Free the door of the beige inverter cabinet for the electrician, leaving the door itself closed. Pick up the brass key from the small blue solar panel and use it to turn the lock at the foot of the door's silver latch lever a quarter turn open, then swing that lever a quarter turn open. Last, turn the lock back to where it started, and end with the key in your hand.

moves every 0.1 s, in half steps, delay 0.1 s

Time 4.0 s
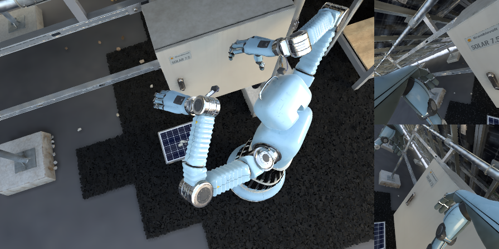C569 R531736399500600500412500548108t516523626i525655627m507655627r489656622l472656603e614720431 L456740356500600500588500452108t516477626i525345627m506345627r489344622l472344603e477728270

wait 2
R502500499
R503500497e509500495
R506498498503498500500e515500490
R509498498503496500500e519500489
R510498497503496500500e524502488
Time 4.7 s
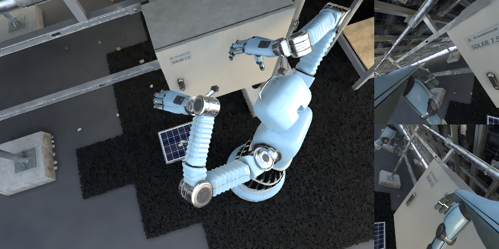C569 R532736399500600501412499547108t516523626i525655627m507655627r489656622l472656603e616720430 L456740356500600500588500452108t516477626i525345627m506345627r489344622l472344603e477728270

R512496498504496502500e527502485
R514496498503496503500e531506484
R516494497500496503500e534510485
R517492499498496504500e534514485
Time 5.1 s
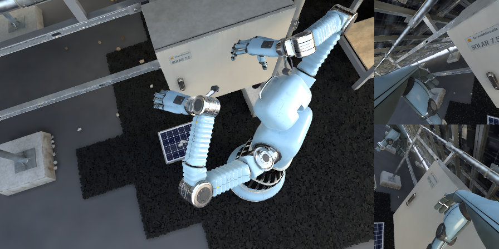C569 R534736398498600502410497544108t516523626i525655627m507655627r489656622l472656603e623721426 L456740356500600500588500452108t516477626i525345627m506345627r489344622l472344603e477728270

R517490499498496507500e535516486
R518490500498494507500e535520486
R518492500498494507500e534522487
R517492499496494508500e531522490
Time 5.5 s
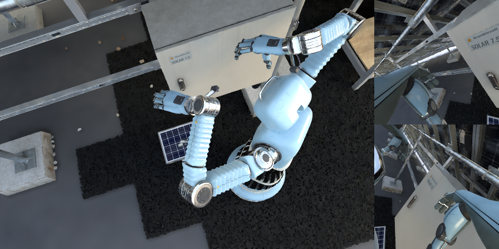C569 R538734398493600500409494541108t516523626i525655627m507655627r489656622l472656603e631726424 L456740356500600500588500452108t516477626i525345627m506345627r489344622l472344603e477728270

R514490498496494508500e526520494
R513492500495496507500e522520495
R510494499497496505500e517518496
R507496499498496504500e513514497
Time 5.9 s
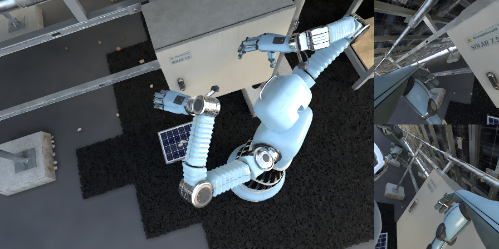C569 R540732398488599497408490538108t516523626i525655627m507655627r489656622l472656603e635729423 L456740356500600500588500452108t516477626i525345627m506345627r489344622l472344603e477728270

R504496499e509508498
R503498500498500501500e503502497
hold
hold
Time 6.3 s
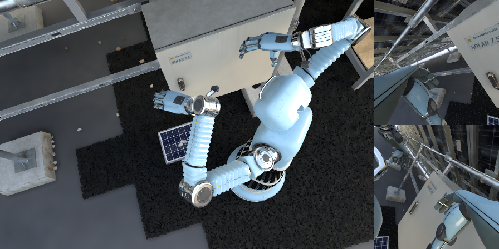C569 R541731398486599495407489536108t516523626i525655627m507655627r489656622l472656603e636731422 L456740356500600500588500452108t516477626i525345627m506345627r489344622l472344603e477728270

hold
Li499500500m500503501
Li497500500m499528501r499514504l500504503
Li494500500m499561489r499553499l502530515
R502500499 Li493500500m500574467r501582474l507575506
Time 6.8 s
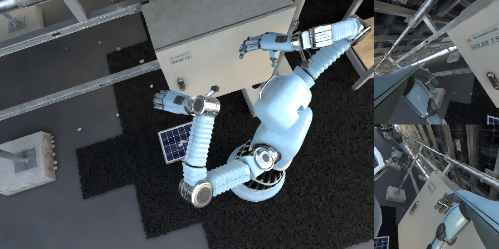C569 R541731398486599495407489536108t516523626i525655627m507655627r489656622l472656603e637731422 L456740356500600500588500452101t516477626i522345627m506375628r488363626l472353609e477728270

Li494500500m501555460r502574450l508587471
Li497500500r502540457l506561445
Lr501511477l501521457
Lm501503492l500501481
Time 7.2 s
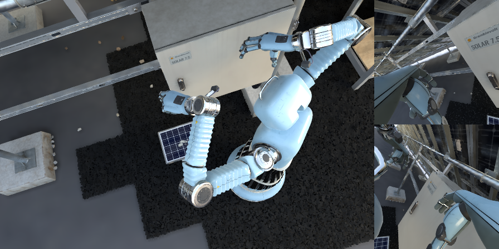C569 R542731398486599495407488536108t516523626i525655627m507655627r489656622l472656603e637731422 L456740356500600500588500452074t516477627i516345627m507429588r490436578l479440569e477728270

Lm500502493r501501497l501499495
Lr501501497
R500506500e489506515 L500508500l501500498e494512505
R498518501e478518526 L500518500r500501497l501501498e486530509
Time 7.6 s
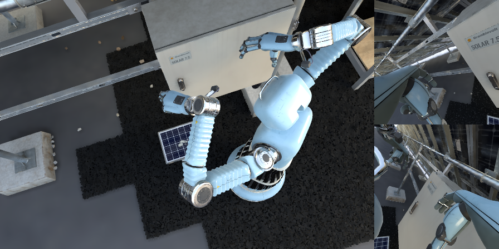C569 R542731398486599495407488536108t516523626i525655627m507655627r489656622l472656603e637731422 L456740356500600500588500452073t516477626i516345627m507431582r491437575l479439564e477728270

R497528503e476530528 L498530501e483542511
R498538501e475538526 L498538501r500500498e483548511
R500546500e476544528 L500546500e485552510
R499548498e477544525 L500548500r500499499e485552507
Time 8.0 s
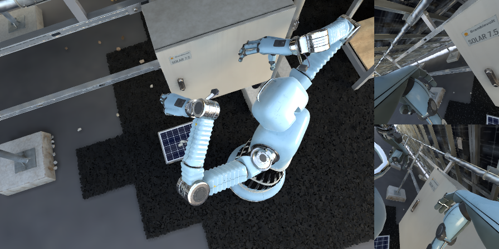C569 R541740398486599495407488536108t516523626i525655627m507655627r489656622l472656603e630740430 L456749356500600500588500452073t516477626i516345627m507431581r491438573l480440563e473739273

R500542500e482540515 L498542501e486548509
R500538500e485538510 L498538501499500498500e488546510
R500538500e486540509 L500540500e489546509
R500540500e486542509 L500542500e488548507
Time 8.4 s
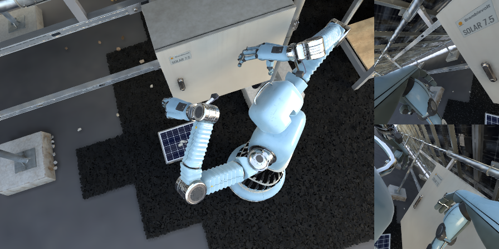C569 R541749398486599495408488536108t516523626i525655627m507655627r489656622l472656603e627747433 L456757356501600500588499452073t516477626i516345627m507431581r491437573l480440563e470747274

R500542500e486542509 L499542498e488548507
R500542500e485542510 L499542498e488548507
R500540500e488540507 L500538500e488546510
R500540500499500498500e488538507 L500540500e488544510
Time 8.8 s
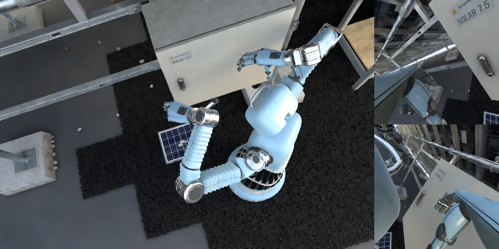C569 R541759398486599495407488536108t516523626i525655627m507655627r489656622l472656603e624759436 L455768356501600500588499452073t516477626i516345627m507431581r491437573l480440563e467761276

R500538500e488538507 L501538502e488542507
R500538500e486538509 L500538500e489542509
R500536500e487538506 L500536500e489542509
R500538500e487540506 L502538499e488544510
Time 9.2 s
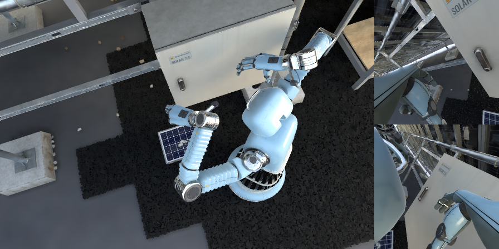C569 R541768398486599495407489536108t516523626i525655627m507655627r489656622l472656603e621768438 L455776356501600500588499452073t516477626i516345627m507431581r491437573l480440563e464770278

R500540500e485542507 L502540499e486546512
R502540499e487542506 L500540500e486546512
R502542499e487542506 L501540502e485546513
R502540499e485542507 L502540499e485546513
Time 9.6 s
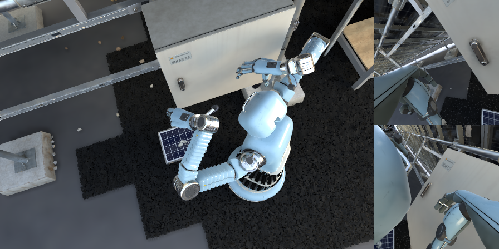C569 R541777398486599495407489536108t516523626i525655627m507655627r489656622l472656603e618777440 L456785356501600500588499452073t516477626i516345627m507431581r491437573l480440563e461780280

R502536499e488540505 L503534497e484544516
R502526499e492534499 L503524497e486536517
R504514499e494522500 L504514499e493522511
R504506499503500500500e496508501
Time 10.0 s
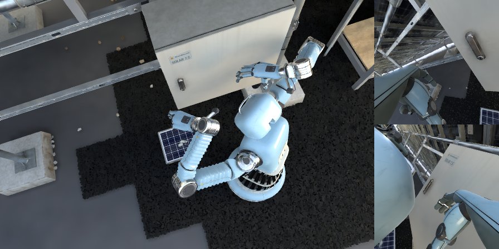C569 R541783398486599495407489536108t516523626i525655627m507655627r489656622l472656603e615785440 L456791356501600500588499452073t516477626i516345627m507431581r491437573l480440563e459788283

Re498500501 L502500499501500502500
R500502497500500500500
R499502498
hold
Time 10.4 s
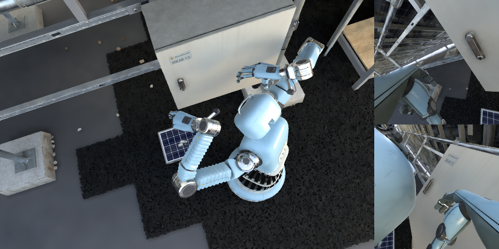C569 R541783398486599496407488536108t516523626i525655627m507655627r489656622l472656603e615785440 L456791356500600500588500452073t516477626i516345627m507431581r491437573l480440563e459788283

hold
R502496499501500502500
R503490497504500505500
R507482496506502510500e500496497
R513474494510504515500e499494498
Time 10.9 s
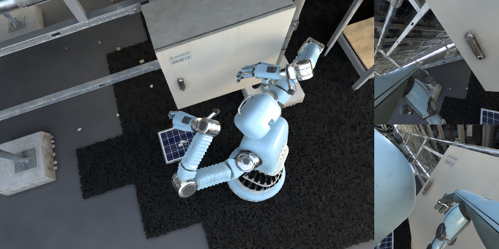C569 R542781397483599498408485536108t516523626i525655627m507655627r489656622l472656603e616784440 L456791356500600500588500452073t516477626i516345627m507431581r491437573l480440563e459788283

R516468492513504518500e499492496
R520460486514504523500e501492492
R526454481515504527500e501492492
R532450476516502531500e499490490
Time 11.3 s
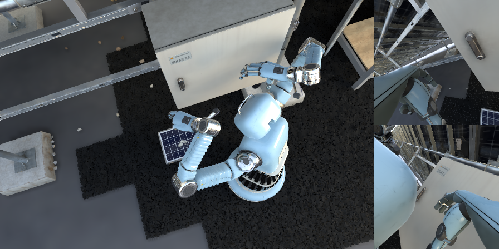C569 R545773396468594508413467537108t516523626i525655627m507655627r489656622l472656603e616782438 L456791356500600500588500452073t516477626i516345627m507431581r491437573l480440563e459788283

R539448472515502534500e498490491
R545448470514500535500e498490491
R548448467511498535500e498490494
R553452466508496535500e498488494
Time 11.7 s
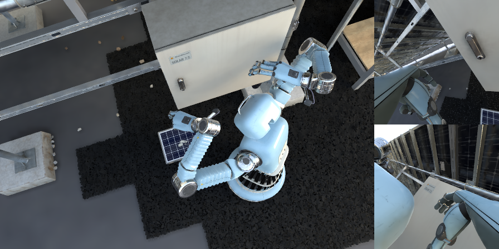C569 R553761390444581518426442532108t516523626i525655627m507655627r489656622l472656603e615780436 L456791356500600500588500452073t516477626i516345627m507431581r491437573l480440563e459788283

R554458468507494533500e496490495
R554462471506492532500e495492497
R551468473503492529500e495494497
R547474479502492524500e495494497
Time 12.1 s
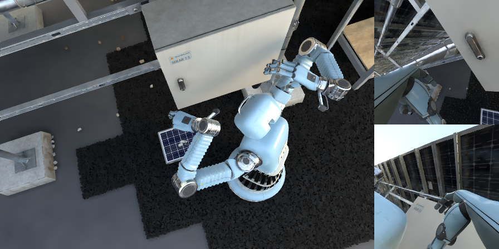C569 R564750383425563518442423526108t516523626i525655627m507655627r489656622l472656603e614778435 L456791356500600500588500452073t516477626i516345627m507431581r491437573l480440563e459788283

R540480482500492518500e496494498
R531486487499494514500e497496500
R519492492501496510500e497498500
R510496497
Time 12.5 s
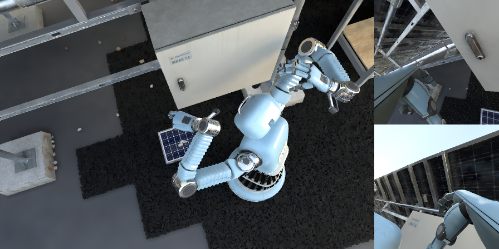C569 R572746379416552514452415523108t516523626i525655627m507655627r489656622l472656603e614777434 L456791356500600500588500452073t516477626i516345627m507431581r491437573l480440563e459788283

hold
R500500500
hold
hold
hold
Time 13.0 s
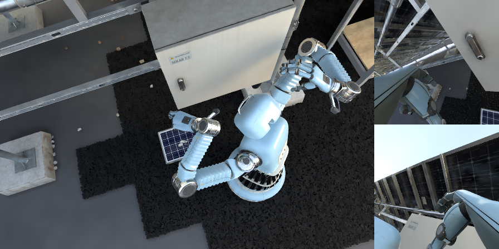C569 R572746379415551514452415523108t516523626i525655627m507655627r489656622l472656603e614777434 L456791356500600500588500452073t516477626i516345627m507431581r491437573l480440563e459788283

Re514512501
Re524520501
Re523522499
Re520520499
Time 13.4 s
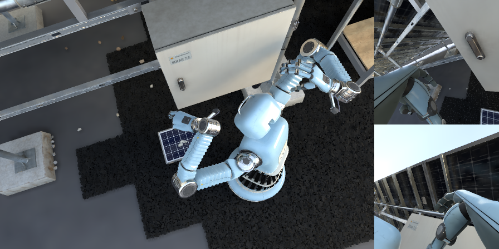C569 R573746379415551514452415523108t516523626i525655627m507655627r489656622l472656603e618780434 L456791356500600500588500452073t516477626i516345627m507431581r491437573l480440563e459788283

Re520520499
Re522520498
Re520522496
Re520522496
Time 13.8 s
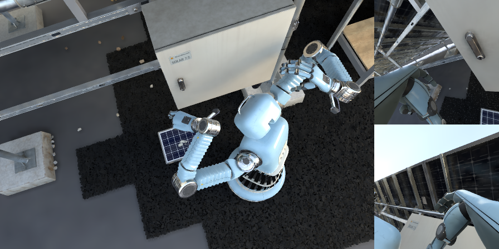C569 R573746379415552514452415523108t516523626i525655627m507655627r489656622l472656603e622785433 L456791356500600500588500452073t516477626i516345627m507431581r491437573l480440563e459788283

Re522522495
Re522522492
Re524526491
Re525528489
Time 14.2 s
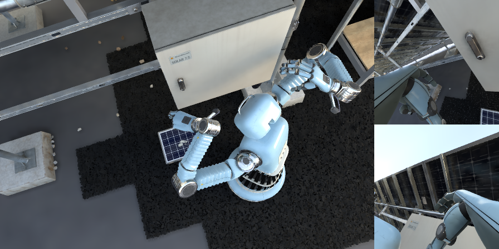C569 R573746379415552514452415523108t516523626i525655627m507655627r489656622l472656603e626788432 L456791356500600500588500452073t516477626i516345627m507431581r491437573l480440563e459788283

Re525530487
R500500500498500501500e527532483
Re530536480
Re529536476
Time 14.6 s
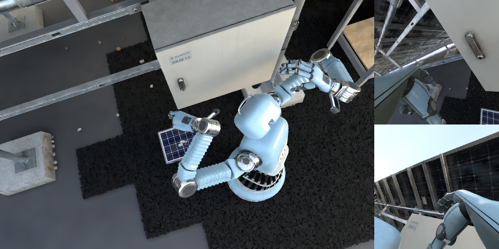C569 R572746379415551514452415523108t516523626i525655627m507655627r489656622l472656603e633797428 L456791356500600500588500452073t516477626i516345627m507431581r491437573l480440563e459788283

hold
hold
hold
hold
L497522500500502497500t500498500i500503500e503508482
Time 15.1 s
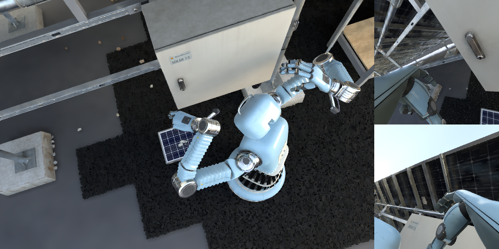C569 R572746379415551514452415523108t516523626i525655627m507655627r489656622l472656603e635799426 L456791356500600500588500452073t516477626i516345627m507431581r491437573l480440563e459788283

Re503504497 L493548501502504496500t500492502i500512500e505522465
L487572503505506496500t500490502i500512500
L484590503506508495500t500489500i500512500
L483600504506510492500t500489499i500512500
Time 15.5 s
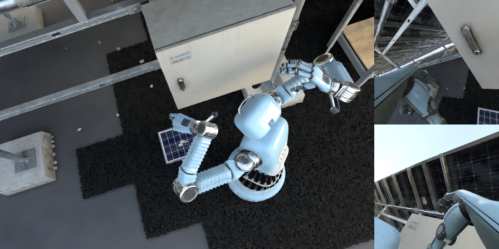C569 R572746379415551514453415523108t516523626i525655627m507655627r489656622l472656603e636800425 L454803356503600502586499449059t516469628i516356627m507431581r491437573l480440563e459796273

L483602504506510492500t500490499i500512500
L484602503506508492500i500512500
L484600503506508492500i500512500
L483600504506508492500t500495499i500512500
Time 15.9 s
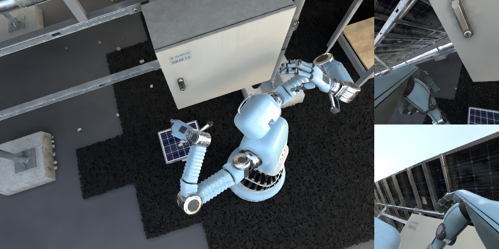C569 R572746379415551514452415523108t516523626i525655627m507655627r489656622l472656603e635800425 L451826357509599506582496443042t516459628i516371627m507431581r491437573l480440563e464806261

L483600504508508494500t500491500i500512500
L483602504508510494500t500488500i500511500e529516466
L481602503506510495500t500488500i500505500
L481600503506508495500t500488499i500504500
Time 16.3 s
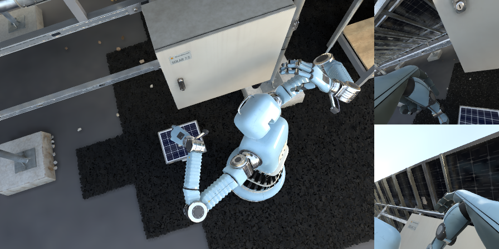C569 R572746379415551514452415523108t516523626i525655627m507655627r489656622l472656603e636800425 L447849359515598510577494437024t517449628i516386627m507431581r491437573l480440563e469811253

L481602505508508494500t500488499
L481602505508508494500t499500500r499500499
L480602504506508492500t499500500i500503500m501501497r499500497l500500498
L480602504505508493500t499499500i500501500m500501500r500500499l501500500
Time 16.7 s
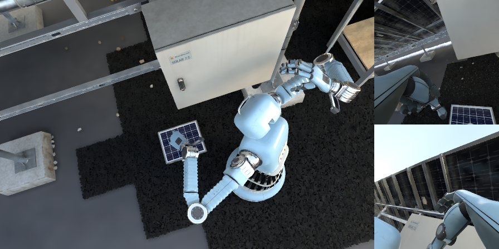C569 R572746379415551514452415523108t516523626i525655627m507655627r489656622l472656603e636800425 L444871360521597513572493431015t517441627i516388627m507431581r491437572l480440562e469821252

L480604504506508495500t499495500i500502500m501500498r500500497l501500499
L481604505506508495500m500501496r500500497l501500498
L481604505506508495500t499496499i500499500m501500500r500499500l500500501
L480604504508508494500t499497499i500498500m500500501
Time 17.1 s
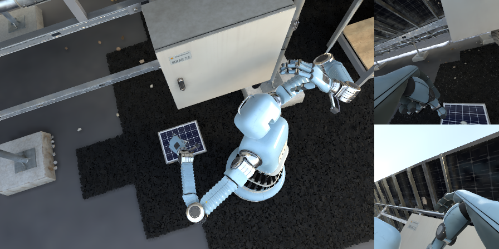C569 R572746379415551514452415523108t516523626i525655627m507655627r489656622l472656603e636800425 L440894361528595516567493426011t517438628i516390627m507431581r491438570l480439560e469835253

L480604504506508492500t499497499e493548519
L480604504505506493500t499500500i500501500m500501499l501500500e489546527
L480602507506508495500t499500500i499500500m500501500l501500501
L481598505506508495500t499498500i500499500
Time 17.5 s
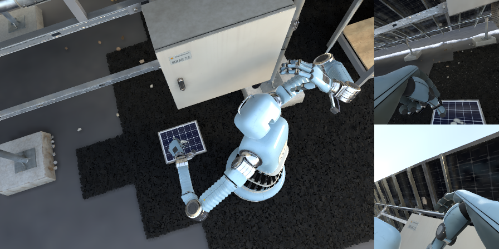C569 R572746379415551514452415523108t516523626i525655627m507655627r489656622l472656603e636800425 L437914362534592518562492422011t517436627i516388627m507430581r491437571l479439562e467843257

L478594505505506496500i500499500e489548540
L478594505503506495500e513586534
L481596503503508495500
L481598503506508495500
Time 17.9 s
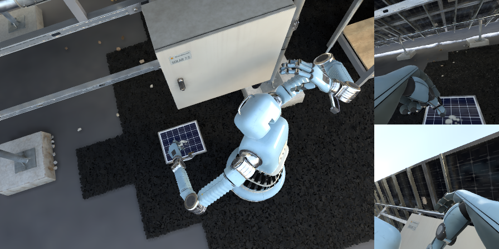C569 R572746379415551514452415523108t516523626i525655627m507655627r489656622l472656603e636800425 L433937363540589519556492418010t517435627i516388627m507430581r491437572l480439563e468862267

L481598503506508495500
L487588503505506496500
L490568503503506497500
L494542502
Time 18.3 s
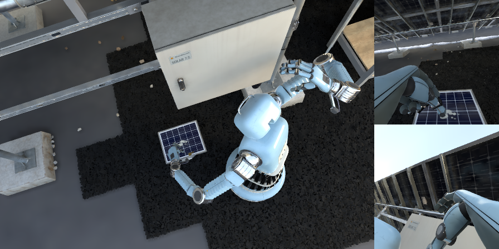C569 R572746379415551514452415523108t516523626i525655627m507655627r489656622l472656603e636800425 L430957364546586521551494414010t517435627i516388627m507430581r491437572l480439563e475880281

hold
L497502500
R502500499
L500500500500500500500
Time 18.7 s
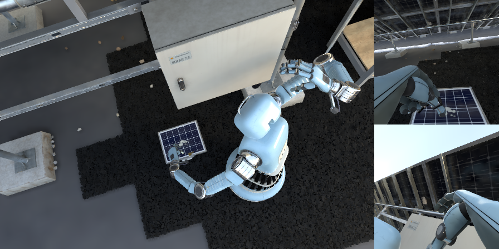C569 R572746379415551514453415523108t516523626i525655627m507655627r489656622l472656603e636800425 L429961364546587521550494414010t517435627i516388627m507430581r491437572l480439563e475881284

R500504500 L501504502
R498514501e488504510 L503516500e510526502
R495526504e480512514 L502530499e516548500
R493538504e481524511 L500544497499500498500e514560501
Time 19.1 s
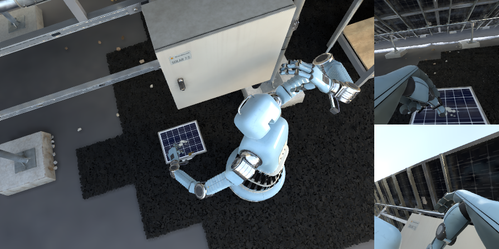C569 R572748379415551514453415523108t516523626i525655627m507655627r489656622l472656603e633801427 L430963364546586520550494414010t517435627i516388627m507430581r491437572l480439563e477887284

R496548501499500498500e481532511 L502552499e514564507
R498550501e482534510 L502552499e511562507
R498544501e484536506 L500546500e508554501
R500538500e487536503 L500540500e505550496
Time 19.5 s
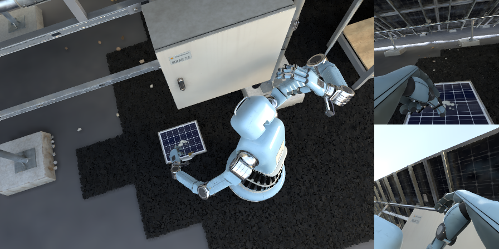C569 R571759380415552513452415524108t516523626i525655627m507655627r489656622l472656603e629809429 L430975364547586520550493414010t517435627i516388627m507430581r491437572l480439563e479900285

R502538499e487536500 L501538502e505550496
R502540499e487536500 L500538500e505550496
R500538500e487536500 L500538500e503548495
R500540500e487536500 L500540500e505548496
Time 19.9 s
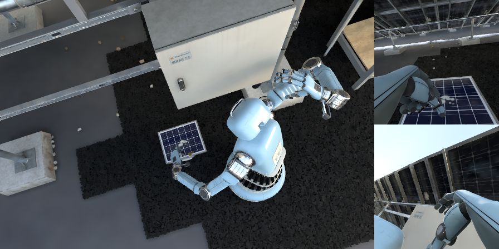C569 R571766380415552513452415524108t516523626i525655627m507655627r489656622l472656603e627815430 L430983364546586520550493414010t517435627i516388627m507430581r491437572l480439563e480908285

R502538499e487536500 L500538500e505548496
R503538497e489536499 L500536500e505548496
R503538497e489536499 L499534498e505548496
R505534496e487536497 L498530501e505548496
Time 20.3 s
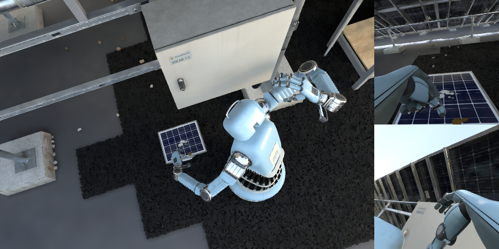C569 R571776380415552514452415524108t516523626i525655627m507655627r489656622l472656603e624825430 L430992364546586520550493414010t517435627i516388627m507430581r491437572l480439563e481922284

R506526498e489532493 L497520503e505546491
R507514496501500502500 L498508501501500502500e506528495
L498500501e506510500
Le502500506
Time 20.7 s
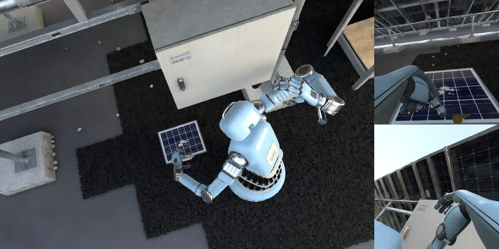C569 R572781379415551514453415523108t516523626i525655627m507655627r489656622l472656603e622829428 L429996364546587521550494414010t517435627i516388627m507430581r491437572l480439563e482928283

hold
hold
R500500500 L508516504i500502500
L515532508t499500500l500500499
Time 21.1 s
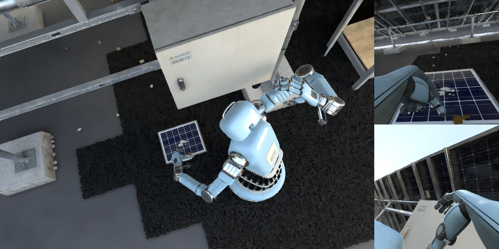C569 R573781379415551514453415523108t516523626i525655627m507655627r489656622l472656603e622829429 L429996364546587521550494414010t517435627i516388627m507430581r491437572l480439563e483928284

L521548516i500503500m500501497r499500497l501500497
L527558519t499495501i500505500m500501500r499500500l501500500
L529562520500498500500t500490499i500505500l501500501
L525558518t499492499i500505500m500500501
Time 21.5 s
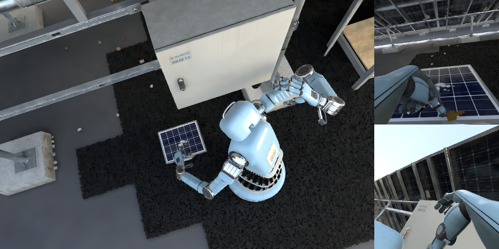C569 R573781379415551514453415523108t516523626i525655627m507655627r489656622l472656603e622829428 L435999368546586521550494414005t517433628i516391627m506431581r490437571l480439562e486932291

L519542513i500504500
L514524507t499498499
L507512502
hold
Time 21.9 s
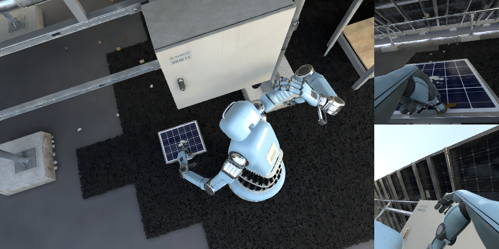C569 R573781379415551514453415523108t516523626i525655627m507655627r489656622l472656603e622829429 L438999370546586521551494414000t517428627i516394627m506431581r490437572l479439563e487934296

Lt500498500
Lt500500501m499500500r500500499l501500500
Lt500501500m500500497r500500497l501500497
Lt499499500m500499500r500500499l501500500
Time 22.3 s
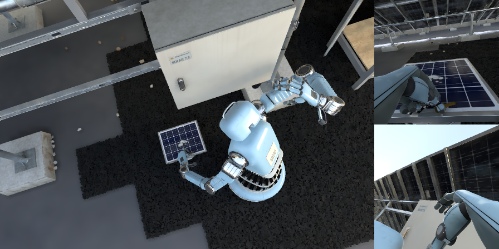C569 R572781379415551514453415523108t516523626i525655627m507655627r489656622l472656603e622829429 L438999370546586521551494414000t518428627i516394627m506431581r490437572l479439562e487934296

Lm500499501r500500501
L500502500t499499499
L500504500
L500504500t499499500
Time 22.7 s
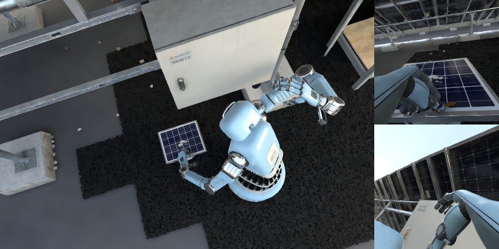C569 R572781379415551514453415523108t516523626i525655627m507655627r489656622l472656603e622829429 L438999370546586521551494414000t518426627i517395628m506431581r491437572l480439562e487934296

L500504500
L500506500i500502500
L500508500
L500500500
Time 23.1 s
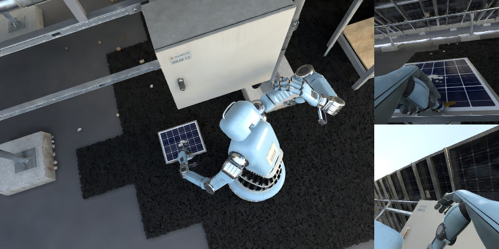C569 R573781379415551514453415523108t516523626i525655627m507655627r489656622l472656603e622829429 L438999371546586521551494414000t517426627i517395627m506431581r491437572l480439563e486934297

L502498499
Li499502501
hold
Li499503500
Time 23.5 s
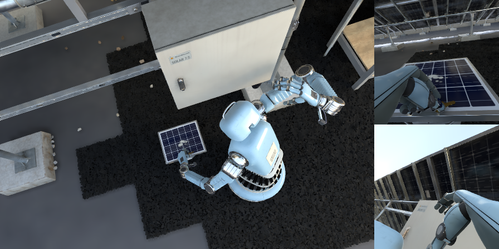C569 R573781379415551514453415523108t516523626i525655627m507655627r489656622l472656603e622829429 L438999370546586521551494414000t517426627i517395627m506431581r491437572l480439563e486934297

hold
Li500503500
L500504500
Lt500495500i501506500
L502504499t500494499
Lt499498499
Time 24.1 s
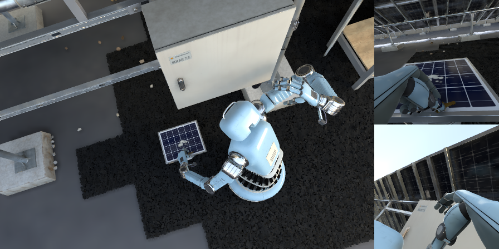C569 R573781379415551514453415523108t516523626i525655627m507655627r489656622l472656603e622829429 L438999371546586521551494414000t517426628i517397627m506430581r491437572l480439563e486934297

Lt499497499i501505500
Lt499493498i501505500
Lt498501500
Lt498502500i500505500
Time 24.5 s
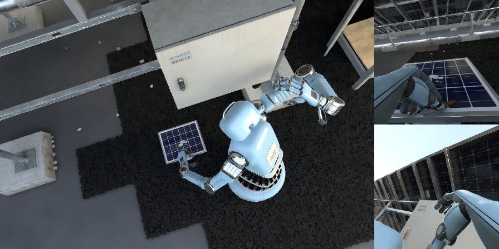C569 R573781379415551514453415523108t516523626i525655627m507655627r489656622l472656603e622829429 L438999370546586521551494414000t518423627i518400627m506430581r491437572l480439563e486934297

Lt499497498i501511498m500501498r500500498l501500499
Lt500491496i502516496m500501496r500501496l501500496
Lt500487494i503519494
Lm501501496r500500496l501500496
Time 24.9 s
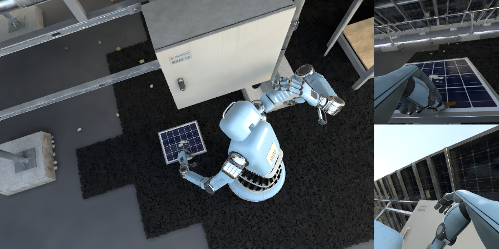C569 R573781379415551514453415523108t516523626i525655627m507655627r489656622l472656603e622829429 L438999370546586521551494414000t517425627i519403628m506431580r491438570l480439560e486934297

Lm501501496r500500496l501500497
Li498518493m501501496r500500496l501500497
Lm501501496r499500496l500500497
hold
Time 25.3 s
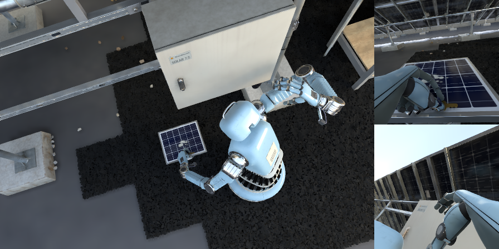C569 R573781379415551514453415523108t516523626i525655627m507655627r489656622l472656603e622829429 L438999370546586521551494414000t517425626i519403628m506432578r491438565l480439556e486934297

Li503517494m501501496r499500496l500500497
L500496500i503518494m501501496r500500496l500499497
L500492500
L500484500t500487495i503515495r500499498l500499498
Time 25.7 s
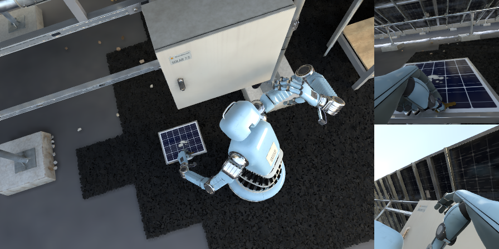C569 R572781379415551514453415523108t516523626i525655627m507655627r489656622l472656603e622829429 L438999370546586521551494414000t517426627i517404628m507432577r491439561l478438553e487934296

L500482500t500491497i502510497m500501496r499498498l500499498
L500488500t500492497
Lt500493497i502509497m500501496
Li501509497m501501496r500498499
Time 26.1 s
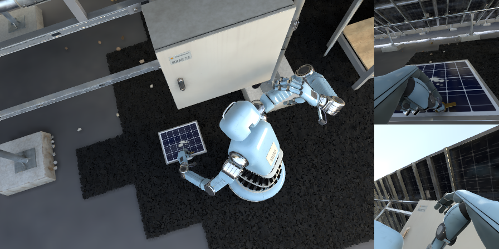C569 R572781379415551514453415523108t516523626i525655627m507655627r489656622l472656603e622829429 L438999370546586521551494414000t517426627i518404628m507432575r490437559l478437551e487934294

Lm501501496
Lt500493498i501508497m500500496
Lm500500496e493496495
Lt500493498m500500496e487492490
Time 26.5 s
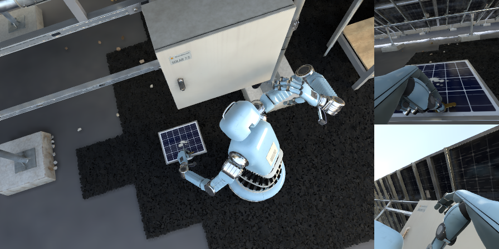C569 R572781379415551514453415523108t516523626i525655627m507655627r489656622l472656603e622829429 L438999370546586521551494414000t516427626i518404628m507432571r490436558l478437551e487933294

L500498500i501507498m500500496e486490486
L502486499t500494498m500500496e497494484
L502470499501500502500e506496476
L506454498504496507500i501506498
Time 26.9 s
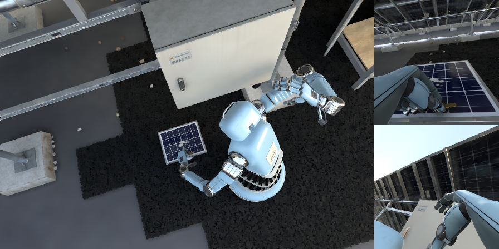C569 R572781379415551514453415523108t516523626i525655627m507655627r489656622l472656603e622829429 L438999370546586521551494414000t516427627i518404628m507431568r490436558l478437551e485932291

L512444495506492510500t501493498i501507498
L516440492508488516500
L521442490511486522500i501508498
L525442489513484525500t500491497i501509497
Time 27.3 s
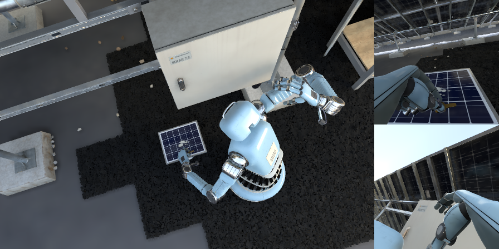C569 R572781379415551514453415523108t516523626i525655627m507655627r489656622l472656603e622829429 L440999370534590528557504418000t516427627i518404628m507430567r490436558l478437551e495930277

L528442490515482527500i502510497
L528444490516480528500t501489496i502511496
L528444490516480528500t501488496i502512496
L526444491514480530500e559486471
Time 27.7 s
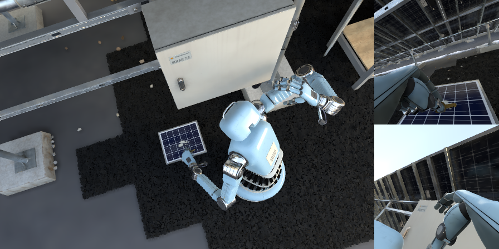C569 R572781379415551514453415523108t516523626i525655627m507655627r489656622l472656603e622829429 L445986368511591541564525428000t516427627i518404628m507430567r490436558l478437551e513930270

L525446489512480529500e506466448
L525448489513480528500e490464448
L529446491515482527500e508478470
L530442496516482528500e523488484
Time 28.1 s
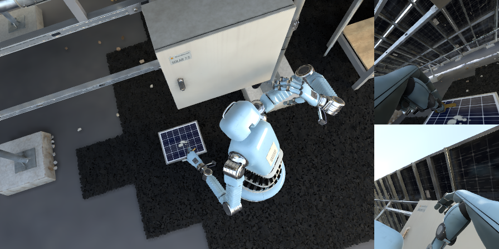C569 R572781379415551514453415523108t516523626i525655627m507655627r489656622l472656603e622829429 L450974366484586549567546441000t516427627i518404628m507430567r490436558l478437551e517924261

L528446493514482530500e529494494
L526448491514482530500e531498500
L526450491513482528500e531502506
L522460495511484522500e525504508
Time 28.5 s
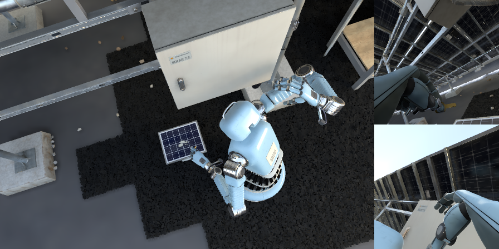C569 R573781379415551514453415523108t516523626i525655627m507655627r489656622l472656603e622829429 L455961364460574554562565456000t516427627i518404628m507430567r490436558l478437551e524923260

L515474496508488516500
L506488498505494509500
L500498500t501490496i502510496
Lt501493498i501507498m500501498
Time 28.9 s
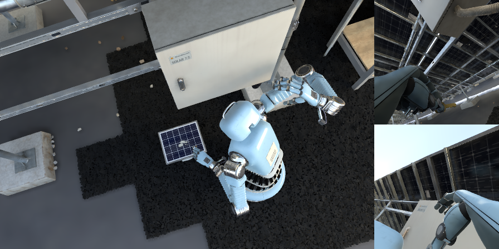C569 R572781379415551514453415523108t516523626i525655627m507655627r489656622l472656603e622829429 L457956363449567554558573464000t516427627i518404628m507430567r490436558l478437551e527924261

L500500500t501494498i501506498
hold
R502496499 L500496500m500501499
R503490497e503488500 L500488500e512492505
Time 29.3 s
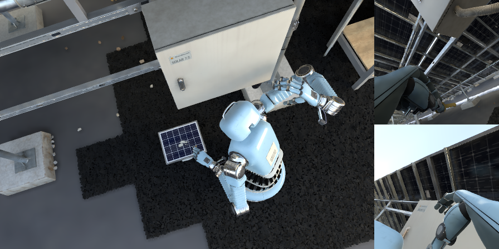C569 R573781379415551514453415523108t516523626i525655627m507655627r489656622l472656603e622829428 L457956364449567554558573464000t516427627i518404628m507431567r490436558l478437551e527923261

R503482497e504478502 L500480500e519486507
R504476499e507472502 L500474500498500501500e518480506
R502470499501500502500e510468502 L500468500e518476506
R503462497e510462502 L500460500501500502500e518470506
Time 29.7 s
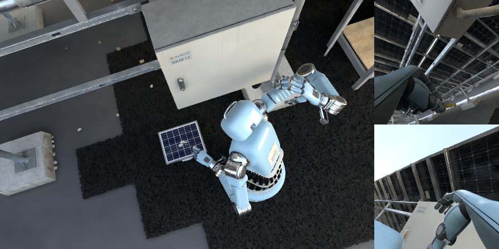C569 R573776379415551514453415523108t516523626i525655627m507655627r489656622l472656603e624823429 L457951364448567554557574463000t516427627i518404628m507431567r490436558l478437551e531919263

R504456499e510456499 L500456500e518468506
R500450500e510454499 L500450500e522466505
R500450500e512456498 L502450499e521464503
R502454499e510456499 L500452500e517464504
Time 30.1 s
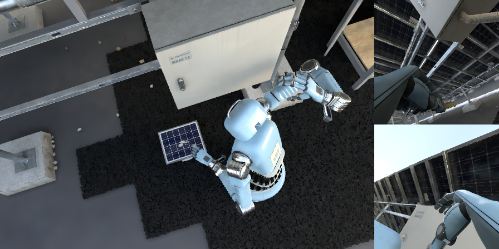C569 R574767378415550514453414522108t516523626i525655627m507655627r489656622l472656603e625816428 L457942364448566554557574464000t516427627i518404628m507431567r490436558l478437551e534914264

R502460499e510458502 L500458500e511466504
R500462500e508458504 L500462500e511466504
R500460500e508458504 L500460500e511466504
R500458500e508458501 L500458500e511466504
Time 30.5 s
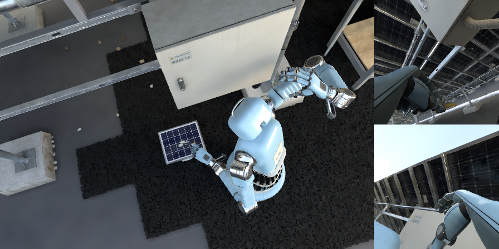C569 R574756378415550514453415522108t516523626i525655627m507655627r489656622l472656603e628804429 L457931364448566554556574464000t516427627i518404628m507431567r490436558l478437551e538904265

R500460500e508460501 L500462497e510466502
R500462500e507460502 L500464497e508466504
R500460500e507460502 L500458500e509466505
R500460500e508460501 L501458502e509466505
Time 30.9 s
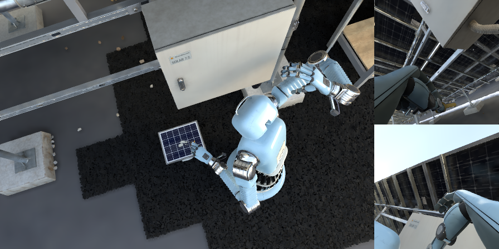C569 R574748378415550514453414522108t516523626i525655627m507655627r489656622l472656603e630795429 L457922364448566554556574464000t516427627i518404628m507431567r490436558l478437551e540896265

R500462500e507460502 L500462500e508466504
R500462500e507460502 L500464500e505466503
R500458500e507458499 L500460500e508464504
R500458500e507458502 L502458499e508464504
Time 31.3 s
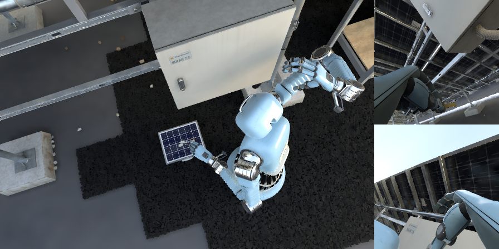C569 R574740378415550514453415522108t516523626i525655627m507655627r489656622l472656603e631788429 L457914364448566554557574464000t516427627i518404628m507431567r490436558l478437551e541891266

R500460500e507458502 L502460499e507464502
R498458501e506458500 L500458500e508464504
R500458500e506458500 L500460500e507464505
R500462500e506460500 L500462500e505464503
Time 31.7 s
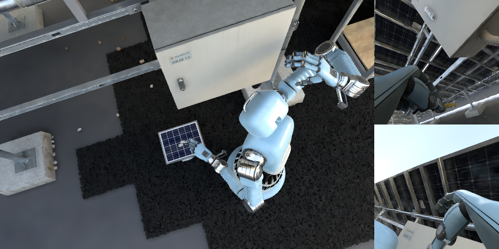C569 R574729379415550514453415522108t516523626i525655627m507655627r489656622l472656603e633777429 L457904364448566554557574464000t516427627i518404628m507431567r490436558l478437551e543881267

R498460501e506460500 L500460500e505464503
R498460501e506458500 L500460500e505464503
R500460500e506458500 L500460500e505462503
R499460498e506456500 L500460500e505462503
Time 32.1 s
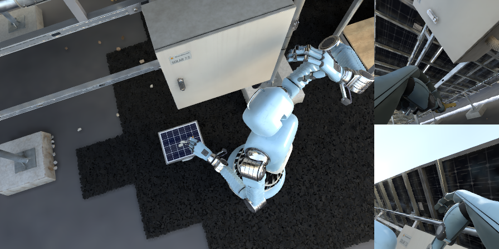C569 R574721379415550514453415522108t516523626i525655627m507655627r489656622l472656603e634768429 L457895364448566554557574464000t516427627i518404628m507431567r490436558l478437551e544872268

R499460498e504456502 L500460500e505462503
R500458500e504458499 L500458500e508462504
R498458501e504458499 L500460500499500498500e507462502
R498460501e503458500 L502460499e507462502
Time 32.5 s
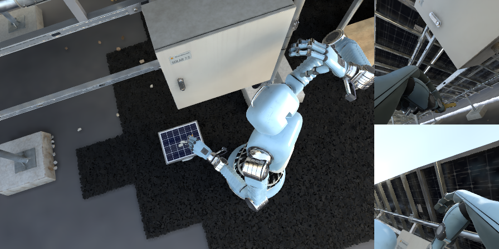C569 R573711379415550514453415522108t516523626i525655627m507655627r489656622l472656603e635758430 L457886364448566554557574464000t516427627i518404628m507431567r490436558l478437551e545864268

R498460501e503458500 L500462497e505462503
R498458501e504458499 L499458498e505462503
R500458500499500498500e503458500 L500460500e504462505
R500460500e503458500 L500462500e505462503
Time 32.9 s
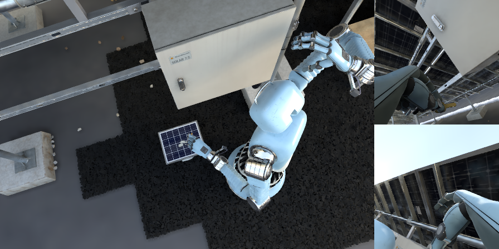C569 R573704379415550514453415523108t516523626i525655627m507655627r489656622l472656603e636751430 L457878364448567554557574463000t516427627i518404628m507431567r490436558l478437551e546858269

R497464500e501460502 L500464500e504462505
R497468500e500460506 L500468500e501462504
R498476501e498466507 L500476500e500466503
R500482500e498478504 L500484500e503480503
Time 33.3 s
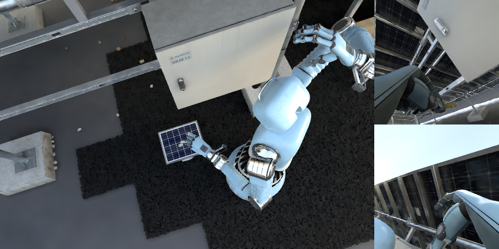C569 R573696379415551514453415523108t516523626i525655627m507655627r489656622l472656603e636742430 L457871364448567554557574463000t516427627i518404628m507431567r490436558l478437551e547849270

R500490500e500490500 L500492500e505492503
Le504498502
hold
R500498500
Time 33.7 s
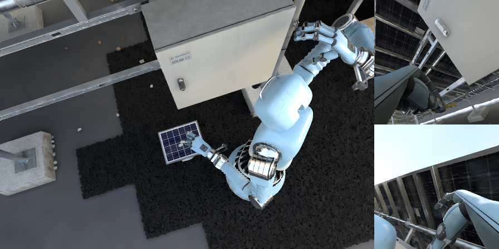C569 R573693379415551514453415523108t516523626i525655627m507655627r489656622l472656603e636739431 L457869364448567554557574463000t516427627i518404628m507431567r490436558l478437551e548846271

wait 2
E495498
E474490
E442478
E411465
E391458
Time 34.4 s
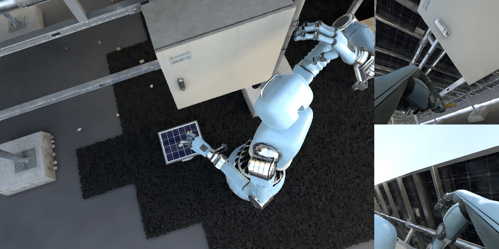C569 R573693379415551514453415523108t516523626i525655627m507655627r489656622l472656603e636739431 L457869364448567554557574463000t516427627i518404628m507431567r490436558l478437551e548846270

E390457
E408464
E441477
hold
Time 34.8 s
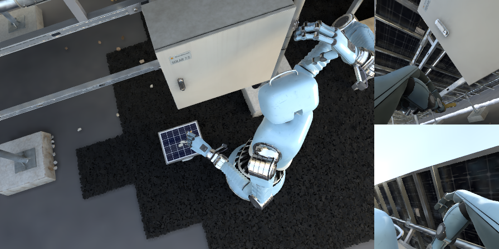C569 R573693379415551514453415523108t516523626i525655627m507655627r489656622l472656603e636739431 L457869364448567554557574463000t516427627i518404628m507431567r490436558l478437551e548846270

hold
hold
Lr501500500
Lr500499500
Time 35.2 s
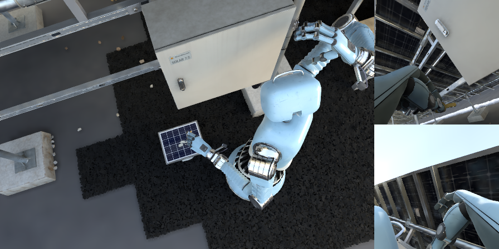C569 R573693379415551514453415523108t516523626i525655627m507655627r489656622l472656603e636739431 L457869364448567554557574463000t516427627i518404628m507431567r491435558l478437551e548846270

Lr501499500l499500500
L502498500r499500500l500501500
L503488505503496505500l500501500
L506478510506492511500l502500500
L511466515508488518500
L512454521511484525500
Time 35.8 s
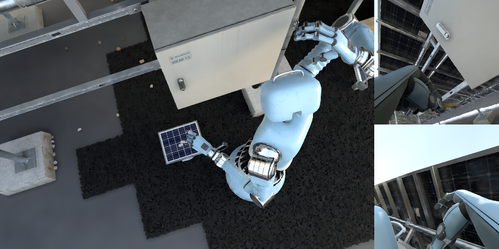C569 R573693379415551514453415523108t516523626i525655627m507655627r489656622l472656603e636739431 L458864365440560553553579470000t516427627i518404628m507431567r490435558l478437551e551847275

L513446523512482527500
L513444525514480528500
L512442527514480528500
L514438530512482529500
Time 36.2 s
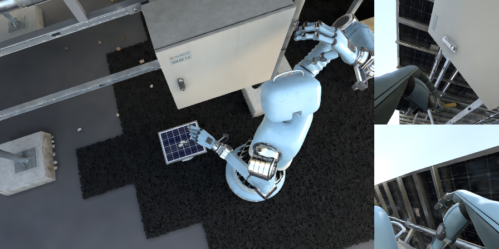C569 R573693379415551514453415523108t516523626i525655627m507655627r489656622l472656603e636739431 L460850371422540548538591485000t516427627i518404628m507431567r490435558l478437551e555849287

L513432532512482529500
L513428532512482527500e485506550
L515422536513484525500e465506537
L516416538511486525500e452506530
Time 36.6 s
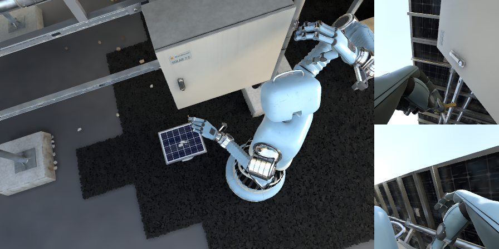C569 R573693379415551514453415523108t516523626i525655627m507655627r489656622l472656603e636739431 L463833378410518539519598498000t516427627i518404628m507431567r490435558l478437551e551851297

L514412538509486523500e446504531
L512412538510488519500e442502532
L510418539507490516500e441500534
L505428540506492511500t500493498e445496535
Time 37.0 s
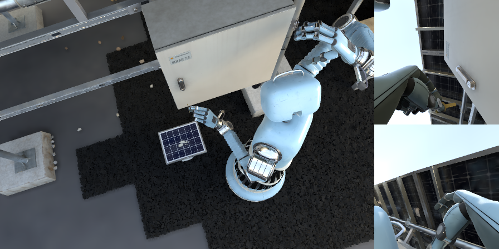C569 R573693379415551514453415523108t516523626i525655627m507655627r489656622l472656603e636739431 L465814386405502530504600506000t516427627i518404628m507431567r490435558l478437551e539851305

L499448533e461494530
L496468526500500502500e473496519
L497484514t500494498e482498508
hold
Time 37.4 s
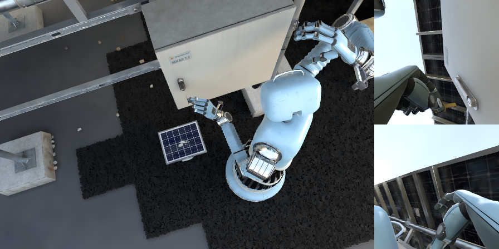C569 R573693379415551514453415523108t516523626i525655627m507655627r489656622l472656603e636739431 L465805392404499528501600507000t516427627i518404628m507431567r490435558l478437551e533850309

hold
hold
L497500503
L494500509502500498500e486498509
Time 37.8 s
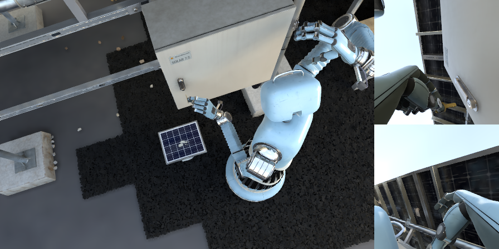C569 R573693379415551514453415523108t516523626i525655627m507655627r489656622l472656603e636739431 L465805392404499529501600507000t516427627i518404628m507431567r490435558l478437551e532850310

L491500514503500497500e480496514
L490500518503500497500e480494516
L492500519e482494518
L492500517502500498500e482494517
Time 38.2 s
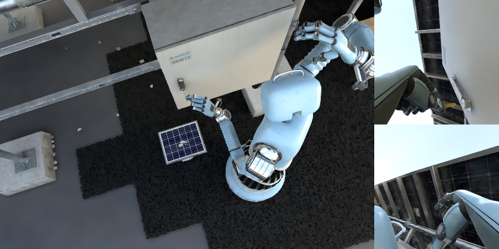C569 R573693379415551514453415523108t516523626i525655627m507655627r489656622l472656603e636739431 L463805396404500529503600509000t516427627i518404628m507431567r490435558l478437551e528849313

L495500513500500498500e483496511
L496500507e485496505
Le489498502
L500500500
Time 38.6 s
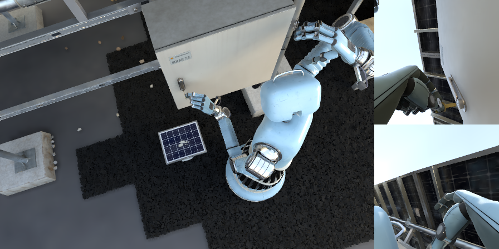C569 R573693379415551514453415523108t516523626i525655627m507655627r489656622l472656603e636739431 L462806398404501529504600509000t516427627i518404628m507431567r490435558l478437551e525848314

L500500500
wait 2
L500500502
L499500504
L499498504
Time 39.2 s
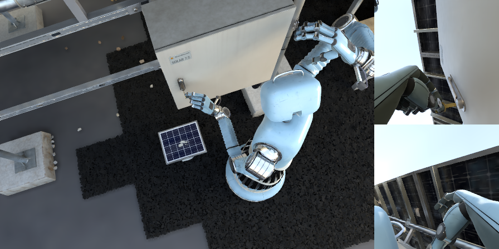C569 R573693379415551514453415523108t516523626i525655627m507655627r489656622l472656603e636739431 L462806398404501529504600509000t516427627i518404628m507431567r490435558l478437551e524848315

hold
L500500502
L499500504e487498501
hold
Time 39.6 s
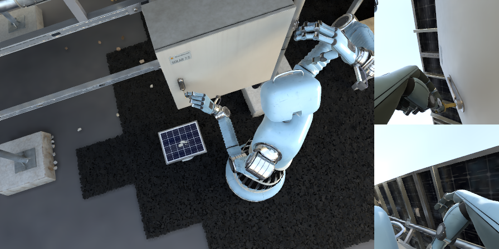C569 R573693379415551514453415523108t516523626i525655627m507655627r489656622l472656603e636739431 L462806399404501529504600509000t516427627i518404628m507431567r490435558l478437551e523848315

hold
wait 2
L500500502t500492498i501507498
L499500504t501492497i502508497
hold
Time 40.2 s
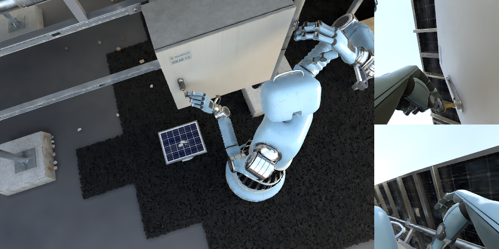C569 R573693379415551514453415523108t516523626i525655627m507655627r489656622l472656603e636739431 L461806400404501529504600509000t516427627i518404628m507431567r490435558l478437551e523848316

L500500502
L498498502
L497498503
L499500504
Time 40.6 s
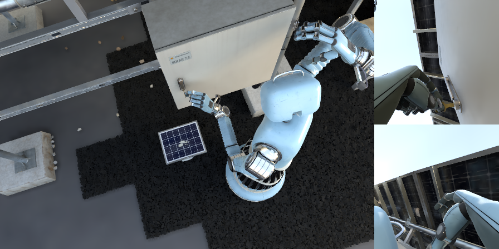C569 R573693379415551514453415523108t516523626i525655627m507655627r489656622l472656603e636739431 L461805400404501529504600509000t516427626i519404628m507431567r490435558l478437551e522847317

hold
L500500502
hold
hold
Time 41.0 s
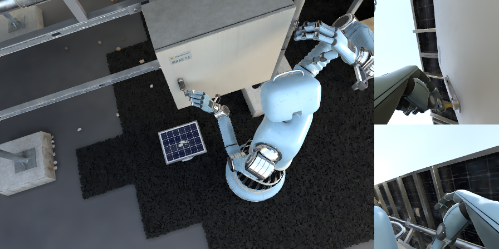C569 R573693379415551514453415523108t516523626i525655627m507655627r489656622l472656603e636739431 L461806401404501529504600509000t516427626i519404628m507431567r490435558l478437551e522847317

hold
L500500502e492498500
Le485496501
L500500502
L500500502e487496501
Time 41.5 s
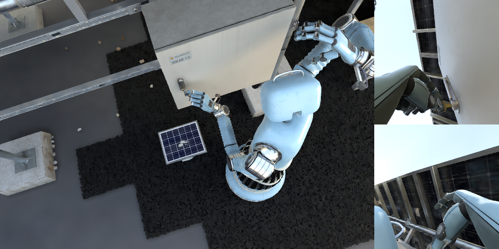C569 R573693379415551514453415523108t516523626i525655627m507655627r489656622l472656603e636739431 L461806401404501529504600509000t516427626i519404628m507431567r490435558l478437551e521847317

L499500504e487496501
hold
L500500502
L500500502
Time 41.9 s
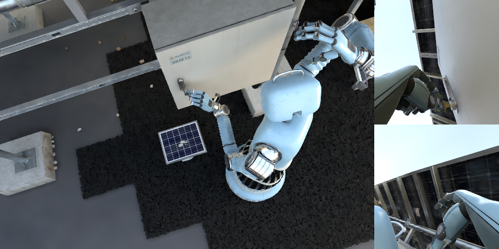C569 R573693379415551514453415523108t516523626i525655627m507655627r489656622l472656603e636739431 L461806402404501529504600509000t516427626i518404628m507431567r490435558l478437551e519846318

L500500502
L497500503
L499500506
L498500508t501491497i501509497
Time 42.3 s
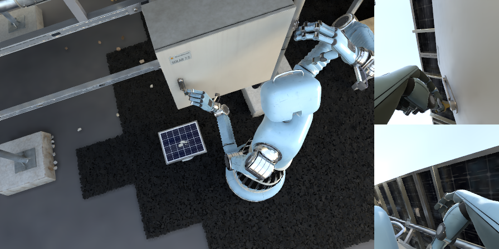C569 R573693379415551514453415523108t516523626i525655627m507655627r489656622l472656603e636739431 L460806402404501528504600509000t516427626i518404628m507431567r490435558l478437551e519846318

L498500510t501490497i501511497
L497500505t500492498i500508498
L499500504i501508497
L499500504
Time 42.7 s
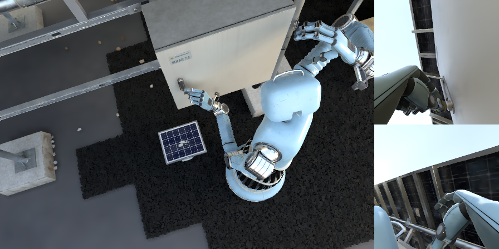C569 R573693379415551514453415523108t516523626i525655627m507655627r489656622l472656603e636739431 L460806404404501529504600509000t516427627i518404628m507431567r490435558l478437551e518845319

hold
hold
L500500502t501490496i502510497
Lt501492497i502508498
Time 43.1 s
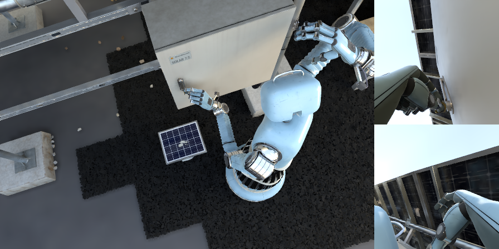C569 R573693379415551514453415523108t516523626i525655627m507655627r489656622l472656603e636739431 L460806404404501529504600509000t516427627i518404627m507431567r490435558l478437551e518845320

Li501508498
Lt500494498i500504498m500500502r500500502l501500502
Lt500499499i499496499m500501508r500501505l501501505
Lt500502500i499491500m500501512r500501511l502503509
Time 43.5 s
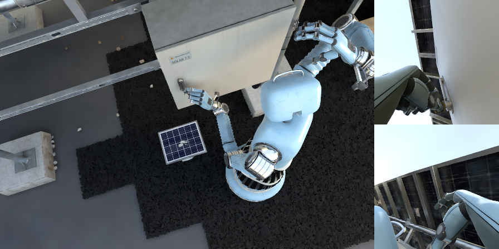C569 R573693379415551514453415523108t516523626i525655627m507655627r489656622l472656603e636739431 L460806405404501529504600509000t516427627i518404628m507431567r490436559l479438552e518845320

Li499490500m500500508r500501507l501501509
Li499494500l501500506
Lm500499503r500500503l501500502
Ll501500502
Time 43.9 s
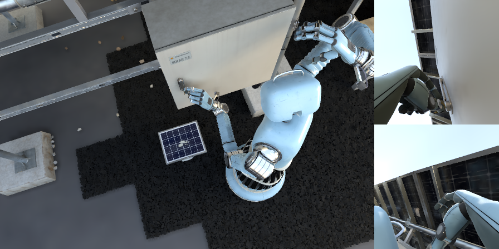C569 R573693379415551514453415523108t516523626i525655627m507655627r489656622l472656603e636739431 L460806405404501529504600509000t516428627i516394627m507431577r491437568l479440562e518845320

hold
L500500498t500499500m500500503r500500503
L503500497
L508502493505504495500
L510502490510506492500m500500502
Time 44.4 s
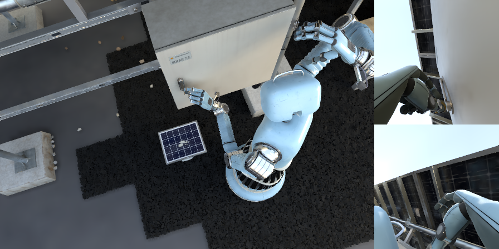C569 R573693379415551514453415523108t516523626i525655627m507655627r489656622l472656603e636739431 L460806404404501529504599509000t516428627i516393627m507431580r491437571l479439563e518845320

L514500485516510485500e501504486
L512500482521516480500e500506482
L508500483521518478500e512508484
L503498484524516477500e519508488
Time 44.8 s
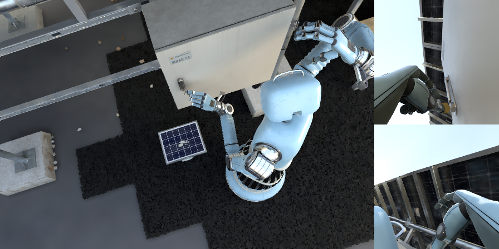C569 R573693379415551514453415523108t516523626i525655627m507655627r489656622l472656603e636739431 L463807401409510541521595523000t516428627i516393627m507431580r491437572l479439563e521847316

L501496488524516477500e518506492
L496496489523516478500
L494498490523516478500
L494498490524518477500
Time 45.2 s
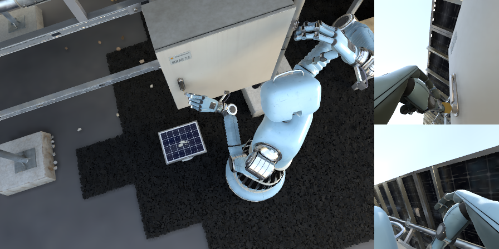C569 R573693379415551514453415523108t516523626i525655627m507655627r489656622l472656603e636739431 L463806400418517554541584535000t516428627i516393627m507431580r491437572l479439563e525848315

L492496490524518477500
L492498490523516478500e508502492
L493498492523516478500e488500489
L493500492522518476500e469498483
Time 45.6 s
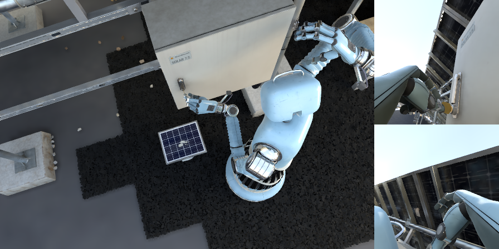C569 R573693379415551514453415523108t516523626i525655627m507655627r489656622l472656603e636739431 L462806398428519567557571541000t516428627i516393627m507431580r491437572l479439563e527849314

L492500492522518476500e457494480
L492502492523516478500e457492482
L492502492523516478500e465494484
L491502494522516476500e467494482
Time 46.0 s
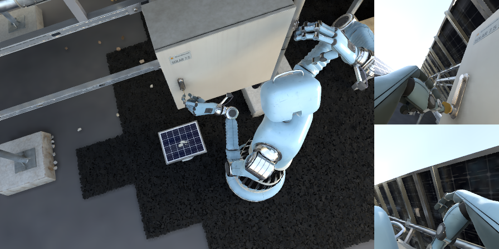C569 R573693379415551514453415523108t516523626i525655627m507655627r489656622l472656603e636739431 L461806397443518580576549543000t516428627i516393627m507431580r491437572l479439563e517848309

L491502494522516476500e469492481
L491504494524516477500e466490478
L491506494523518478500e476494478
L491506496521518478500e492500480
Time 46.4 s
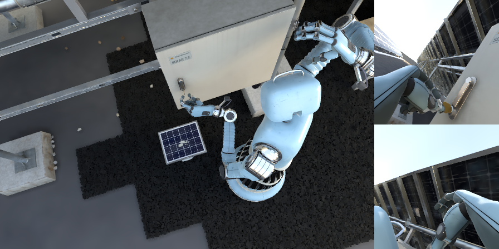C569 R573693379415551514453415523108t516523626i525655627m507655627r489656622l472656603e636739431 L460807397457511590588527539000t516428627i516393627m507431580r491437572l479439563e510846304

L490506498522516476500e501502484
L489504502521516478500
L490506510519514480500
L491506514516512483500t500499499i500502500
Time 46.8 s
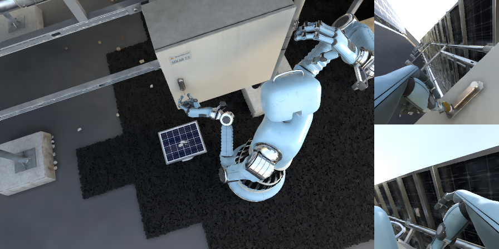C569 R573693379415551514453415523108t516523626i525655627m507655627r489656622l472656603e636739431 L458808397469504595595508531000t516428627i516393627m507431580r491437572l479439563e510846302

L492502519510508492500
L493500521t500499500
L494500517e486494515
L495500511e481492510
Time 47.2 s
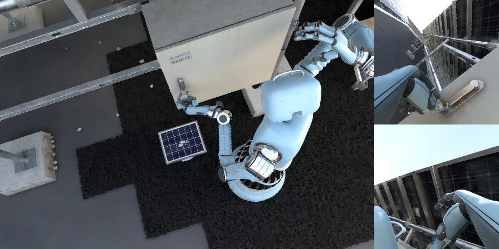C569 R573693379415551514453415523108t516523626i525655627m507655627r489656622l472656603e636739431 L457808402473499596596500527000t516428627i516394627m507431581r491437572l479439563e509845304

Le487494505
L500498500
hold
Lt500495500i501505500
Lt500493499
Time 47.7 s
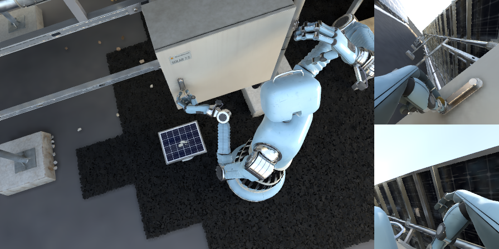C569 R573693379415551514453415523108t516523626i525655627m507655627r489656622l472656603e636739431 L456808403473500596596501527000t516428627i516394627m507431581r491437572l479439563e507845304

Lt500493499
Lt499498499i500505500
Lt499500499i500505500
Li500505500
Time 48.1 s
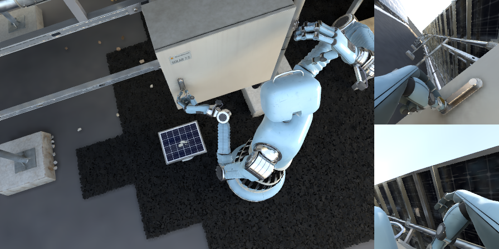C569 R573693379415551514453415523108t516523626i525655627m507655627r489656622l472656603e636739431 L456808403473500596596501527000t517425627i517398627m507429581r491437572l479439563e507845304

Li500505500
Lt499494500i500505500
Li501505500
Lm499501501
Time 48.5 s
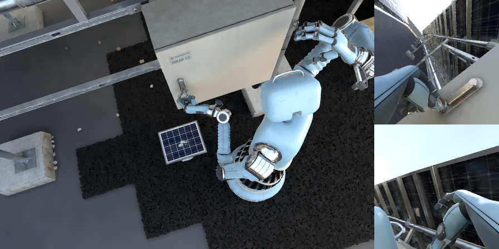C569 R573693379415551514453415523108t516523626i525655627m507655627r489656622l472656603e636739431 L456808403473500596596501527000t517426627i517403628m507431581r491437572l479439563e507845304

Lt499500499i501503500
Lt499492498i501500500
Lt499494498i501503499m499502499r499500499l501500499
Lm500501496r499500496l501500497
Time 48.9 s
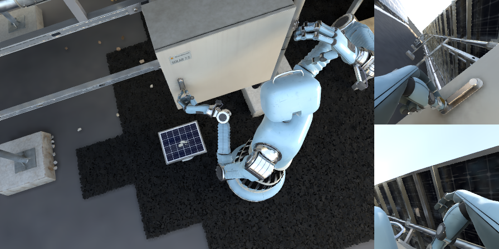C569 R573693379415551514453415523108t516523626i525655627m507655627r489656622l472656603e636739431 L456808403473500596596501527000t517422627i519405628m506430582r491437572l480439563e507845304

Lt500494498i501506498
Lt500487495i502514495m501501496r500500496l501500496
Lt501480492i503522491m501501496r500500496l501500496
Lr500500496
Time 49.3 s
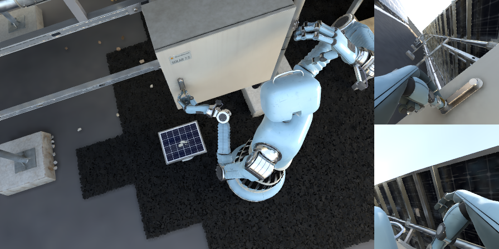C569 R572693379415551514453415523108t516523626i525655627m507655627r489656622l472656603e636739431 L456808403473500596596501527000t517420626i521407627m506429580r491437567l479439559e507845304

L502498500499500506500t501481491i503521491m500501496r500500496l501500497
L502500502495500511500i504521491m501501496r500500496l500500497
L500500502493500521500t501481491l500500497
L500500500492500529500m501501496r499500496l500500497
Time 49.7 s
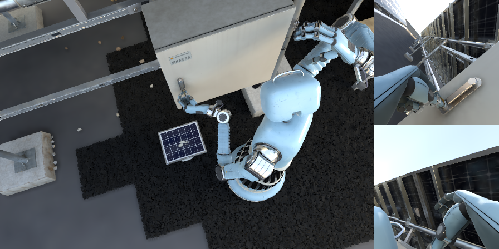C569 R573693379415551514453415523108t516523626i525655627m507655627r489656622l472656603e636739431 L456808403473500596596507527000t517419626i518407627m506428579r491438563l479439555e506844303

L500500500491500533500
L500500500490500535500r499499498l500499497
L500500500490500537500
L500500500490500537500r500498499
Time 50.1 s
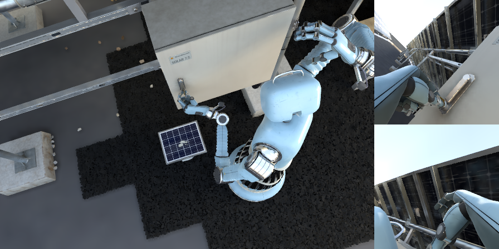C569 R573693379415551514453415523108t516523626i525655627m507655627r489656622l472656603e636739431 L456808403473500596591533526000t518419626i518407627m507429579r490438559l478438552e502843298

L500500500490500535500
L500498498490502535500
L500498498490502535500r499498499
L500500498490500535500e468478487
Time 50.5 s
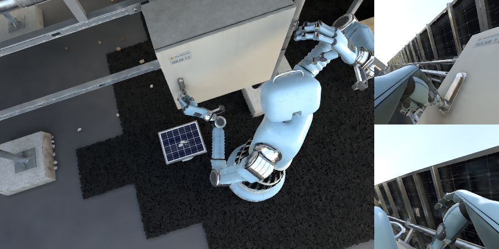C569 R573693379415551514453415523108t516523626i525655627m507655627r489656622l472656603e636739431 L456808403473500596578558522000t518419626i518407627m507429579r491436558l478438551e497840294

L500500500490500535500
L500498500490500535500
L500498500490500537500
L500498500490500537500
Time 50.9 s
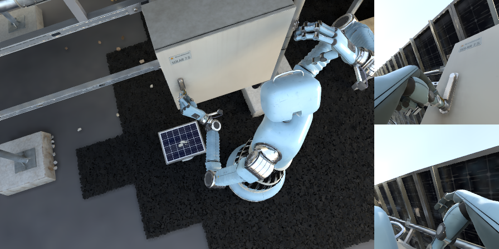C569 R573693379415551514453415523108t516523626i525655627m507655627r489656622l472656603e636739431 L456808403473500596560579517000t518419626i518407627m507429579r490435558l478438551e491835292

L500498500490500535500
L500498500490500535500
L500498500490500535500
L500498500490500535500
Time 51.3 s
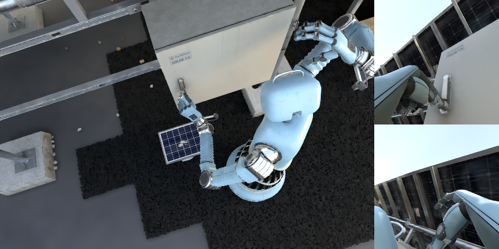C569 R573693379415551514453415523108t516523626i525655627m507655627r489656622l472656603e636739431 L457808403473499596536593511000t518419626i518407627m507429579r490435558l478438551e485830292

L500498500490500535500
L500498500490500535500
L500498500488500534500
L500498500490500535500t499481491e472466498
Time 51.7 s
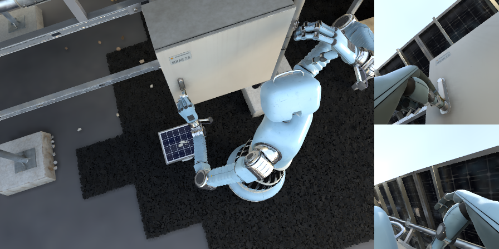C569 R573693379415551514453415523108t516523626i525655627m507655627r489656622l472656603e636739431 L457808403473499596513599504000t518419626i518407627m507429579r490435558l478438551e481826291

L500498498492500527500
L500498500494500519500t499486494i503517494m500501497
L500498500497500512500t500495498i501506498m500500499
L500498500499500506500t500501500i499499500m500501500
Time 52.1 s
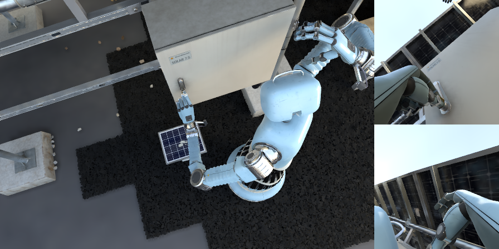C569 R573693379415551514453415523108t516523626i525655627m507655627r489656622l472656603e636739431 L457808403473500596491600498000t518419626i520407627m506429579r490435558l478438551e476820291

L500500498500500500500t500503500i498497500m501500500
L501500496501502496500t500503499i499495500m500500499
L501500494501502494500t498510502i498488499m501500500r500503504l501502504
L503500488502500492500t497511503i498488500m500501501r500501504l501501507
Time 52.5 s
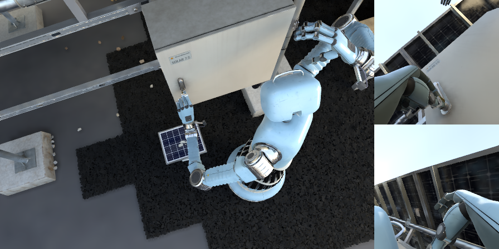C569 R573693379415551514453415523108t516523626i525655627m507655627r489656622l472656603e636739431 L457807402473500596492600498000t519422626i518403627m507429579r490435558l478438551e476820291

L506500483502500490500t498506502i499493500r500501509l501501505
L507500477502500492500t499499498m500501501r500500506l501500503
L508500473501500494500t499498498i500501500l501500502
L508500475503500495500t499498498m500501501r500500503l501500502
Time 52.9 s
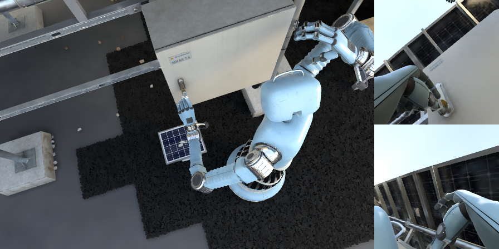C569 R573693379415551514453415523108t516523626i525655627m507655627r489656622l472656603e636739431 L458807398473500596498600499001t517429628i517393627m507430580r490437566l479440558e478821285

L504500480m500501501r500500503l501500502
L503500486t500497499l501500502
L501500494500500500500t500494499r500500503l501500502
L500500498t499498500r500500503l501500502
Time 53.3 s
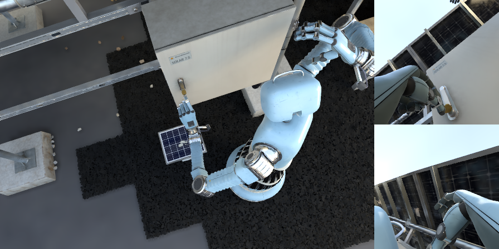C569 R573693379415551514453415523108t516523626i525655627m507655627r489656622l472656603e636739431 L459808394473500596500600500003t517431627i517393627m507429582r490437569l479440560e479821283

Lt499498500l501500502
hold
Lt499495499
Lt510492498i499493502m500499503r500500501
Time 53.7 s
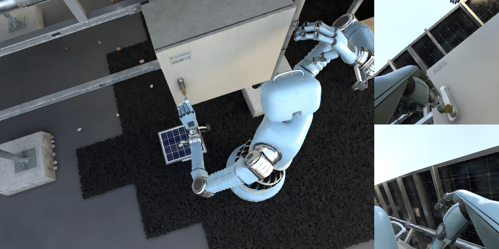C569 R573693379415551514453415523108t516523626i525655627m507655627r489656622l472656603e636739431 L459808394473500596500600500000t518427627i517394627m507431582r491437572l479440562e479821283

Lt535481489i497450498m498477540r499496522l501500505
Lt548466471i506419479m497416554r495454557l496483537
Lt539455452i507419462m497364515r488387542l484435549
Lt508452445i511455469m500374470r491368498l473394515
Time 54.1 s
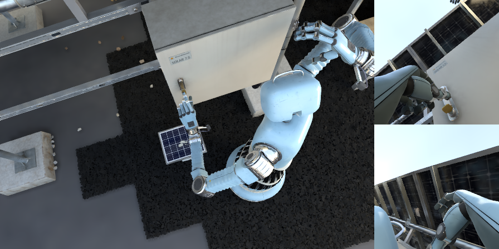C569 R573693379415551514453415523108t516523626i525655627m507655627r489656622l472656603e636739431 L459808394473500596500600500015t552409617i515347627m505409623r490432599l482438573e479821283

Lt490467460i509486485r495405466l478403479
Lt491486483i507493489m501488487r500463469l492451472
Lt494497499i505498498m500510512r500490487l499489487
Lt496505511i504506508m500567542r502523521l500507508
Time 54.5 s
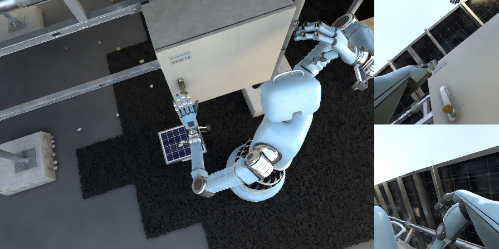C569 R573693379415551514453415523108t516523626i525655627m507655627r489656622l472656603e636739431 L459808394473500596500600500052t561362562i528299592m504288600r481300596l454331585e479821283

Lt488511518i503524528m501627516r506596535l509550528
Lt479516519i502529530m501633462r510637492l522599508
Lt480513513i501523521m500584432r508612442l522600467
Lt485509506i500513510l522558448
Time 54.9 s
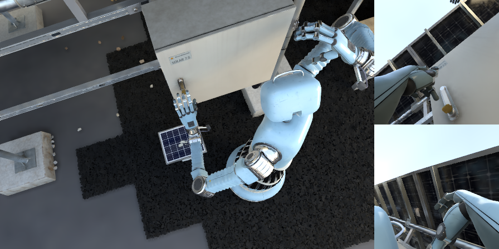C569 R573693379415551514453415523108t516523626i525655627m507655627r489656622l472656603e636739431 L459808394473500596500600500000t546374582i532323620m505429603r489419615l462411609e479821283

Lt493505502i500507505l509515464
Lt497502500m500499496r500500493l501502486
Lt498501499m500500498r500500498l500500493
Rt518512503i501509496m500504500r500501500 Lt499500501l500500495
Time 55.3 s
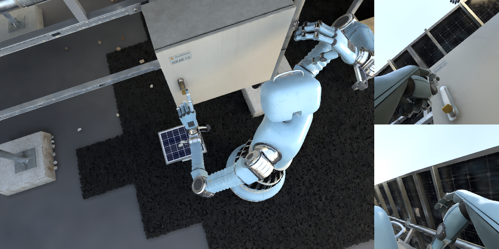C569 R573693379415551514453415523108t516523626i525655627m507655627r489656622l472656603e636739431 L459808394473500596500600500000t535381585i532333627m506437570r491442564l479443561e479821283

Rt548539495i501520490m500521497r499510497l499502498 Lt500500501
Rt562570473i503534478m499543486r497528489l494507493
Rt542588447i503539464m498550473r494537480l489513485
Rt499581439m498539470r494532477l486517479
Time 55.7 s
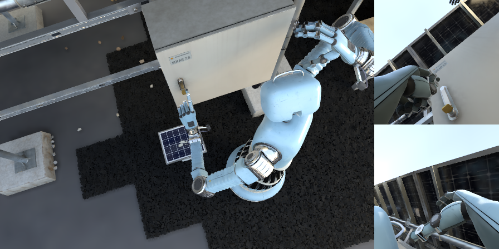C569 R573693379415551514453415523103t563557623i526676617m506678624r488668619l471657602e636739431 L459808394473500596500600500000t535381586i532334627m506438569r491442563l479443557e479821283

Rt480551458i501513484m499520478r495522477l488514479
Rt482521483i501503495m500505493r497509489l494506490
Rt493504500i501496506m500492510r499503496l498500499
Rt493497510i503489515m500441542r501476524l500493508
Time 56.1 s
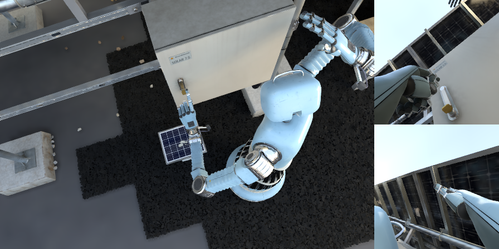C569 R573693379415551514453415523057t565636563i529703589m505716594r481703592l457672584e636739431 L459808394473500596500600500000t535381586i532334627m506438569r491442563l479443557e479821283

Rt486491517i503476529m501373525r506405538l507448529
Rt478486518i502471530m501363470r509363494l518401507
Rt477486513i501477521m500408439r508386444l521398462
Ri500487510l520442441
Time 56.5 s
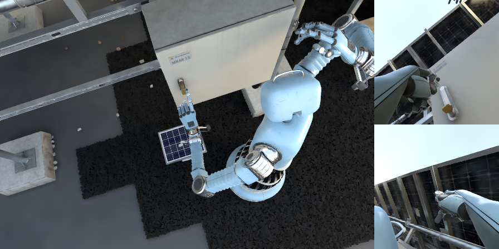C569 R573693379415551514453415523000t547626582i532676620m505575606r489583616l463589612e636739431 L459808394473500596500600500000t535381586i532334627m506438569r491442563l479443557e479821283

Rt493495503i500494504l508487461
Rt497498501m500499491r500499493l499499486
R498500500t499499500m500500493r500500497
R493506505501502494500l500500497 L497500497493500505500
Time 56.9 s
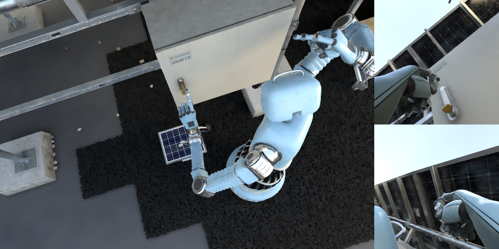C569 R573693379415551514453415523000t535619586i532667626m506562572r491558564l479557559e636739431 L459808394473500596500600500000t535381586i532334627m506438569r491442563l479443557e479821283

R483514513505502489500 L491498496486500507500
R471520518508504483500 L483498492479498512500
R464526525509506477500 L477498491474498515500
R463530527508506475500 L478498489472500516500e475442466
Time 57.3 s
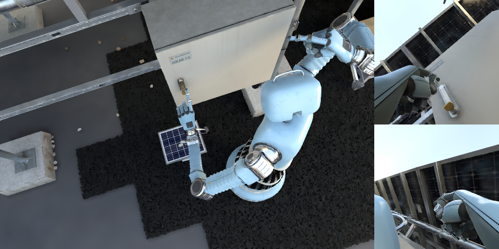C569 R569696382420557517447418521000t535619586i532667627m506562569r491558562l479558557e634739432 L457808394472508596494599491000t535381586i532334627m506438569r491442563l479443557e477817279

R463530527508508475500 L478498489471500518500
R461530526510508475500 L477496491471500518500
R461530526510506475500 L479498491472500516500
R461530526510506475500 L479498491472500516500
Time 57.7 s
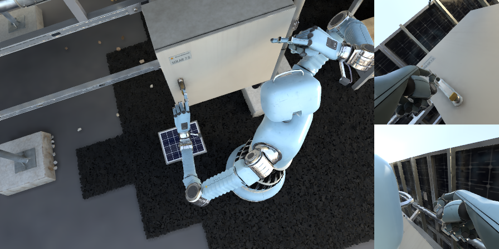C569 R560704389435571527431430519000t535619586i532667627m506562569r491558562l479558557e632737434 L451808391469526592480592467000t535381586i532334627m506438569r491442563l479443557e471802270

R463530527510508475500 L479498491470500516500
R463530527510508475500 L480498489470500516500
R462530524509506477500 L480498489472498516500
R461530526509506477500 L479498491471500518500
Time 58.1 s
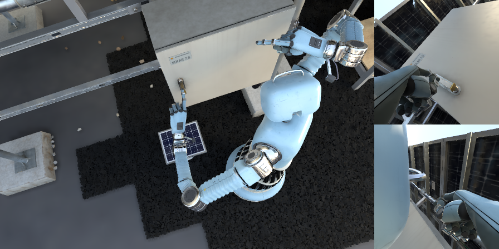C569 R552712395451580535420443519000t535619586i532667627m506562569r491558562l479558557e631735433 L446809389465542584469579447000t535381586i532334627m506438569r491442563l479443557e469790265

R461532528510506475500 L479498493472500516500
R461532526510506475500 L483498494477500513500
R462530524509506477500 L488498497484500509500
R461530526509508477500 L489498512
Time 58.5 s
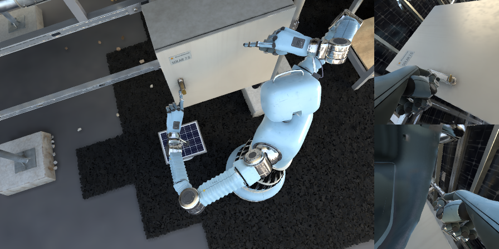C569 R545718401466584542413455519000t535619586i532667627m506562569r491558562l479558557e632732430 L442809387459552575462565434000t535381586i532334627m506438569r491442563l479443557e468782264

R461532528509506477500 L490500526498500502500
R461532528507506477500 L494500529
R463532529507506477500 L497500524
R468526526508506481500 L501498513
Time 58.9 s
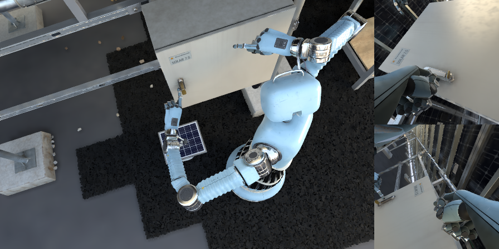C569 R537726408487586549406473522000t535619586i532667627m506562569r491558562l479558557e631724423 L440809392458554573460562432000t535381586i532334627m506438569r491442563l479443557e466781269

R470522524507504485500e484476488 L508500508
R476518525505502489500e479484504 L516504510503498497500
R481512529504502493500e482492508 L522508511506496493500i500498498
R490508528501502494500e487500512 L530510513506496491500i501496498e507530497
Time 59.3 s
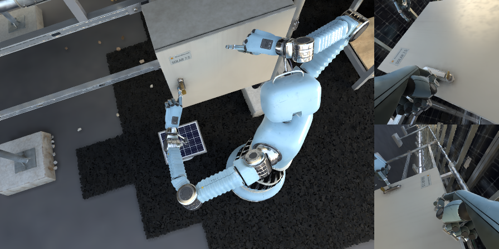C569 R531731414498584554404483523000t535619586i532667627m506562569r491558562l479558557e628720422 L441810393459553574463564433000t535381586i530336629m506438569r491442563l479443557e467785268

R494502527e493506513 L535510516506496489500i502495497
R496500528 L541508519507496487500i504495497
R497500530 L546506522507496487500i505493496
R499500524 L546502524509498488500i506492495
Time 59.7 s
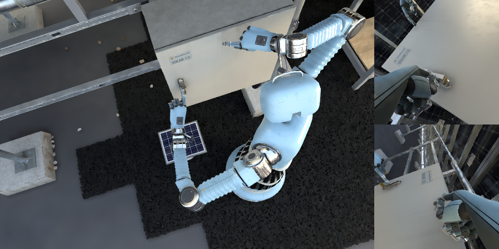C569 R529732419500584554404485524000t535619586i532667627m506562569r491558562l479558557e626722425 L448811394461552576471572436000t535381586i529338629m506438569r491442563l479443557e469794267

R498500518 L542498524509498488500
L538494523507496485500i506492495
R501502506 L537490516507496485500i504494496
R500500500 L536484514509496488500
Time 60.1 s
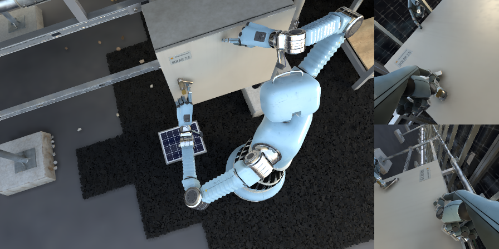C569 R528732422501584554404485524000t535619586i532667627m506562569r491558562l479558557e626722426 L456811398465551579480578441000t535381586i532334628m506438569r491442563l479443557e472803268

L532482513509496488500i503494496
L528480510509496486500i502494496
L525478510509496488500e529546508
L521476509508498490500i501494496e524538511
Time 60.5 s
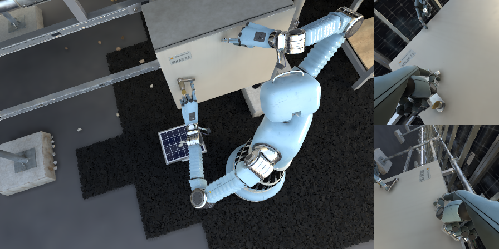C569 R528732422500584554404485524000t535619586i532667627m506562569r491558562l479558557e626722426 L463808400468549581492584447000t535381586i534333627m506438569r491442563l479443557e480817269

L515476507508498492500i500494496e522534511
L509478504
L506484501
L503486503i500492495
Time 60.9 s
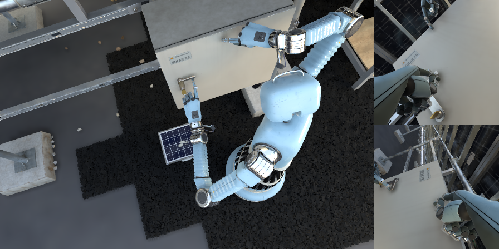C569 R528732422500584554404485524000t535619586i532667627m506562569r491558562l479558557e626722426 L465804401469547583496586449000t535381586i533335628m506438569r491442563l479443557e483821271

L503492503i499491494
L500500500i499490493
L497508493i500489493
L500510480500500502500i500490494
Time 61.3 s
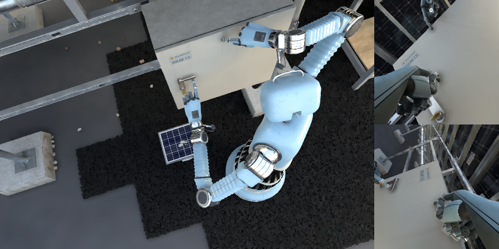C569 R528732422500584554404485524000t535619586i532667627m506562569r491558562l479558557e626722426 L466805401469547583496586449000t535381586i532334627m506438569r491442563l479443557e483821270

L503508466497500503500
Ri499500501 L504508462497502503500i499496498
L503508468497502503500i499503502
L500506482i500507504
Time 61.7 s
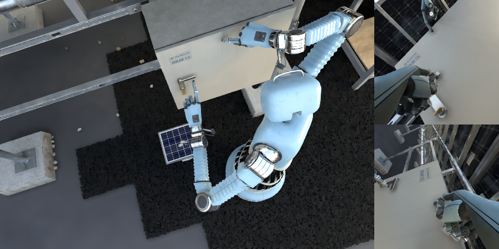C569 R528732422500584554404485524000t535619586i532667627m506562569r491558562l479558557e626722426 L466807395469548582494585448000t535381586i532325622m506438569r491442563l479443557e483816264

L499504494500500502500
L500500500i500504503
Ri500501499
hold
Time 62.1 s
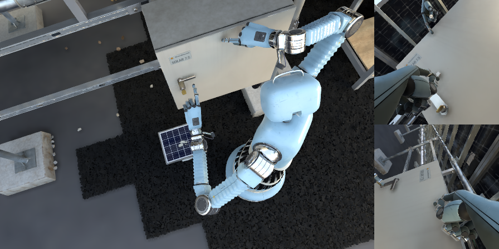C569 R528732422500584554404485524000t535619586i532667627m506562569r491558562l479558557e626722426 L466807393468548582492585448000t535381586i532332627m506438569r491442563l479443557e482814262

Lt499506510i497503501m500499500
Ri500499500 Lt496530532i492506501m501498504r499499501
Lt490562542i489509500m501498505r500498504l501499501
Lt485581531i490509499m501497509r500496507l501499502
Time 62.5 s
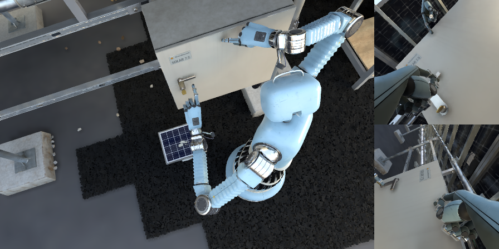C569 R528732422500584554404485524000t535619586i532668627m506562569r491558562l479558557e626722426 L466807393468548582492585448000t534388597i528336628m506437570r491442563l479443557e482814262

Lt485567512i492506499r500497507l501498505
Lt490541499m500497506
Lt496519497m500496504l500498503
Lr500499501l501499501
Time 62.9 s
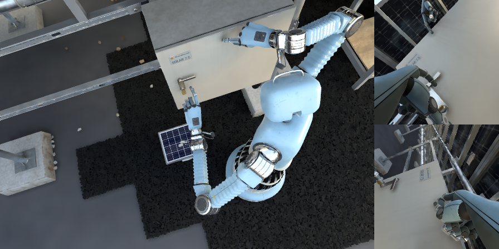C569 R528732422500584554404485524000t535619586i532666627m506562569r491558562l479558557e626722426 L466807393468548582492585448067t517473628i517345628m507433580r491438571l479441562e482814262

Ll501499501
Lt500501499r500499501
hold
hold
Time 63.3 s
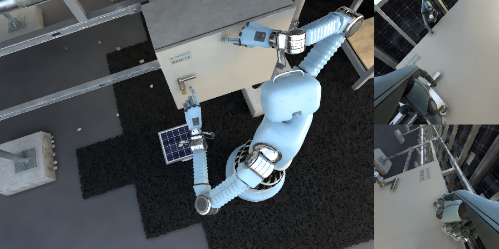C569 R528732422500584554404485524000t535619586i532666627m506562569r491558562l479558557e626722426 L466807393468548582492585448073t517477627i516345627m507431582r491438572l479440563e482814262

hold
L498500502506500499500t500492502i500512500
L493502503513500499500t499490502
L489502504519502496500t500489500i500511500
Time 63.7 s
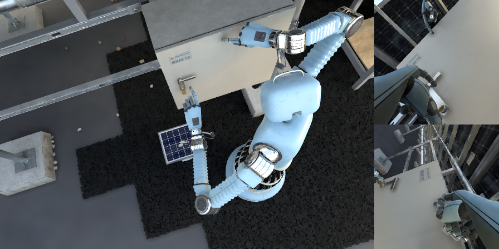C569 R528732422500584554404485524000t535619586i532666627m506562569r491558562l479558557e626722426 L466807393468546583492586449070t517476627i516348628m507431582r491437572l479440563e482814262

L487504503524502495500t500490499i500511499
L487504503526502495500t500489500i500512500
L489504506526500495500i500512500
L489504506526500495500i500513500
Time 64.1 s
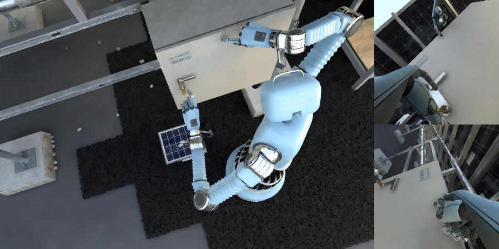C569 R528732422500584554404485524000t535619586i532666627m506562569r491558562l479558557e626722426 L463807394471530591495594467047t516462630i516366627m507431582r491437572l479440563e481817269

L487504505527502498500t500495498i500512500
L487504505525502497500i500512500
L486504507524500495500t500490500i500512500
L490504508522500495500t500488500i500512500
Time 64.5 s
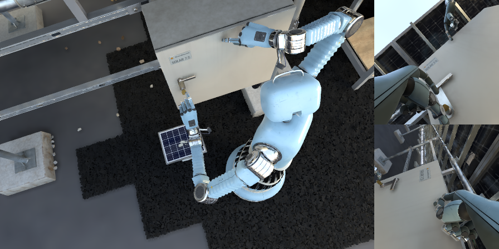C569 R528732422500584554404485524000t535619586i532666627m506562569r491558562l479558557e626722426 L460808395472514595497599484035t516457628i516380627m507430582r491437572l479440563e481821276

L492502508519500498500t500488500i500505500m500501500
L492500508513500499500t500488499i500504500
L494502509507500497500t500488499
R500500500502500500500 L495502511504500499500t500488499
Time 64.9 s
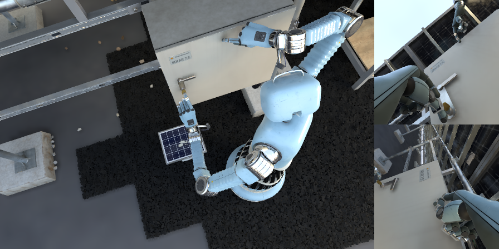C569 R528732422500584554404485524000t535619586i532666627m506562569r491558562l479558557e626722426 L458807398473501596499600499016t517442628i516390627m507430582r491437572l479440563e482826285

R500502500 L495500511t499491501i499500500
R500502502 L495498513t499500500i500504500m500501498r499500498l501500498
L497498512t499500501i500501500m500501500r499500500l501500500
L497500512t498497500
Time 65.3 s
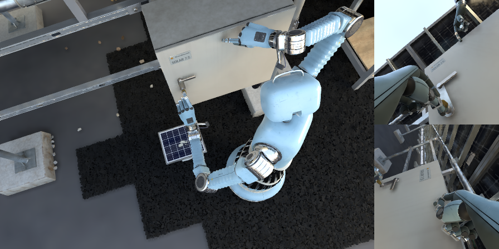C569 R528732422500584555404484524000t535619586i532666627m506562569r491558562l479558557e626722426 L457807400473499596500600501007t517434628i516392627m507431582r491437571l479440562e482826288

R500500502 L497500512t499495501
L498500510
R499500504i499501500 L496500507
hold
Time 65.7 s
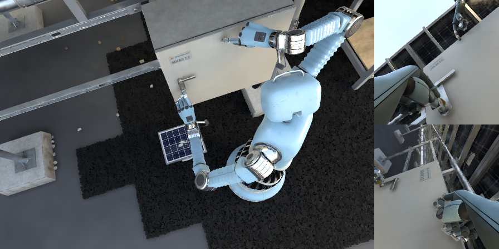C569 R528732422500584555404484523000t535619586i532666627m506562569r491558562l479558557e626723427 L457807403473499596500600500001t518429629i516392627m506432582r490437572l479440563e482827290

R500500502
hold
Lt498499498i500504500
hold
Ri498502499 Lt498489497i500505500
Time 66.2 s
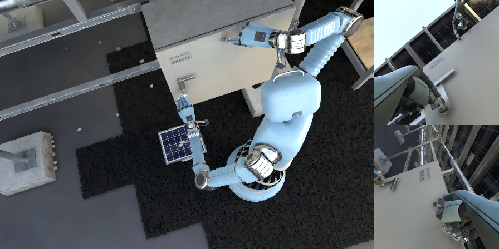C569 R528732422500584555404484523000t535619586i532666628m506562569r491558562l479558557e626723427 L457807403473499596500600500000t518427627i516393627m506432582r490437572l479440563e482827291

Lt498494499i500505500
Lt499493499
Lt499498499i501505500
Lt499493498i501505500
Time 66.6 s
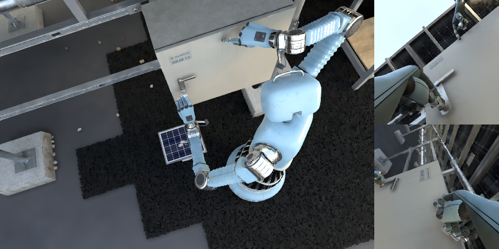C569 R528732422500584555404484523000t535619586i532666628m506562569r491558562l479558557e626723427 L457807403473500596500600500000t518422627i517396628m507431582r490437572l479440563e482827291

Li500505500
Lt498499500i500505500
Ri498502498 Li500505500
Lt499500500i501505500
Li501506500
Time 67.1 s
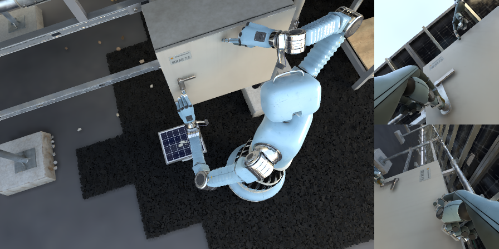C569 R528732422500584555404484523000t535619586i532666627m506562569r491558562l479558557e626723427 L457807403473500596500600500000t518422627i517400628m507431582r490437572l479440563e482827291

Lt499498499i501502499
Lt499496499i500502499m500500498r500500498l501500498
Li500501499m500501496r500500496l501500497
Lt499496499l501500496
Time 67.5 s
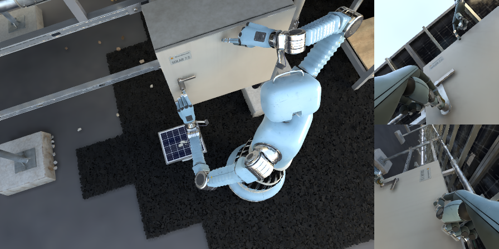C569 R528732422500584555404485523000t535619586i532666627m506562569r491558562l479558557e626723427 L456807403473500596500600500000t518421627i518404627m506430581r490437570l479440561e482827291

Lm499501496r500500496l501500496
R499500504 Lt499494498i501505499m500501496
R499500506i498502500 Lt500487495i502513496m500501496r500499497l501499497
R498500508 Lt501480491i504520492m501501496r500500497l501499497
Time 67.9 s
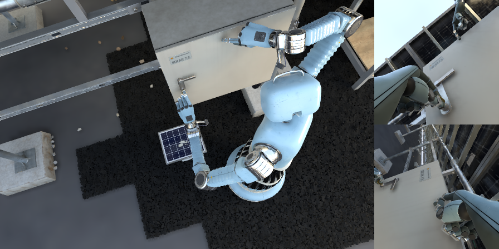C569 R528732422500584555404484523000t535619586i532666627m506562569r491558562l479558557e626723427 L456808403473500596500600500000t518420626i519406627m506430580r491438566l479439558e482827291

R498500510 Li503519492r500500496l501500497
Lt500480490i504519492m501501496r499500496l500500497
Ri497504498 Lr499500496l500500497
Ri497504497 Li504520492m501501496l500500497
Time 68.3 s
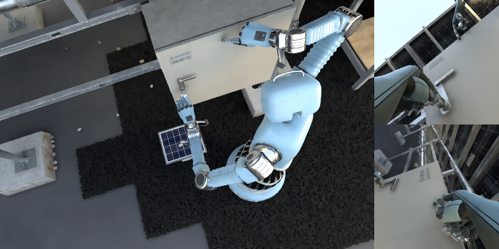C569 R528732423499584555404484522000t535619586i533665628m506562569r491558562l479558557e625724428 L456808403473500596500600500000t519418626i518406626m506432580r491438562l479438554e482827291

Ri496505497 Lm501501496r500499498l500499497
hold
L502498500501500496500m501501496r500498498
Ri496505496 L500500500502500490500e502502498
L500500500506500481500
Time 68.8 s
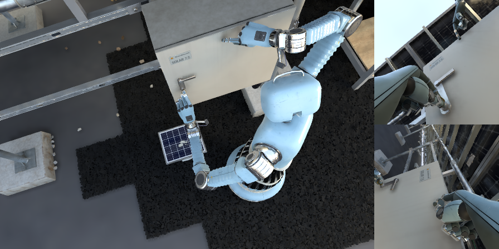C569 R528732423499584555404484522000t535619586i533666628m506562569r491558562l479558557e625724428 L457808403473500596502600501000t519418626i518406626m506433580r491437559l478437551e482827291

Ri495505496 L500500500508500471500t499481491r499498499
L500500500509500467500
L500498500510500465500
L500500500510500463500
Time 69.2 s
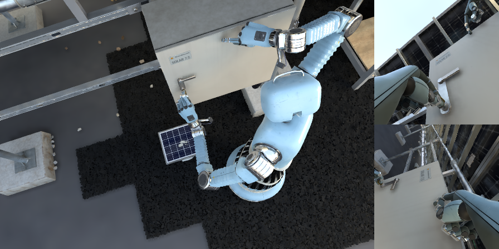C569 R528732423499584555404485522000t535619586i532667627m506562569r491558562l479558557e625724428 L456808403473500596523597507000t518419626i518407626m506432580r490435558l478437551e488832291

L500500500510500463500
L500500500510500465500
Ri495504498 L500500500510500465500
L500500500510500463500
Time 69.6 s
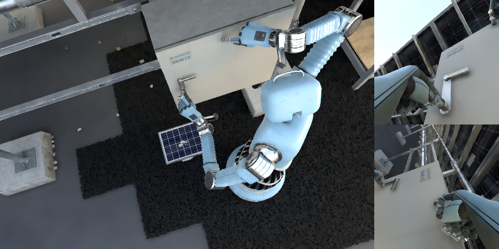C569 R528732423499584555404485522000t535619586i532667627m506562569r491558562l479558557e625723428 L456808403473500596547587514000t518419626i518407626m506432580r490435558l478437551e495838292

L500500500510500463500e533520507
L500500500510500463500
L500500500510500463500
L500500500510500465500
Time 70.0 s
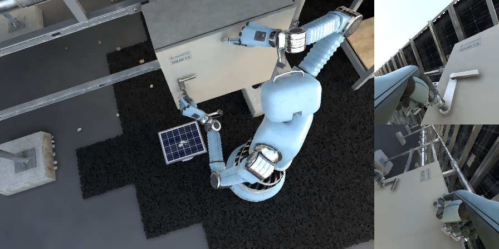C569 R528732423499584555404485522000t535619586i532667627m506562569r491558562l479558557e625723428 L456808403473500596569569520000t518419626i518407626m506432580r490435558l478437551e503843295

Ri495505498 L500500500510500465500
L500500500510500463500
L500500500510500463500
L500500500510500465500
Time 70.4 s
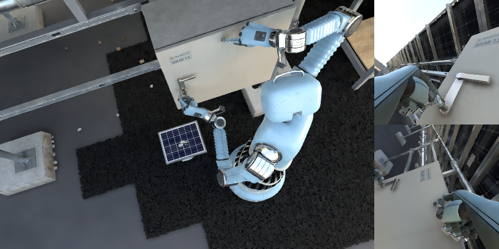C569 R528732423499584555404485522000t535619586i532667628m506562569r491558562l479558557e625723428 L456808403473500596585547524000t518419626i518407626m506432580r490435558l478437551e511846299

Ri495504497 L500500500510500465500e517506518
Ri495503497 L500500500510500463500e499498516
Ri495504497 L500500500510502463500e487494513
Ri495505496 L500500500510502465500e482494515
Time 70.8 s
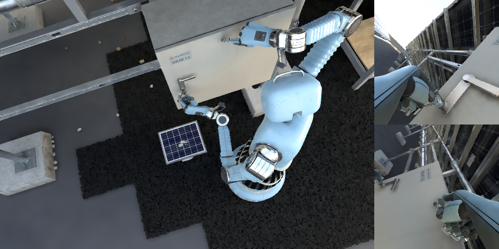C569 R528732423499584555404485521000t535619586i532666627m506562569r491558562l479558557e625723428 L456808403473500596594521527000t518419626i518407626m506432580r490435558l478437551e512846303

L500500500510500465500e480492518
R498500510 L500502502509500469500e480490516
L502500502505502479500e482492508
L502500500
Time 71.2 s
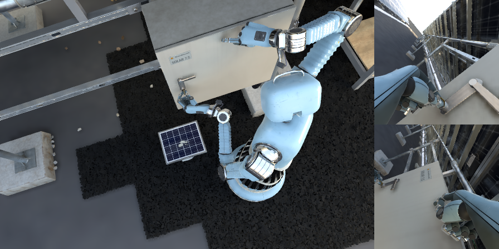C569 R528732423499584555404485521000t535619586i532667626m506562569r491558562l479558557e625724428 L456808403473499596596496527000t518419626i518407626m506432580r490435558l478437551e508845306

L500500498500500502500
R498500510 L501500494499500506500
Ri494505498 L502500490
Ri494504498 L505500489
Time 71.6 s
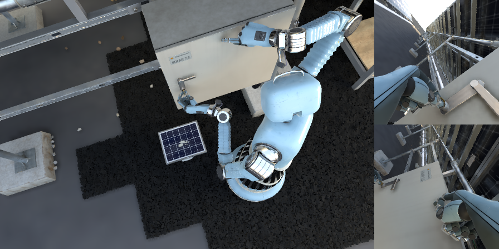C569 R528732423499584555403485521000t535619586i532667626m506562569r491558562l479558557e625724428 L457808402473500596596496527000t518419626i518407626m506432580r490435558l478437551e508845304

L505502489
L505502487e513506487
L505502485e514506485
Ri495505497 L505500485e510504484
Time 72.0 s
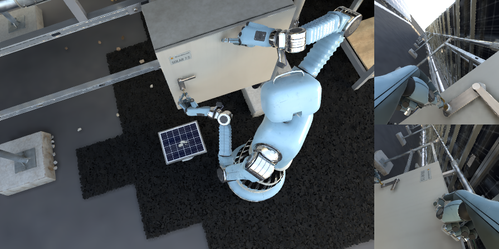C569 R528732423499584555403485521000t535619586i532666627m506562569r491558562l479558557e625724428 L458808398473500596596497527000t518419626i518407626m506432580r490435558l478437551e510846301

L504500482
R498500508 L505502479499500506500
R499500506500506502500 L505500477494500517500
R500500502 L505502477492500527500
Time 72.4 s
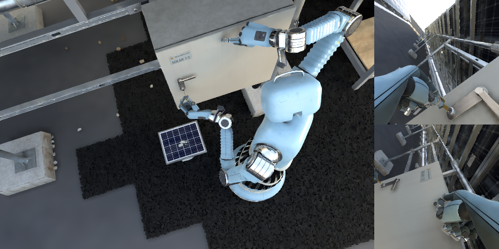C569 R528732423499584555403485521000t535619586i532667627m506562569r491558562l479558557e625724428 L459808394473499596596499527000t518419626i518407626m506432580r490435558l478437551e511846297

R501500496 L505500477491500533500
R504498491 L507500479490500535500
R507496487498504500500 L507500479490500535500
R511494480497502497500i501499501 L504500480492500535500
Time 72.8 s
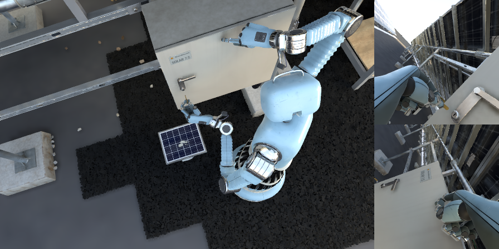C569 R529732421500584554404484523000t535619586i527671625m506562569r491558562l479558557e626722426 L460808389473500596593526526000t518419626i518407626m506432580r490435558l478437551e510844284

R514492472497500497500i504496502 L506500481492500535500
R517490469497498497500i505496502 L506500483490500535500
R519490469497498497500 L503498484490500535500
R519490469495498495500 L503498486490500535500e472478471
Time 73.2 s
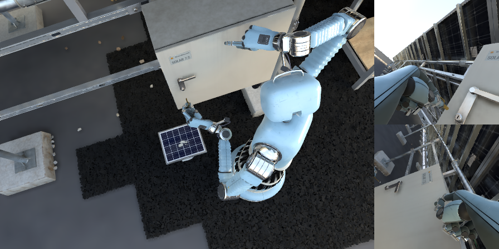C569 R532730415501585552404487523000t535619586i531667627m506562569r491558562l479558557e628720422 L462808384473500596582552523000t518419626i518407626m506432580r490435558l478437551e507841276

R518490467495498495500e496490491 L503500488490500535500
R518490467e495492495 L503498488490500535500
R519490469495500497500 L502498490490500535500
R518490473495498495500 L502498492490500535500
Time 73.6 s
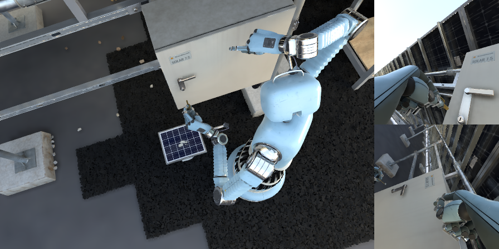C569 R536728408503587550403490522000t535619586i532667627m506562569r491558562l479558557e627719420 L462808382473500596565574518000t518419626i518407626m506432580r490435558l478437551e501836271

R513494478e497492493 L502500492490500535500
R507496487498500498500e494496499 L502500492490500535500
Re496498499 L501500494490502535500
L501498496490502535500
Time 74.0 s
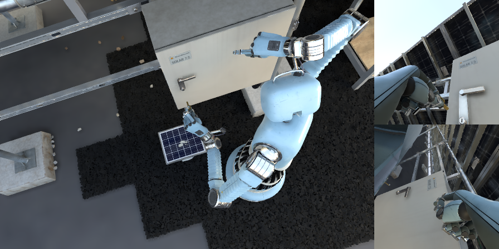C569 R539727404504588548403493522000t535619586i532667627m506562569r491558562l479558557e627718419 L463808380473500596543590512000t518419626i518407626m506432580r490435558l478437551e495831269

L500498498490500535500
L502500498490500535500
L500500498490500535500
L500498498491500533500
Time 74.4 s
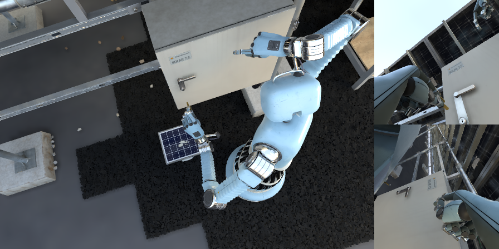C569 R539727404504588548403493522000t535619586i532667627m506562569r491558562l479558557e627718419 L463808379473500596521598506000t518419626i518407626m506432580r490435558l478437551e490827268

L500498500492500527500
L500498500496500518500
L500500500498500508500
hold
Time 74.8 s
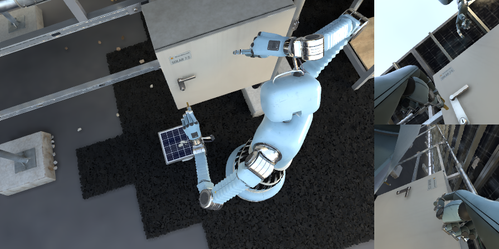C569 R539727404505588548403493522000t535619586i532667627m506562569r491558562l479558557e627718419 L463808379473500596500600500000t518419626i518407626m506432580r490435558l478437551e486823268

hold
L499500504504502493500
L498502508510502484500
R500500500 L497502512511502476500
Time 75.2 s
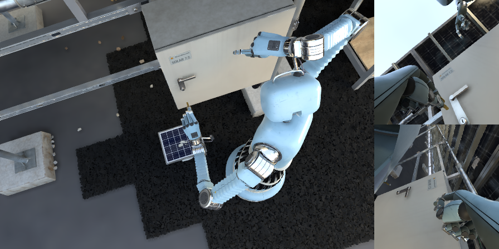C569 R539727404505588548403493522000t535619586i532667627m506562569r491558562l479558557e627718419 L463808380474499596503600502000t518419626i518407626m506432580r490435558l478437551e487825269

L497502516509500469500
L497500516508500465500e519524516
L495500515510500465500
L496500518510500465500
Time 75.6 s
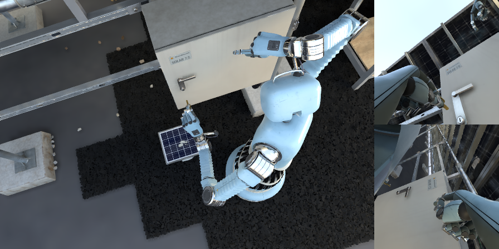C569 R539727404505588548403493522000t535619586i532667627m506562569r491558562l479558557e627718419 L462808383474498597527596509000t518419626i518407626m506432580r490435558l478437551e491830273

L496500518510500465500
R497502505 L497500516510500465500
R491506512502500502500 L497500514510498465500
R485508523503502505500 L497500514510498465500
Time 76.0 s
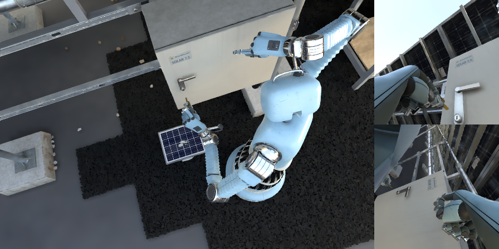C569 R538727405504588548403493522000t535619586i532667627m506562569r491558562l479558557e627718420 L461808387473497596551584516000t518419626i518407626m506432580r490435558l478437551e498836278

R481510529505502505500 L497500516510500465500
R481512531505502505500 L497500516510500465500e523520524
R481512531505502505500 L497500514510500465500e523518526
R481510529505502503500 L497500514508500465500
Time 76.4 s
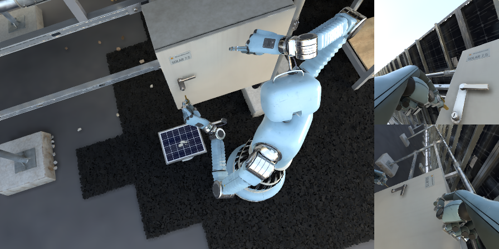C569 R534729411502586551403489523000t535619586i532667627m506562569r491558562l479558557e626720424 L460808390472497596572566522000t518419626i518407626m506432580r490435558l478437551e504841283

R482510527505502503500 L495500513509500467500
R484508525505502505500 L497500514509500467500
R487506522 L497500512510500465500
R492504519502500502500 L497500512510500465500
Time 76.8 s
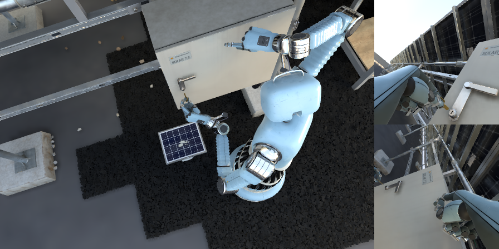C569 R530731417500584554404485524000t535619586i532667627m506562569r491558562l479558557e624721426 L459808394472498596586543526000t518419626i518407626m506432580r490435558l478437551e510845290

R494504517 L498498510510498465500
R495502515502500500500 L498498508510498465500
R495500513 L498500508509500467500
R498498508 L499500506506500473500
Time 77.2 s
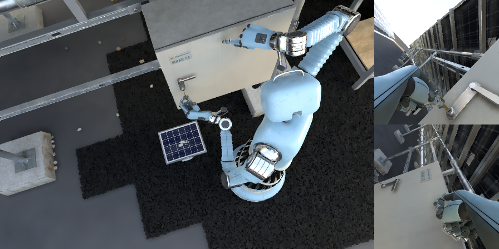C569 R528732421500584555404484524000t535619586i532667627m506562569r491558562l479558557e624723429 L459808396471498596594517529000t518419626i518407626m506432580r490435558l478437551e515847297

R499498506 L499500504504500480500
hold
L500500500500500498500
Ri499500501
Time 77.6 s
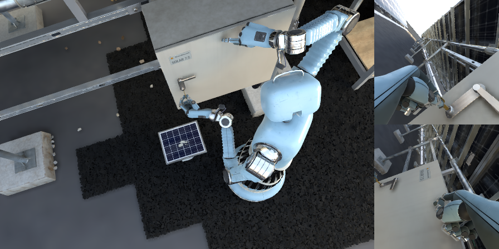C569 R528732422500584555404484524000t535619586i532667627m506562569r491558562l479558557e623723429 L459808397471499596596504529000t518418626i518407626m506432580r490435558l478437551e516848300

hold
hold
Ri499500500 L498498500
Ri499501499 L496498499
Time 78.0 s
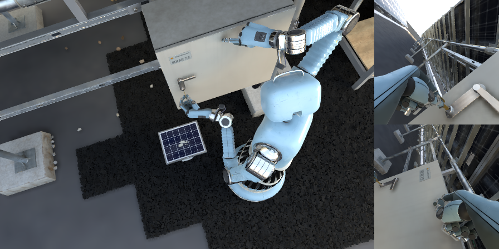C569 R528732422500584555404484524000t535619586i532667628m506562569r491558562l479558557e623723430 L458808397471499596596504529000t518418626i518407626m506432580r490435558l478437551e516848300

L496500501
Ri499500499
L499500504e488496499
Le480494500
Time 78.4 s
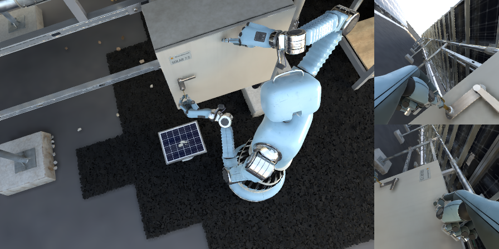C569 R528732422500584555404484524000t535619586i532667627m506562569r491558562l479558557e623723430 L458808397471499596596504529000t518418626i518407626m506432580r490435558l478437551e514847300

Ri499500500 L499500504e480494500
Ri499500501 L499500504e482494500
Le488494499
hold
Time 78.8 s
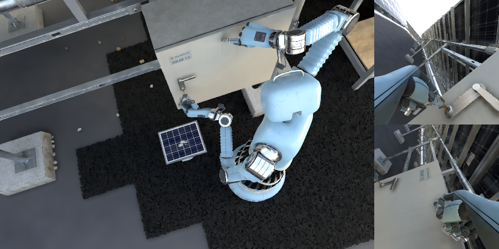C569 R528732422500584555404484524000t535619586i532667627m506562569r491558562l479558557e623723429 L458808398471499596596504529000t518418626i518407626m506432580r490435558l478437551e511846300

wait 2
L500498502
L499498504500500498500
Ri499500499 L498500508
L496500509
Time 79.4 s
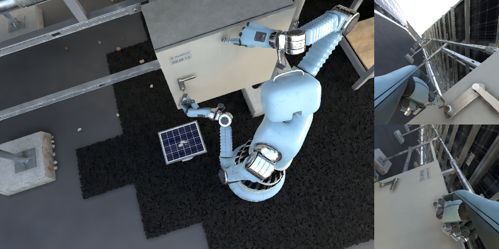C569 R528732422500584555404484523000t535619586i532667628m506562569r491558562l479558557e623723430 L458808398471499596596504529000t518418626i518407626m506432580r490435558l478437551e511846301

L496500509
L498500508
Ri499500501 L498500510
Ri499499501 L498500510
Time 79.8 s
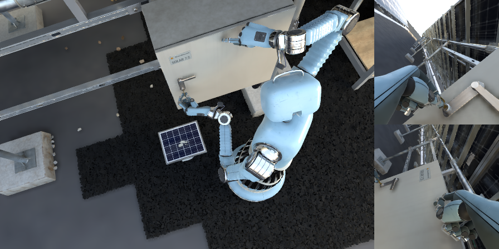C569 R528732422500584555404484524000t535619586i532667626m506562569r491558562l479558557e623723430 L457808400471499596596504529000t518418626i518407626m506432580r490435558l478437551e510846303

Ri499500501 L498498510
L498500510e484494507
L497500512e476490505
L496500507e479490504
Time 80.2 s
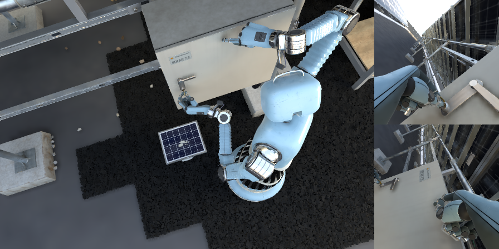C569 R528732422500584555404484524000t535619586i531666628m506562569r491558562l479558557e623723429 L456808402471499596596504529000t518418626i518407626m506432580r490435558l478437551e507844304

Ri500501499 L499500506501500494500e489494506
L499500504506500483500e491496514
L500498502508500475500e484492517
L500498502508500473500e486490517
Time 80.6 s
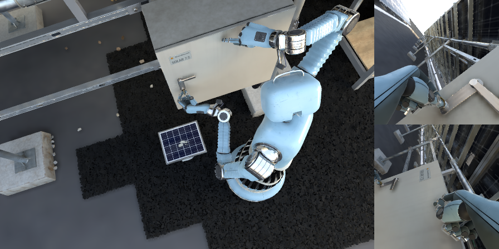C569 R528732422500584555404484524000t535619586i532667627m506562569r491558562l479558557e623723429 L456808403471499596596495529000t518419626i518407626m506432580r490435558l478437551e504843306

L500500502507502477500
L500500502504502482500
L500500502502500490500
hold
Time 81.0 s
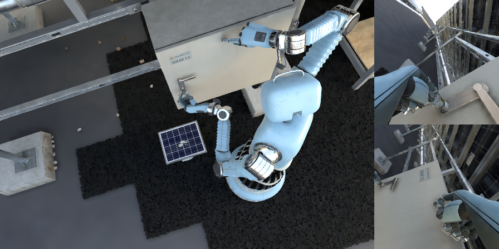C569 R528732422500584555404484524000t535619586i532667627m506562569r491558562l479558557e623723430 L456808403471499596594480528000t518419626i518407626m506432580r490435558l478437551e504842309

L500500502500500498500
hold
hold
R497500503 L500500500499500504500
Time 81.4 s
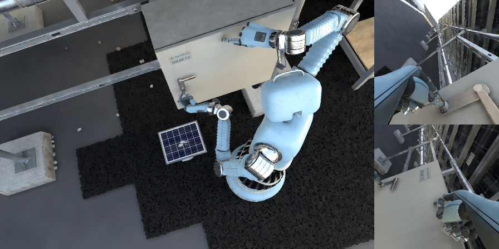C569 R528732422500584555404484524000t535619586i532667627m506562569r491558562l479558557e623723430 L456808403471499596593479528000t518419626i518407626m506432580r490435558l478437551e504842309

R497500505 L500500500498500508500
R498502508 L498500500498502508500
R498502510 L498500500499502506500
Ri498501499 L500500498499500504500
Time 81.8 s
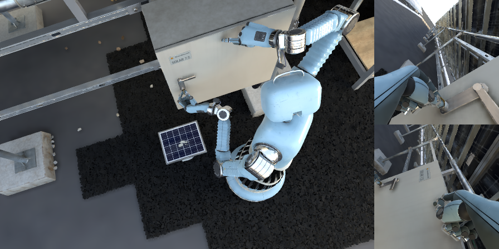C569 R528732423499584555404484523000t535619586i533666627m506562569r491558562l479558557e623724431 L456808403471499596595484528000t518419626i518407627m506432580r490435558l478437551e504842308

R496502509 L501500496
Ri497502499 L501500494500500502500
Ri496502499 L502500490
L503500488
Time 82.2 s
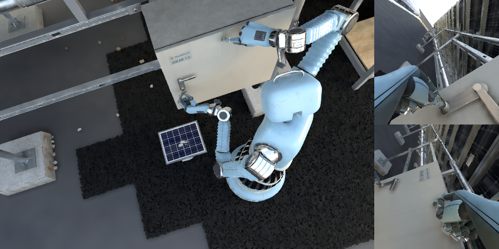C569 R528731423498584555404484522000t535619586i534665628m506562569r491558562l479558557e623724431 L457808402471499596595486529000t518419626i518407626m506432580r490435558l478437551e504842307

Ri496503498 L503500488
Ri496503498 L503500486
Ri495503498 L505500485
Ri495503499 L506502483
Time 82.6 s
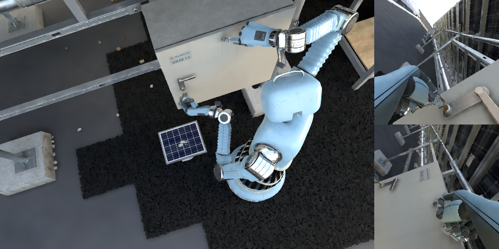C569 R528732423498584555404484522000t535619586i533665627m506562569r491558562l479558557e623724431 L458808398471499596595486529000t518418626i518407626m506432580r490435558l478437551e505843303

L504502480
R499502506i495503499 L505502479496500509500
R499502504i495504498 L505500479494500519500
R500502498 L505500479492500527500
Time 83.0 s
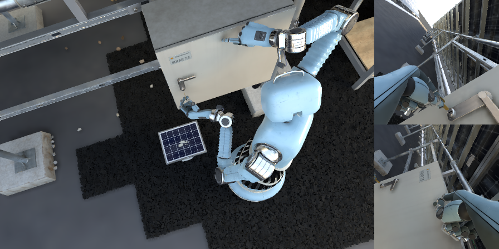C569 R528732423499584555404484522000t535619586i532666628m506562569r491558562l479558557e623724431 L459808393471499596595491529000t518418626i518407626m506432580r490435558l478437551e505844296

R504502493 L505500479491500531500
R506498489 L505500479493500533500
R510494484498502500500 L504500480492500535500
R513492476497500497500i503499501 L506500481490500535500
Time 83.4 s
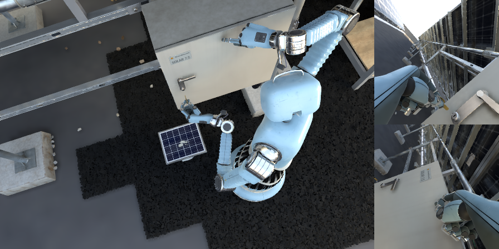C569 R529732421500584555404484523000t535619586i528669626m506562569r491558562l479558557e624723429 L460808388471498596595516529000t518418626i518407626m506432580r490435558l478437551e504842286

R517490471497498495500i504498501 L506500483491500533500
R518490467495498495500 L503500484491500533500e481484467
R518490467495500497500 L503500484491500533500
R518490467497500497500 L503498486491500533500
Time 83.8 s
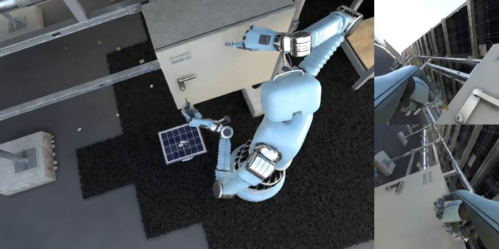C569 R533730414502586552403488523000t535619586i531667627m506562569r491558562l479558557e625720424 L461808384472498596587542526000t518418626i518407626m506432580r490435558l478437551e501839278

R519488469497498497500 L503498488490500535500
R519490469495498495500 L502500490490500535500
R519492471495498495500 L502500490491500533500
R514492474497498497500 L502500490493500533500
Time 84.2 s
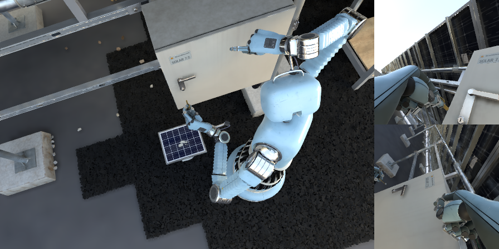C569 R537728407504587549403491522000t535619586i532667627m506562569r491558562l479558557e627719420 L462808382472498596573565522000t518418626i518407626m506432580r490435558l478437551e497835273

R510494482 L502500492493502533500
R506498491498500498500 L501498494491500533500
R500498498 L501498496490500535500
L501500496490500535500
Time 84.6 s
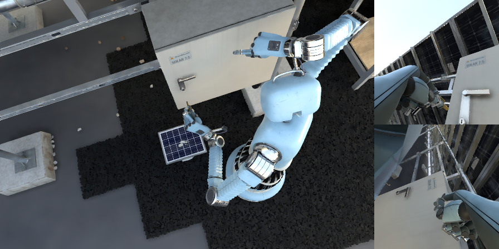C569 R539727404504588548403493521000t535619586i532667627m506562569r491558562l479558557e627718419 L462808380473497596556581518000t518418626i518407626m506432580r490435558l478437551e494831271

R500500500 L501500496491500533500
L501498496491500533500e472472496
L501498496491500533500
L500498498491500533500
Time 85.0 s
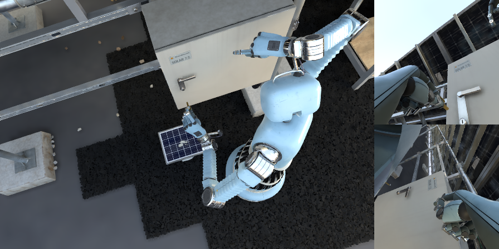C569 R539727404505588548403493521000t535619586i532667627m506562569r491558562l479558557e627718419 L463808379473498596530595511000t518418626i518407626m506432580r490435558l478437551e487825270

L500498498491500533500
L500500500492500527500
L500500500494500519500
L500500500498500510500
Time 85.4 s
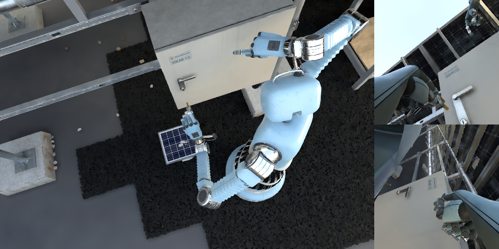C569 R539727404505588548403493521000t535619586i532667627m506562569r491558562l479558557e627718419 L463808379474498596508600505000t518418626i518407626m506432580r490435558l478437551e484821269

hold
hold
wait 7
Lt500481491
Lt500482491i504519492m500501496
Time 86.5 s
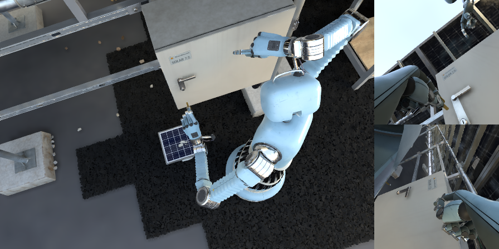C569 R539727404505588548403493521000t535619586i532667627m506562569r491558562l479558557e627718419 L463808379474497596506600504000t518418626i518407626m506432580r490435558l478437551e483821270

Lt501482491i504518492r501500500
hold
Lt501483491m499501496l500500499
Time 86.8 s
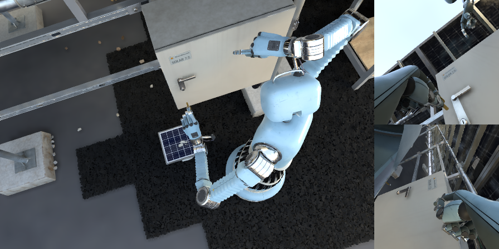C569 R539727404505588548403493521000t535619586i532667627m506562569r491558562l479558557e627718419 L463808379474497596506600504000t518418625i518406626m506433580r491435558l478437551e483821270

Li505518492
Lt501484491
Lm498501496
Li506519492
Lt501484491m498501496
Lm498501496
Lt501485491m497501496
Lm497501496
Lm497501496
Lt501485492m498500496
Li506519493
Lt501486492
Li506518493m499499497r499500500l499500500
hold
Lt502486492m500499497
Lm500499498r499500500
Li505517493
Lt502487492i508511495m500498498
hold
hold
Lt501492495m500499498r501500500
Lt501493496i499509497m500498498
Ll499500500
Lm499498498
hold
hold
Ll501500500
Lt502496498
Lm499499499
hold
hold
hold
Lm499499499
hold
Lm499498499
hold
hold
hold
hold
hold
Lr501501500
Lt503496498l499500500
Lm499498499
Li498509497
hold
Ll501500500
hold
hold
hold
Lm499498499
hold
hold
hold
hold
hold
hold
hold
hold
hold
hold
hold
hold
hold
Lm499497499
hold
hold
hold
Lm500499500
hold
Lm500500501
hold
hold
hold
Lm499500501l501500500
hold
hold
Lm500500501
hold
Lm500500501
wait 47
Ll501500500
hold
hold
hold
Lm499500501
hold
hold
Lm500500501
hold
hold
Lm500500501
done
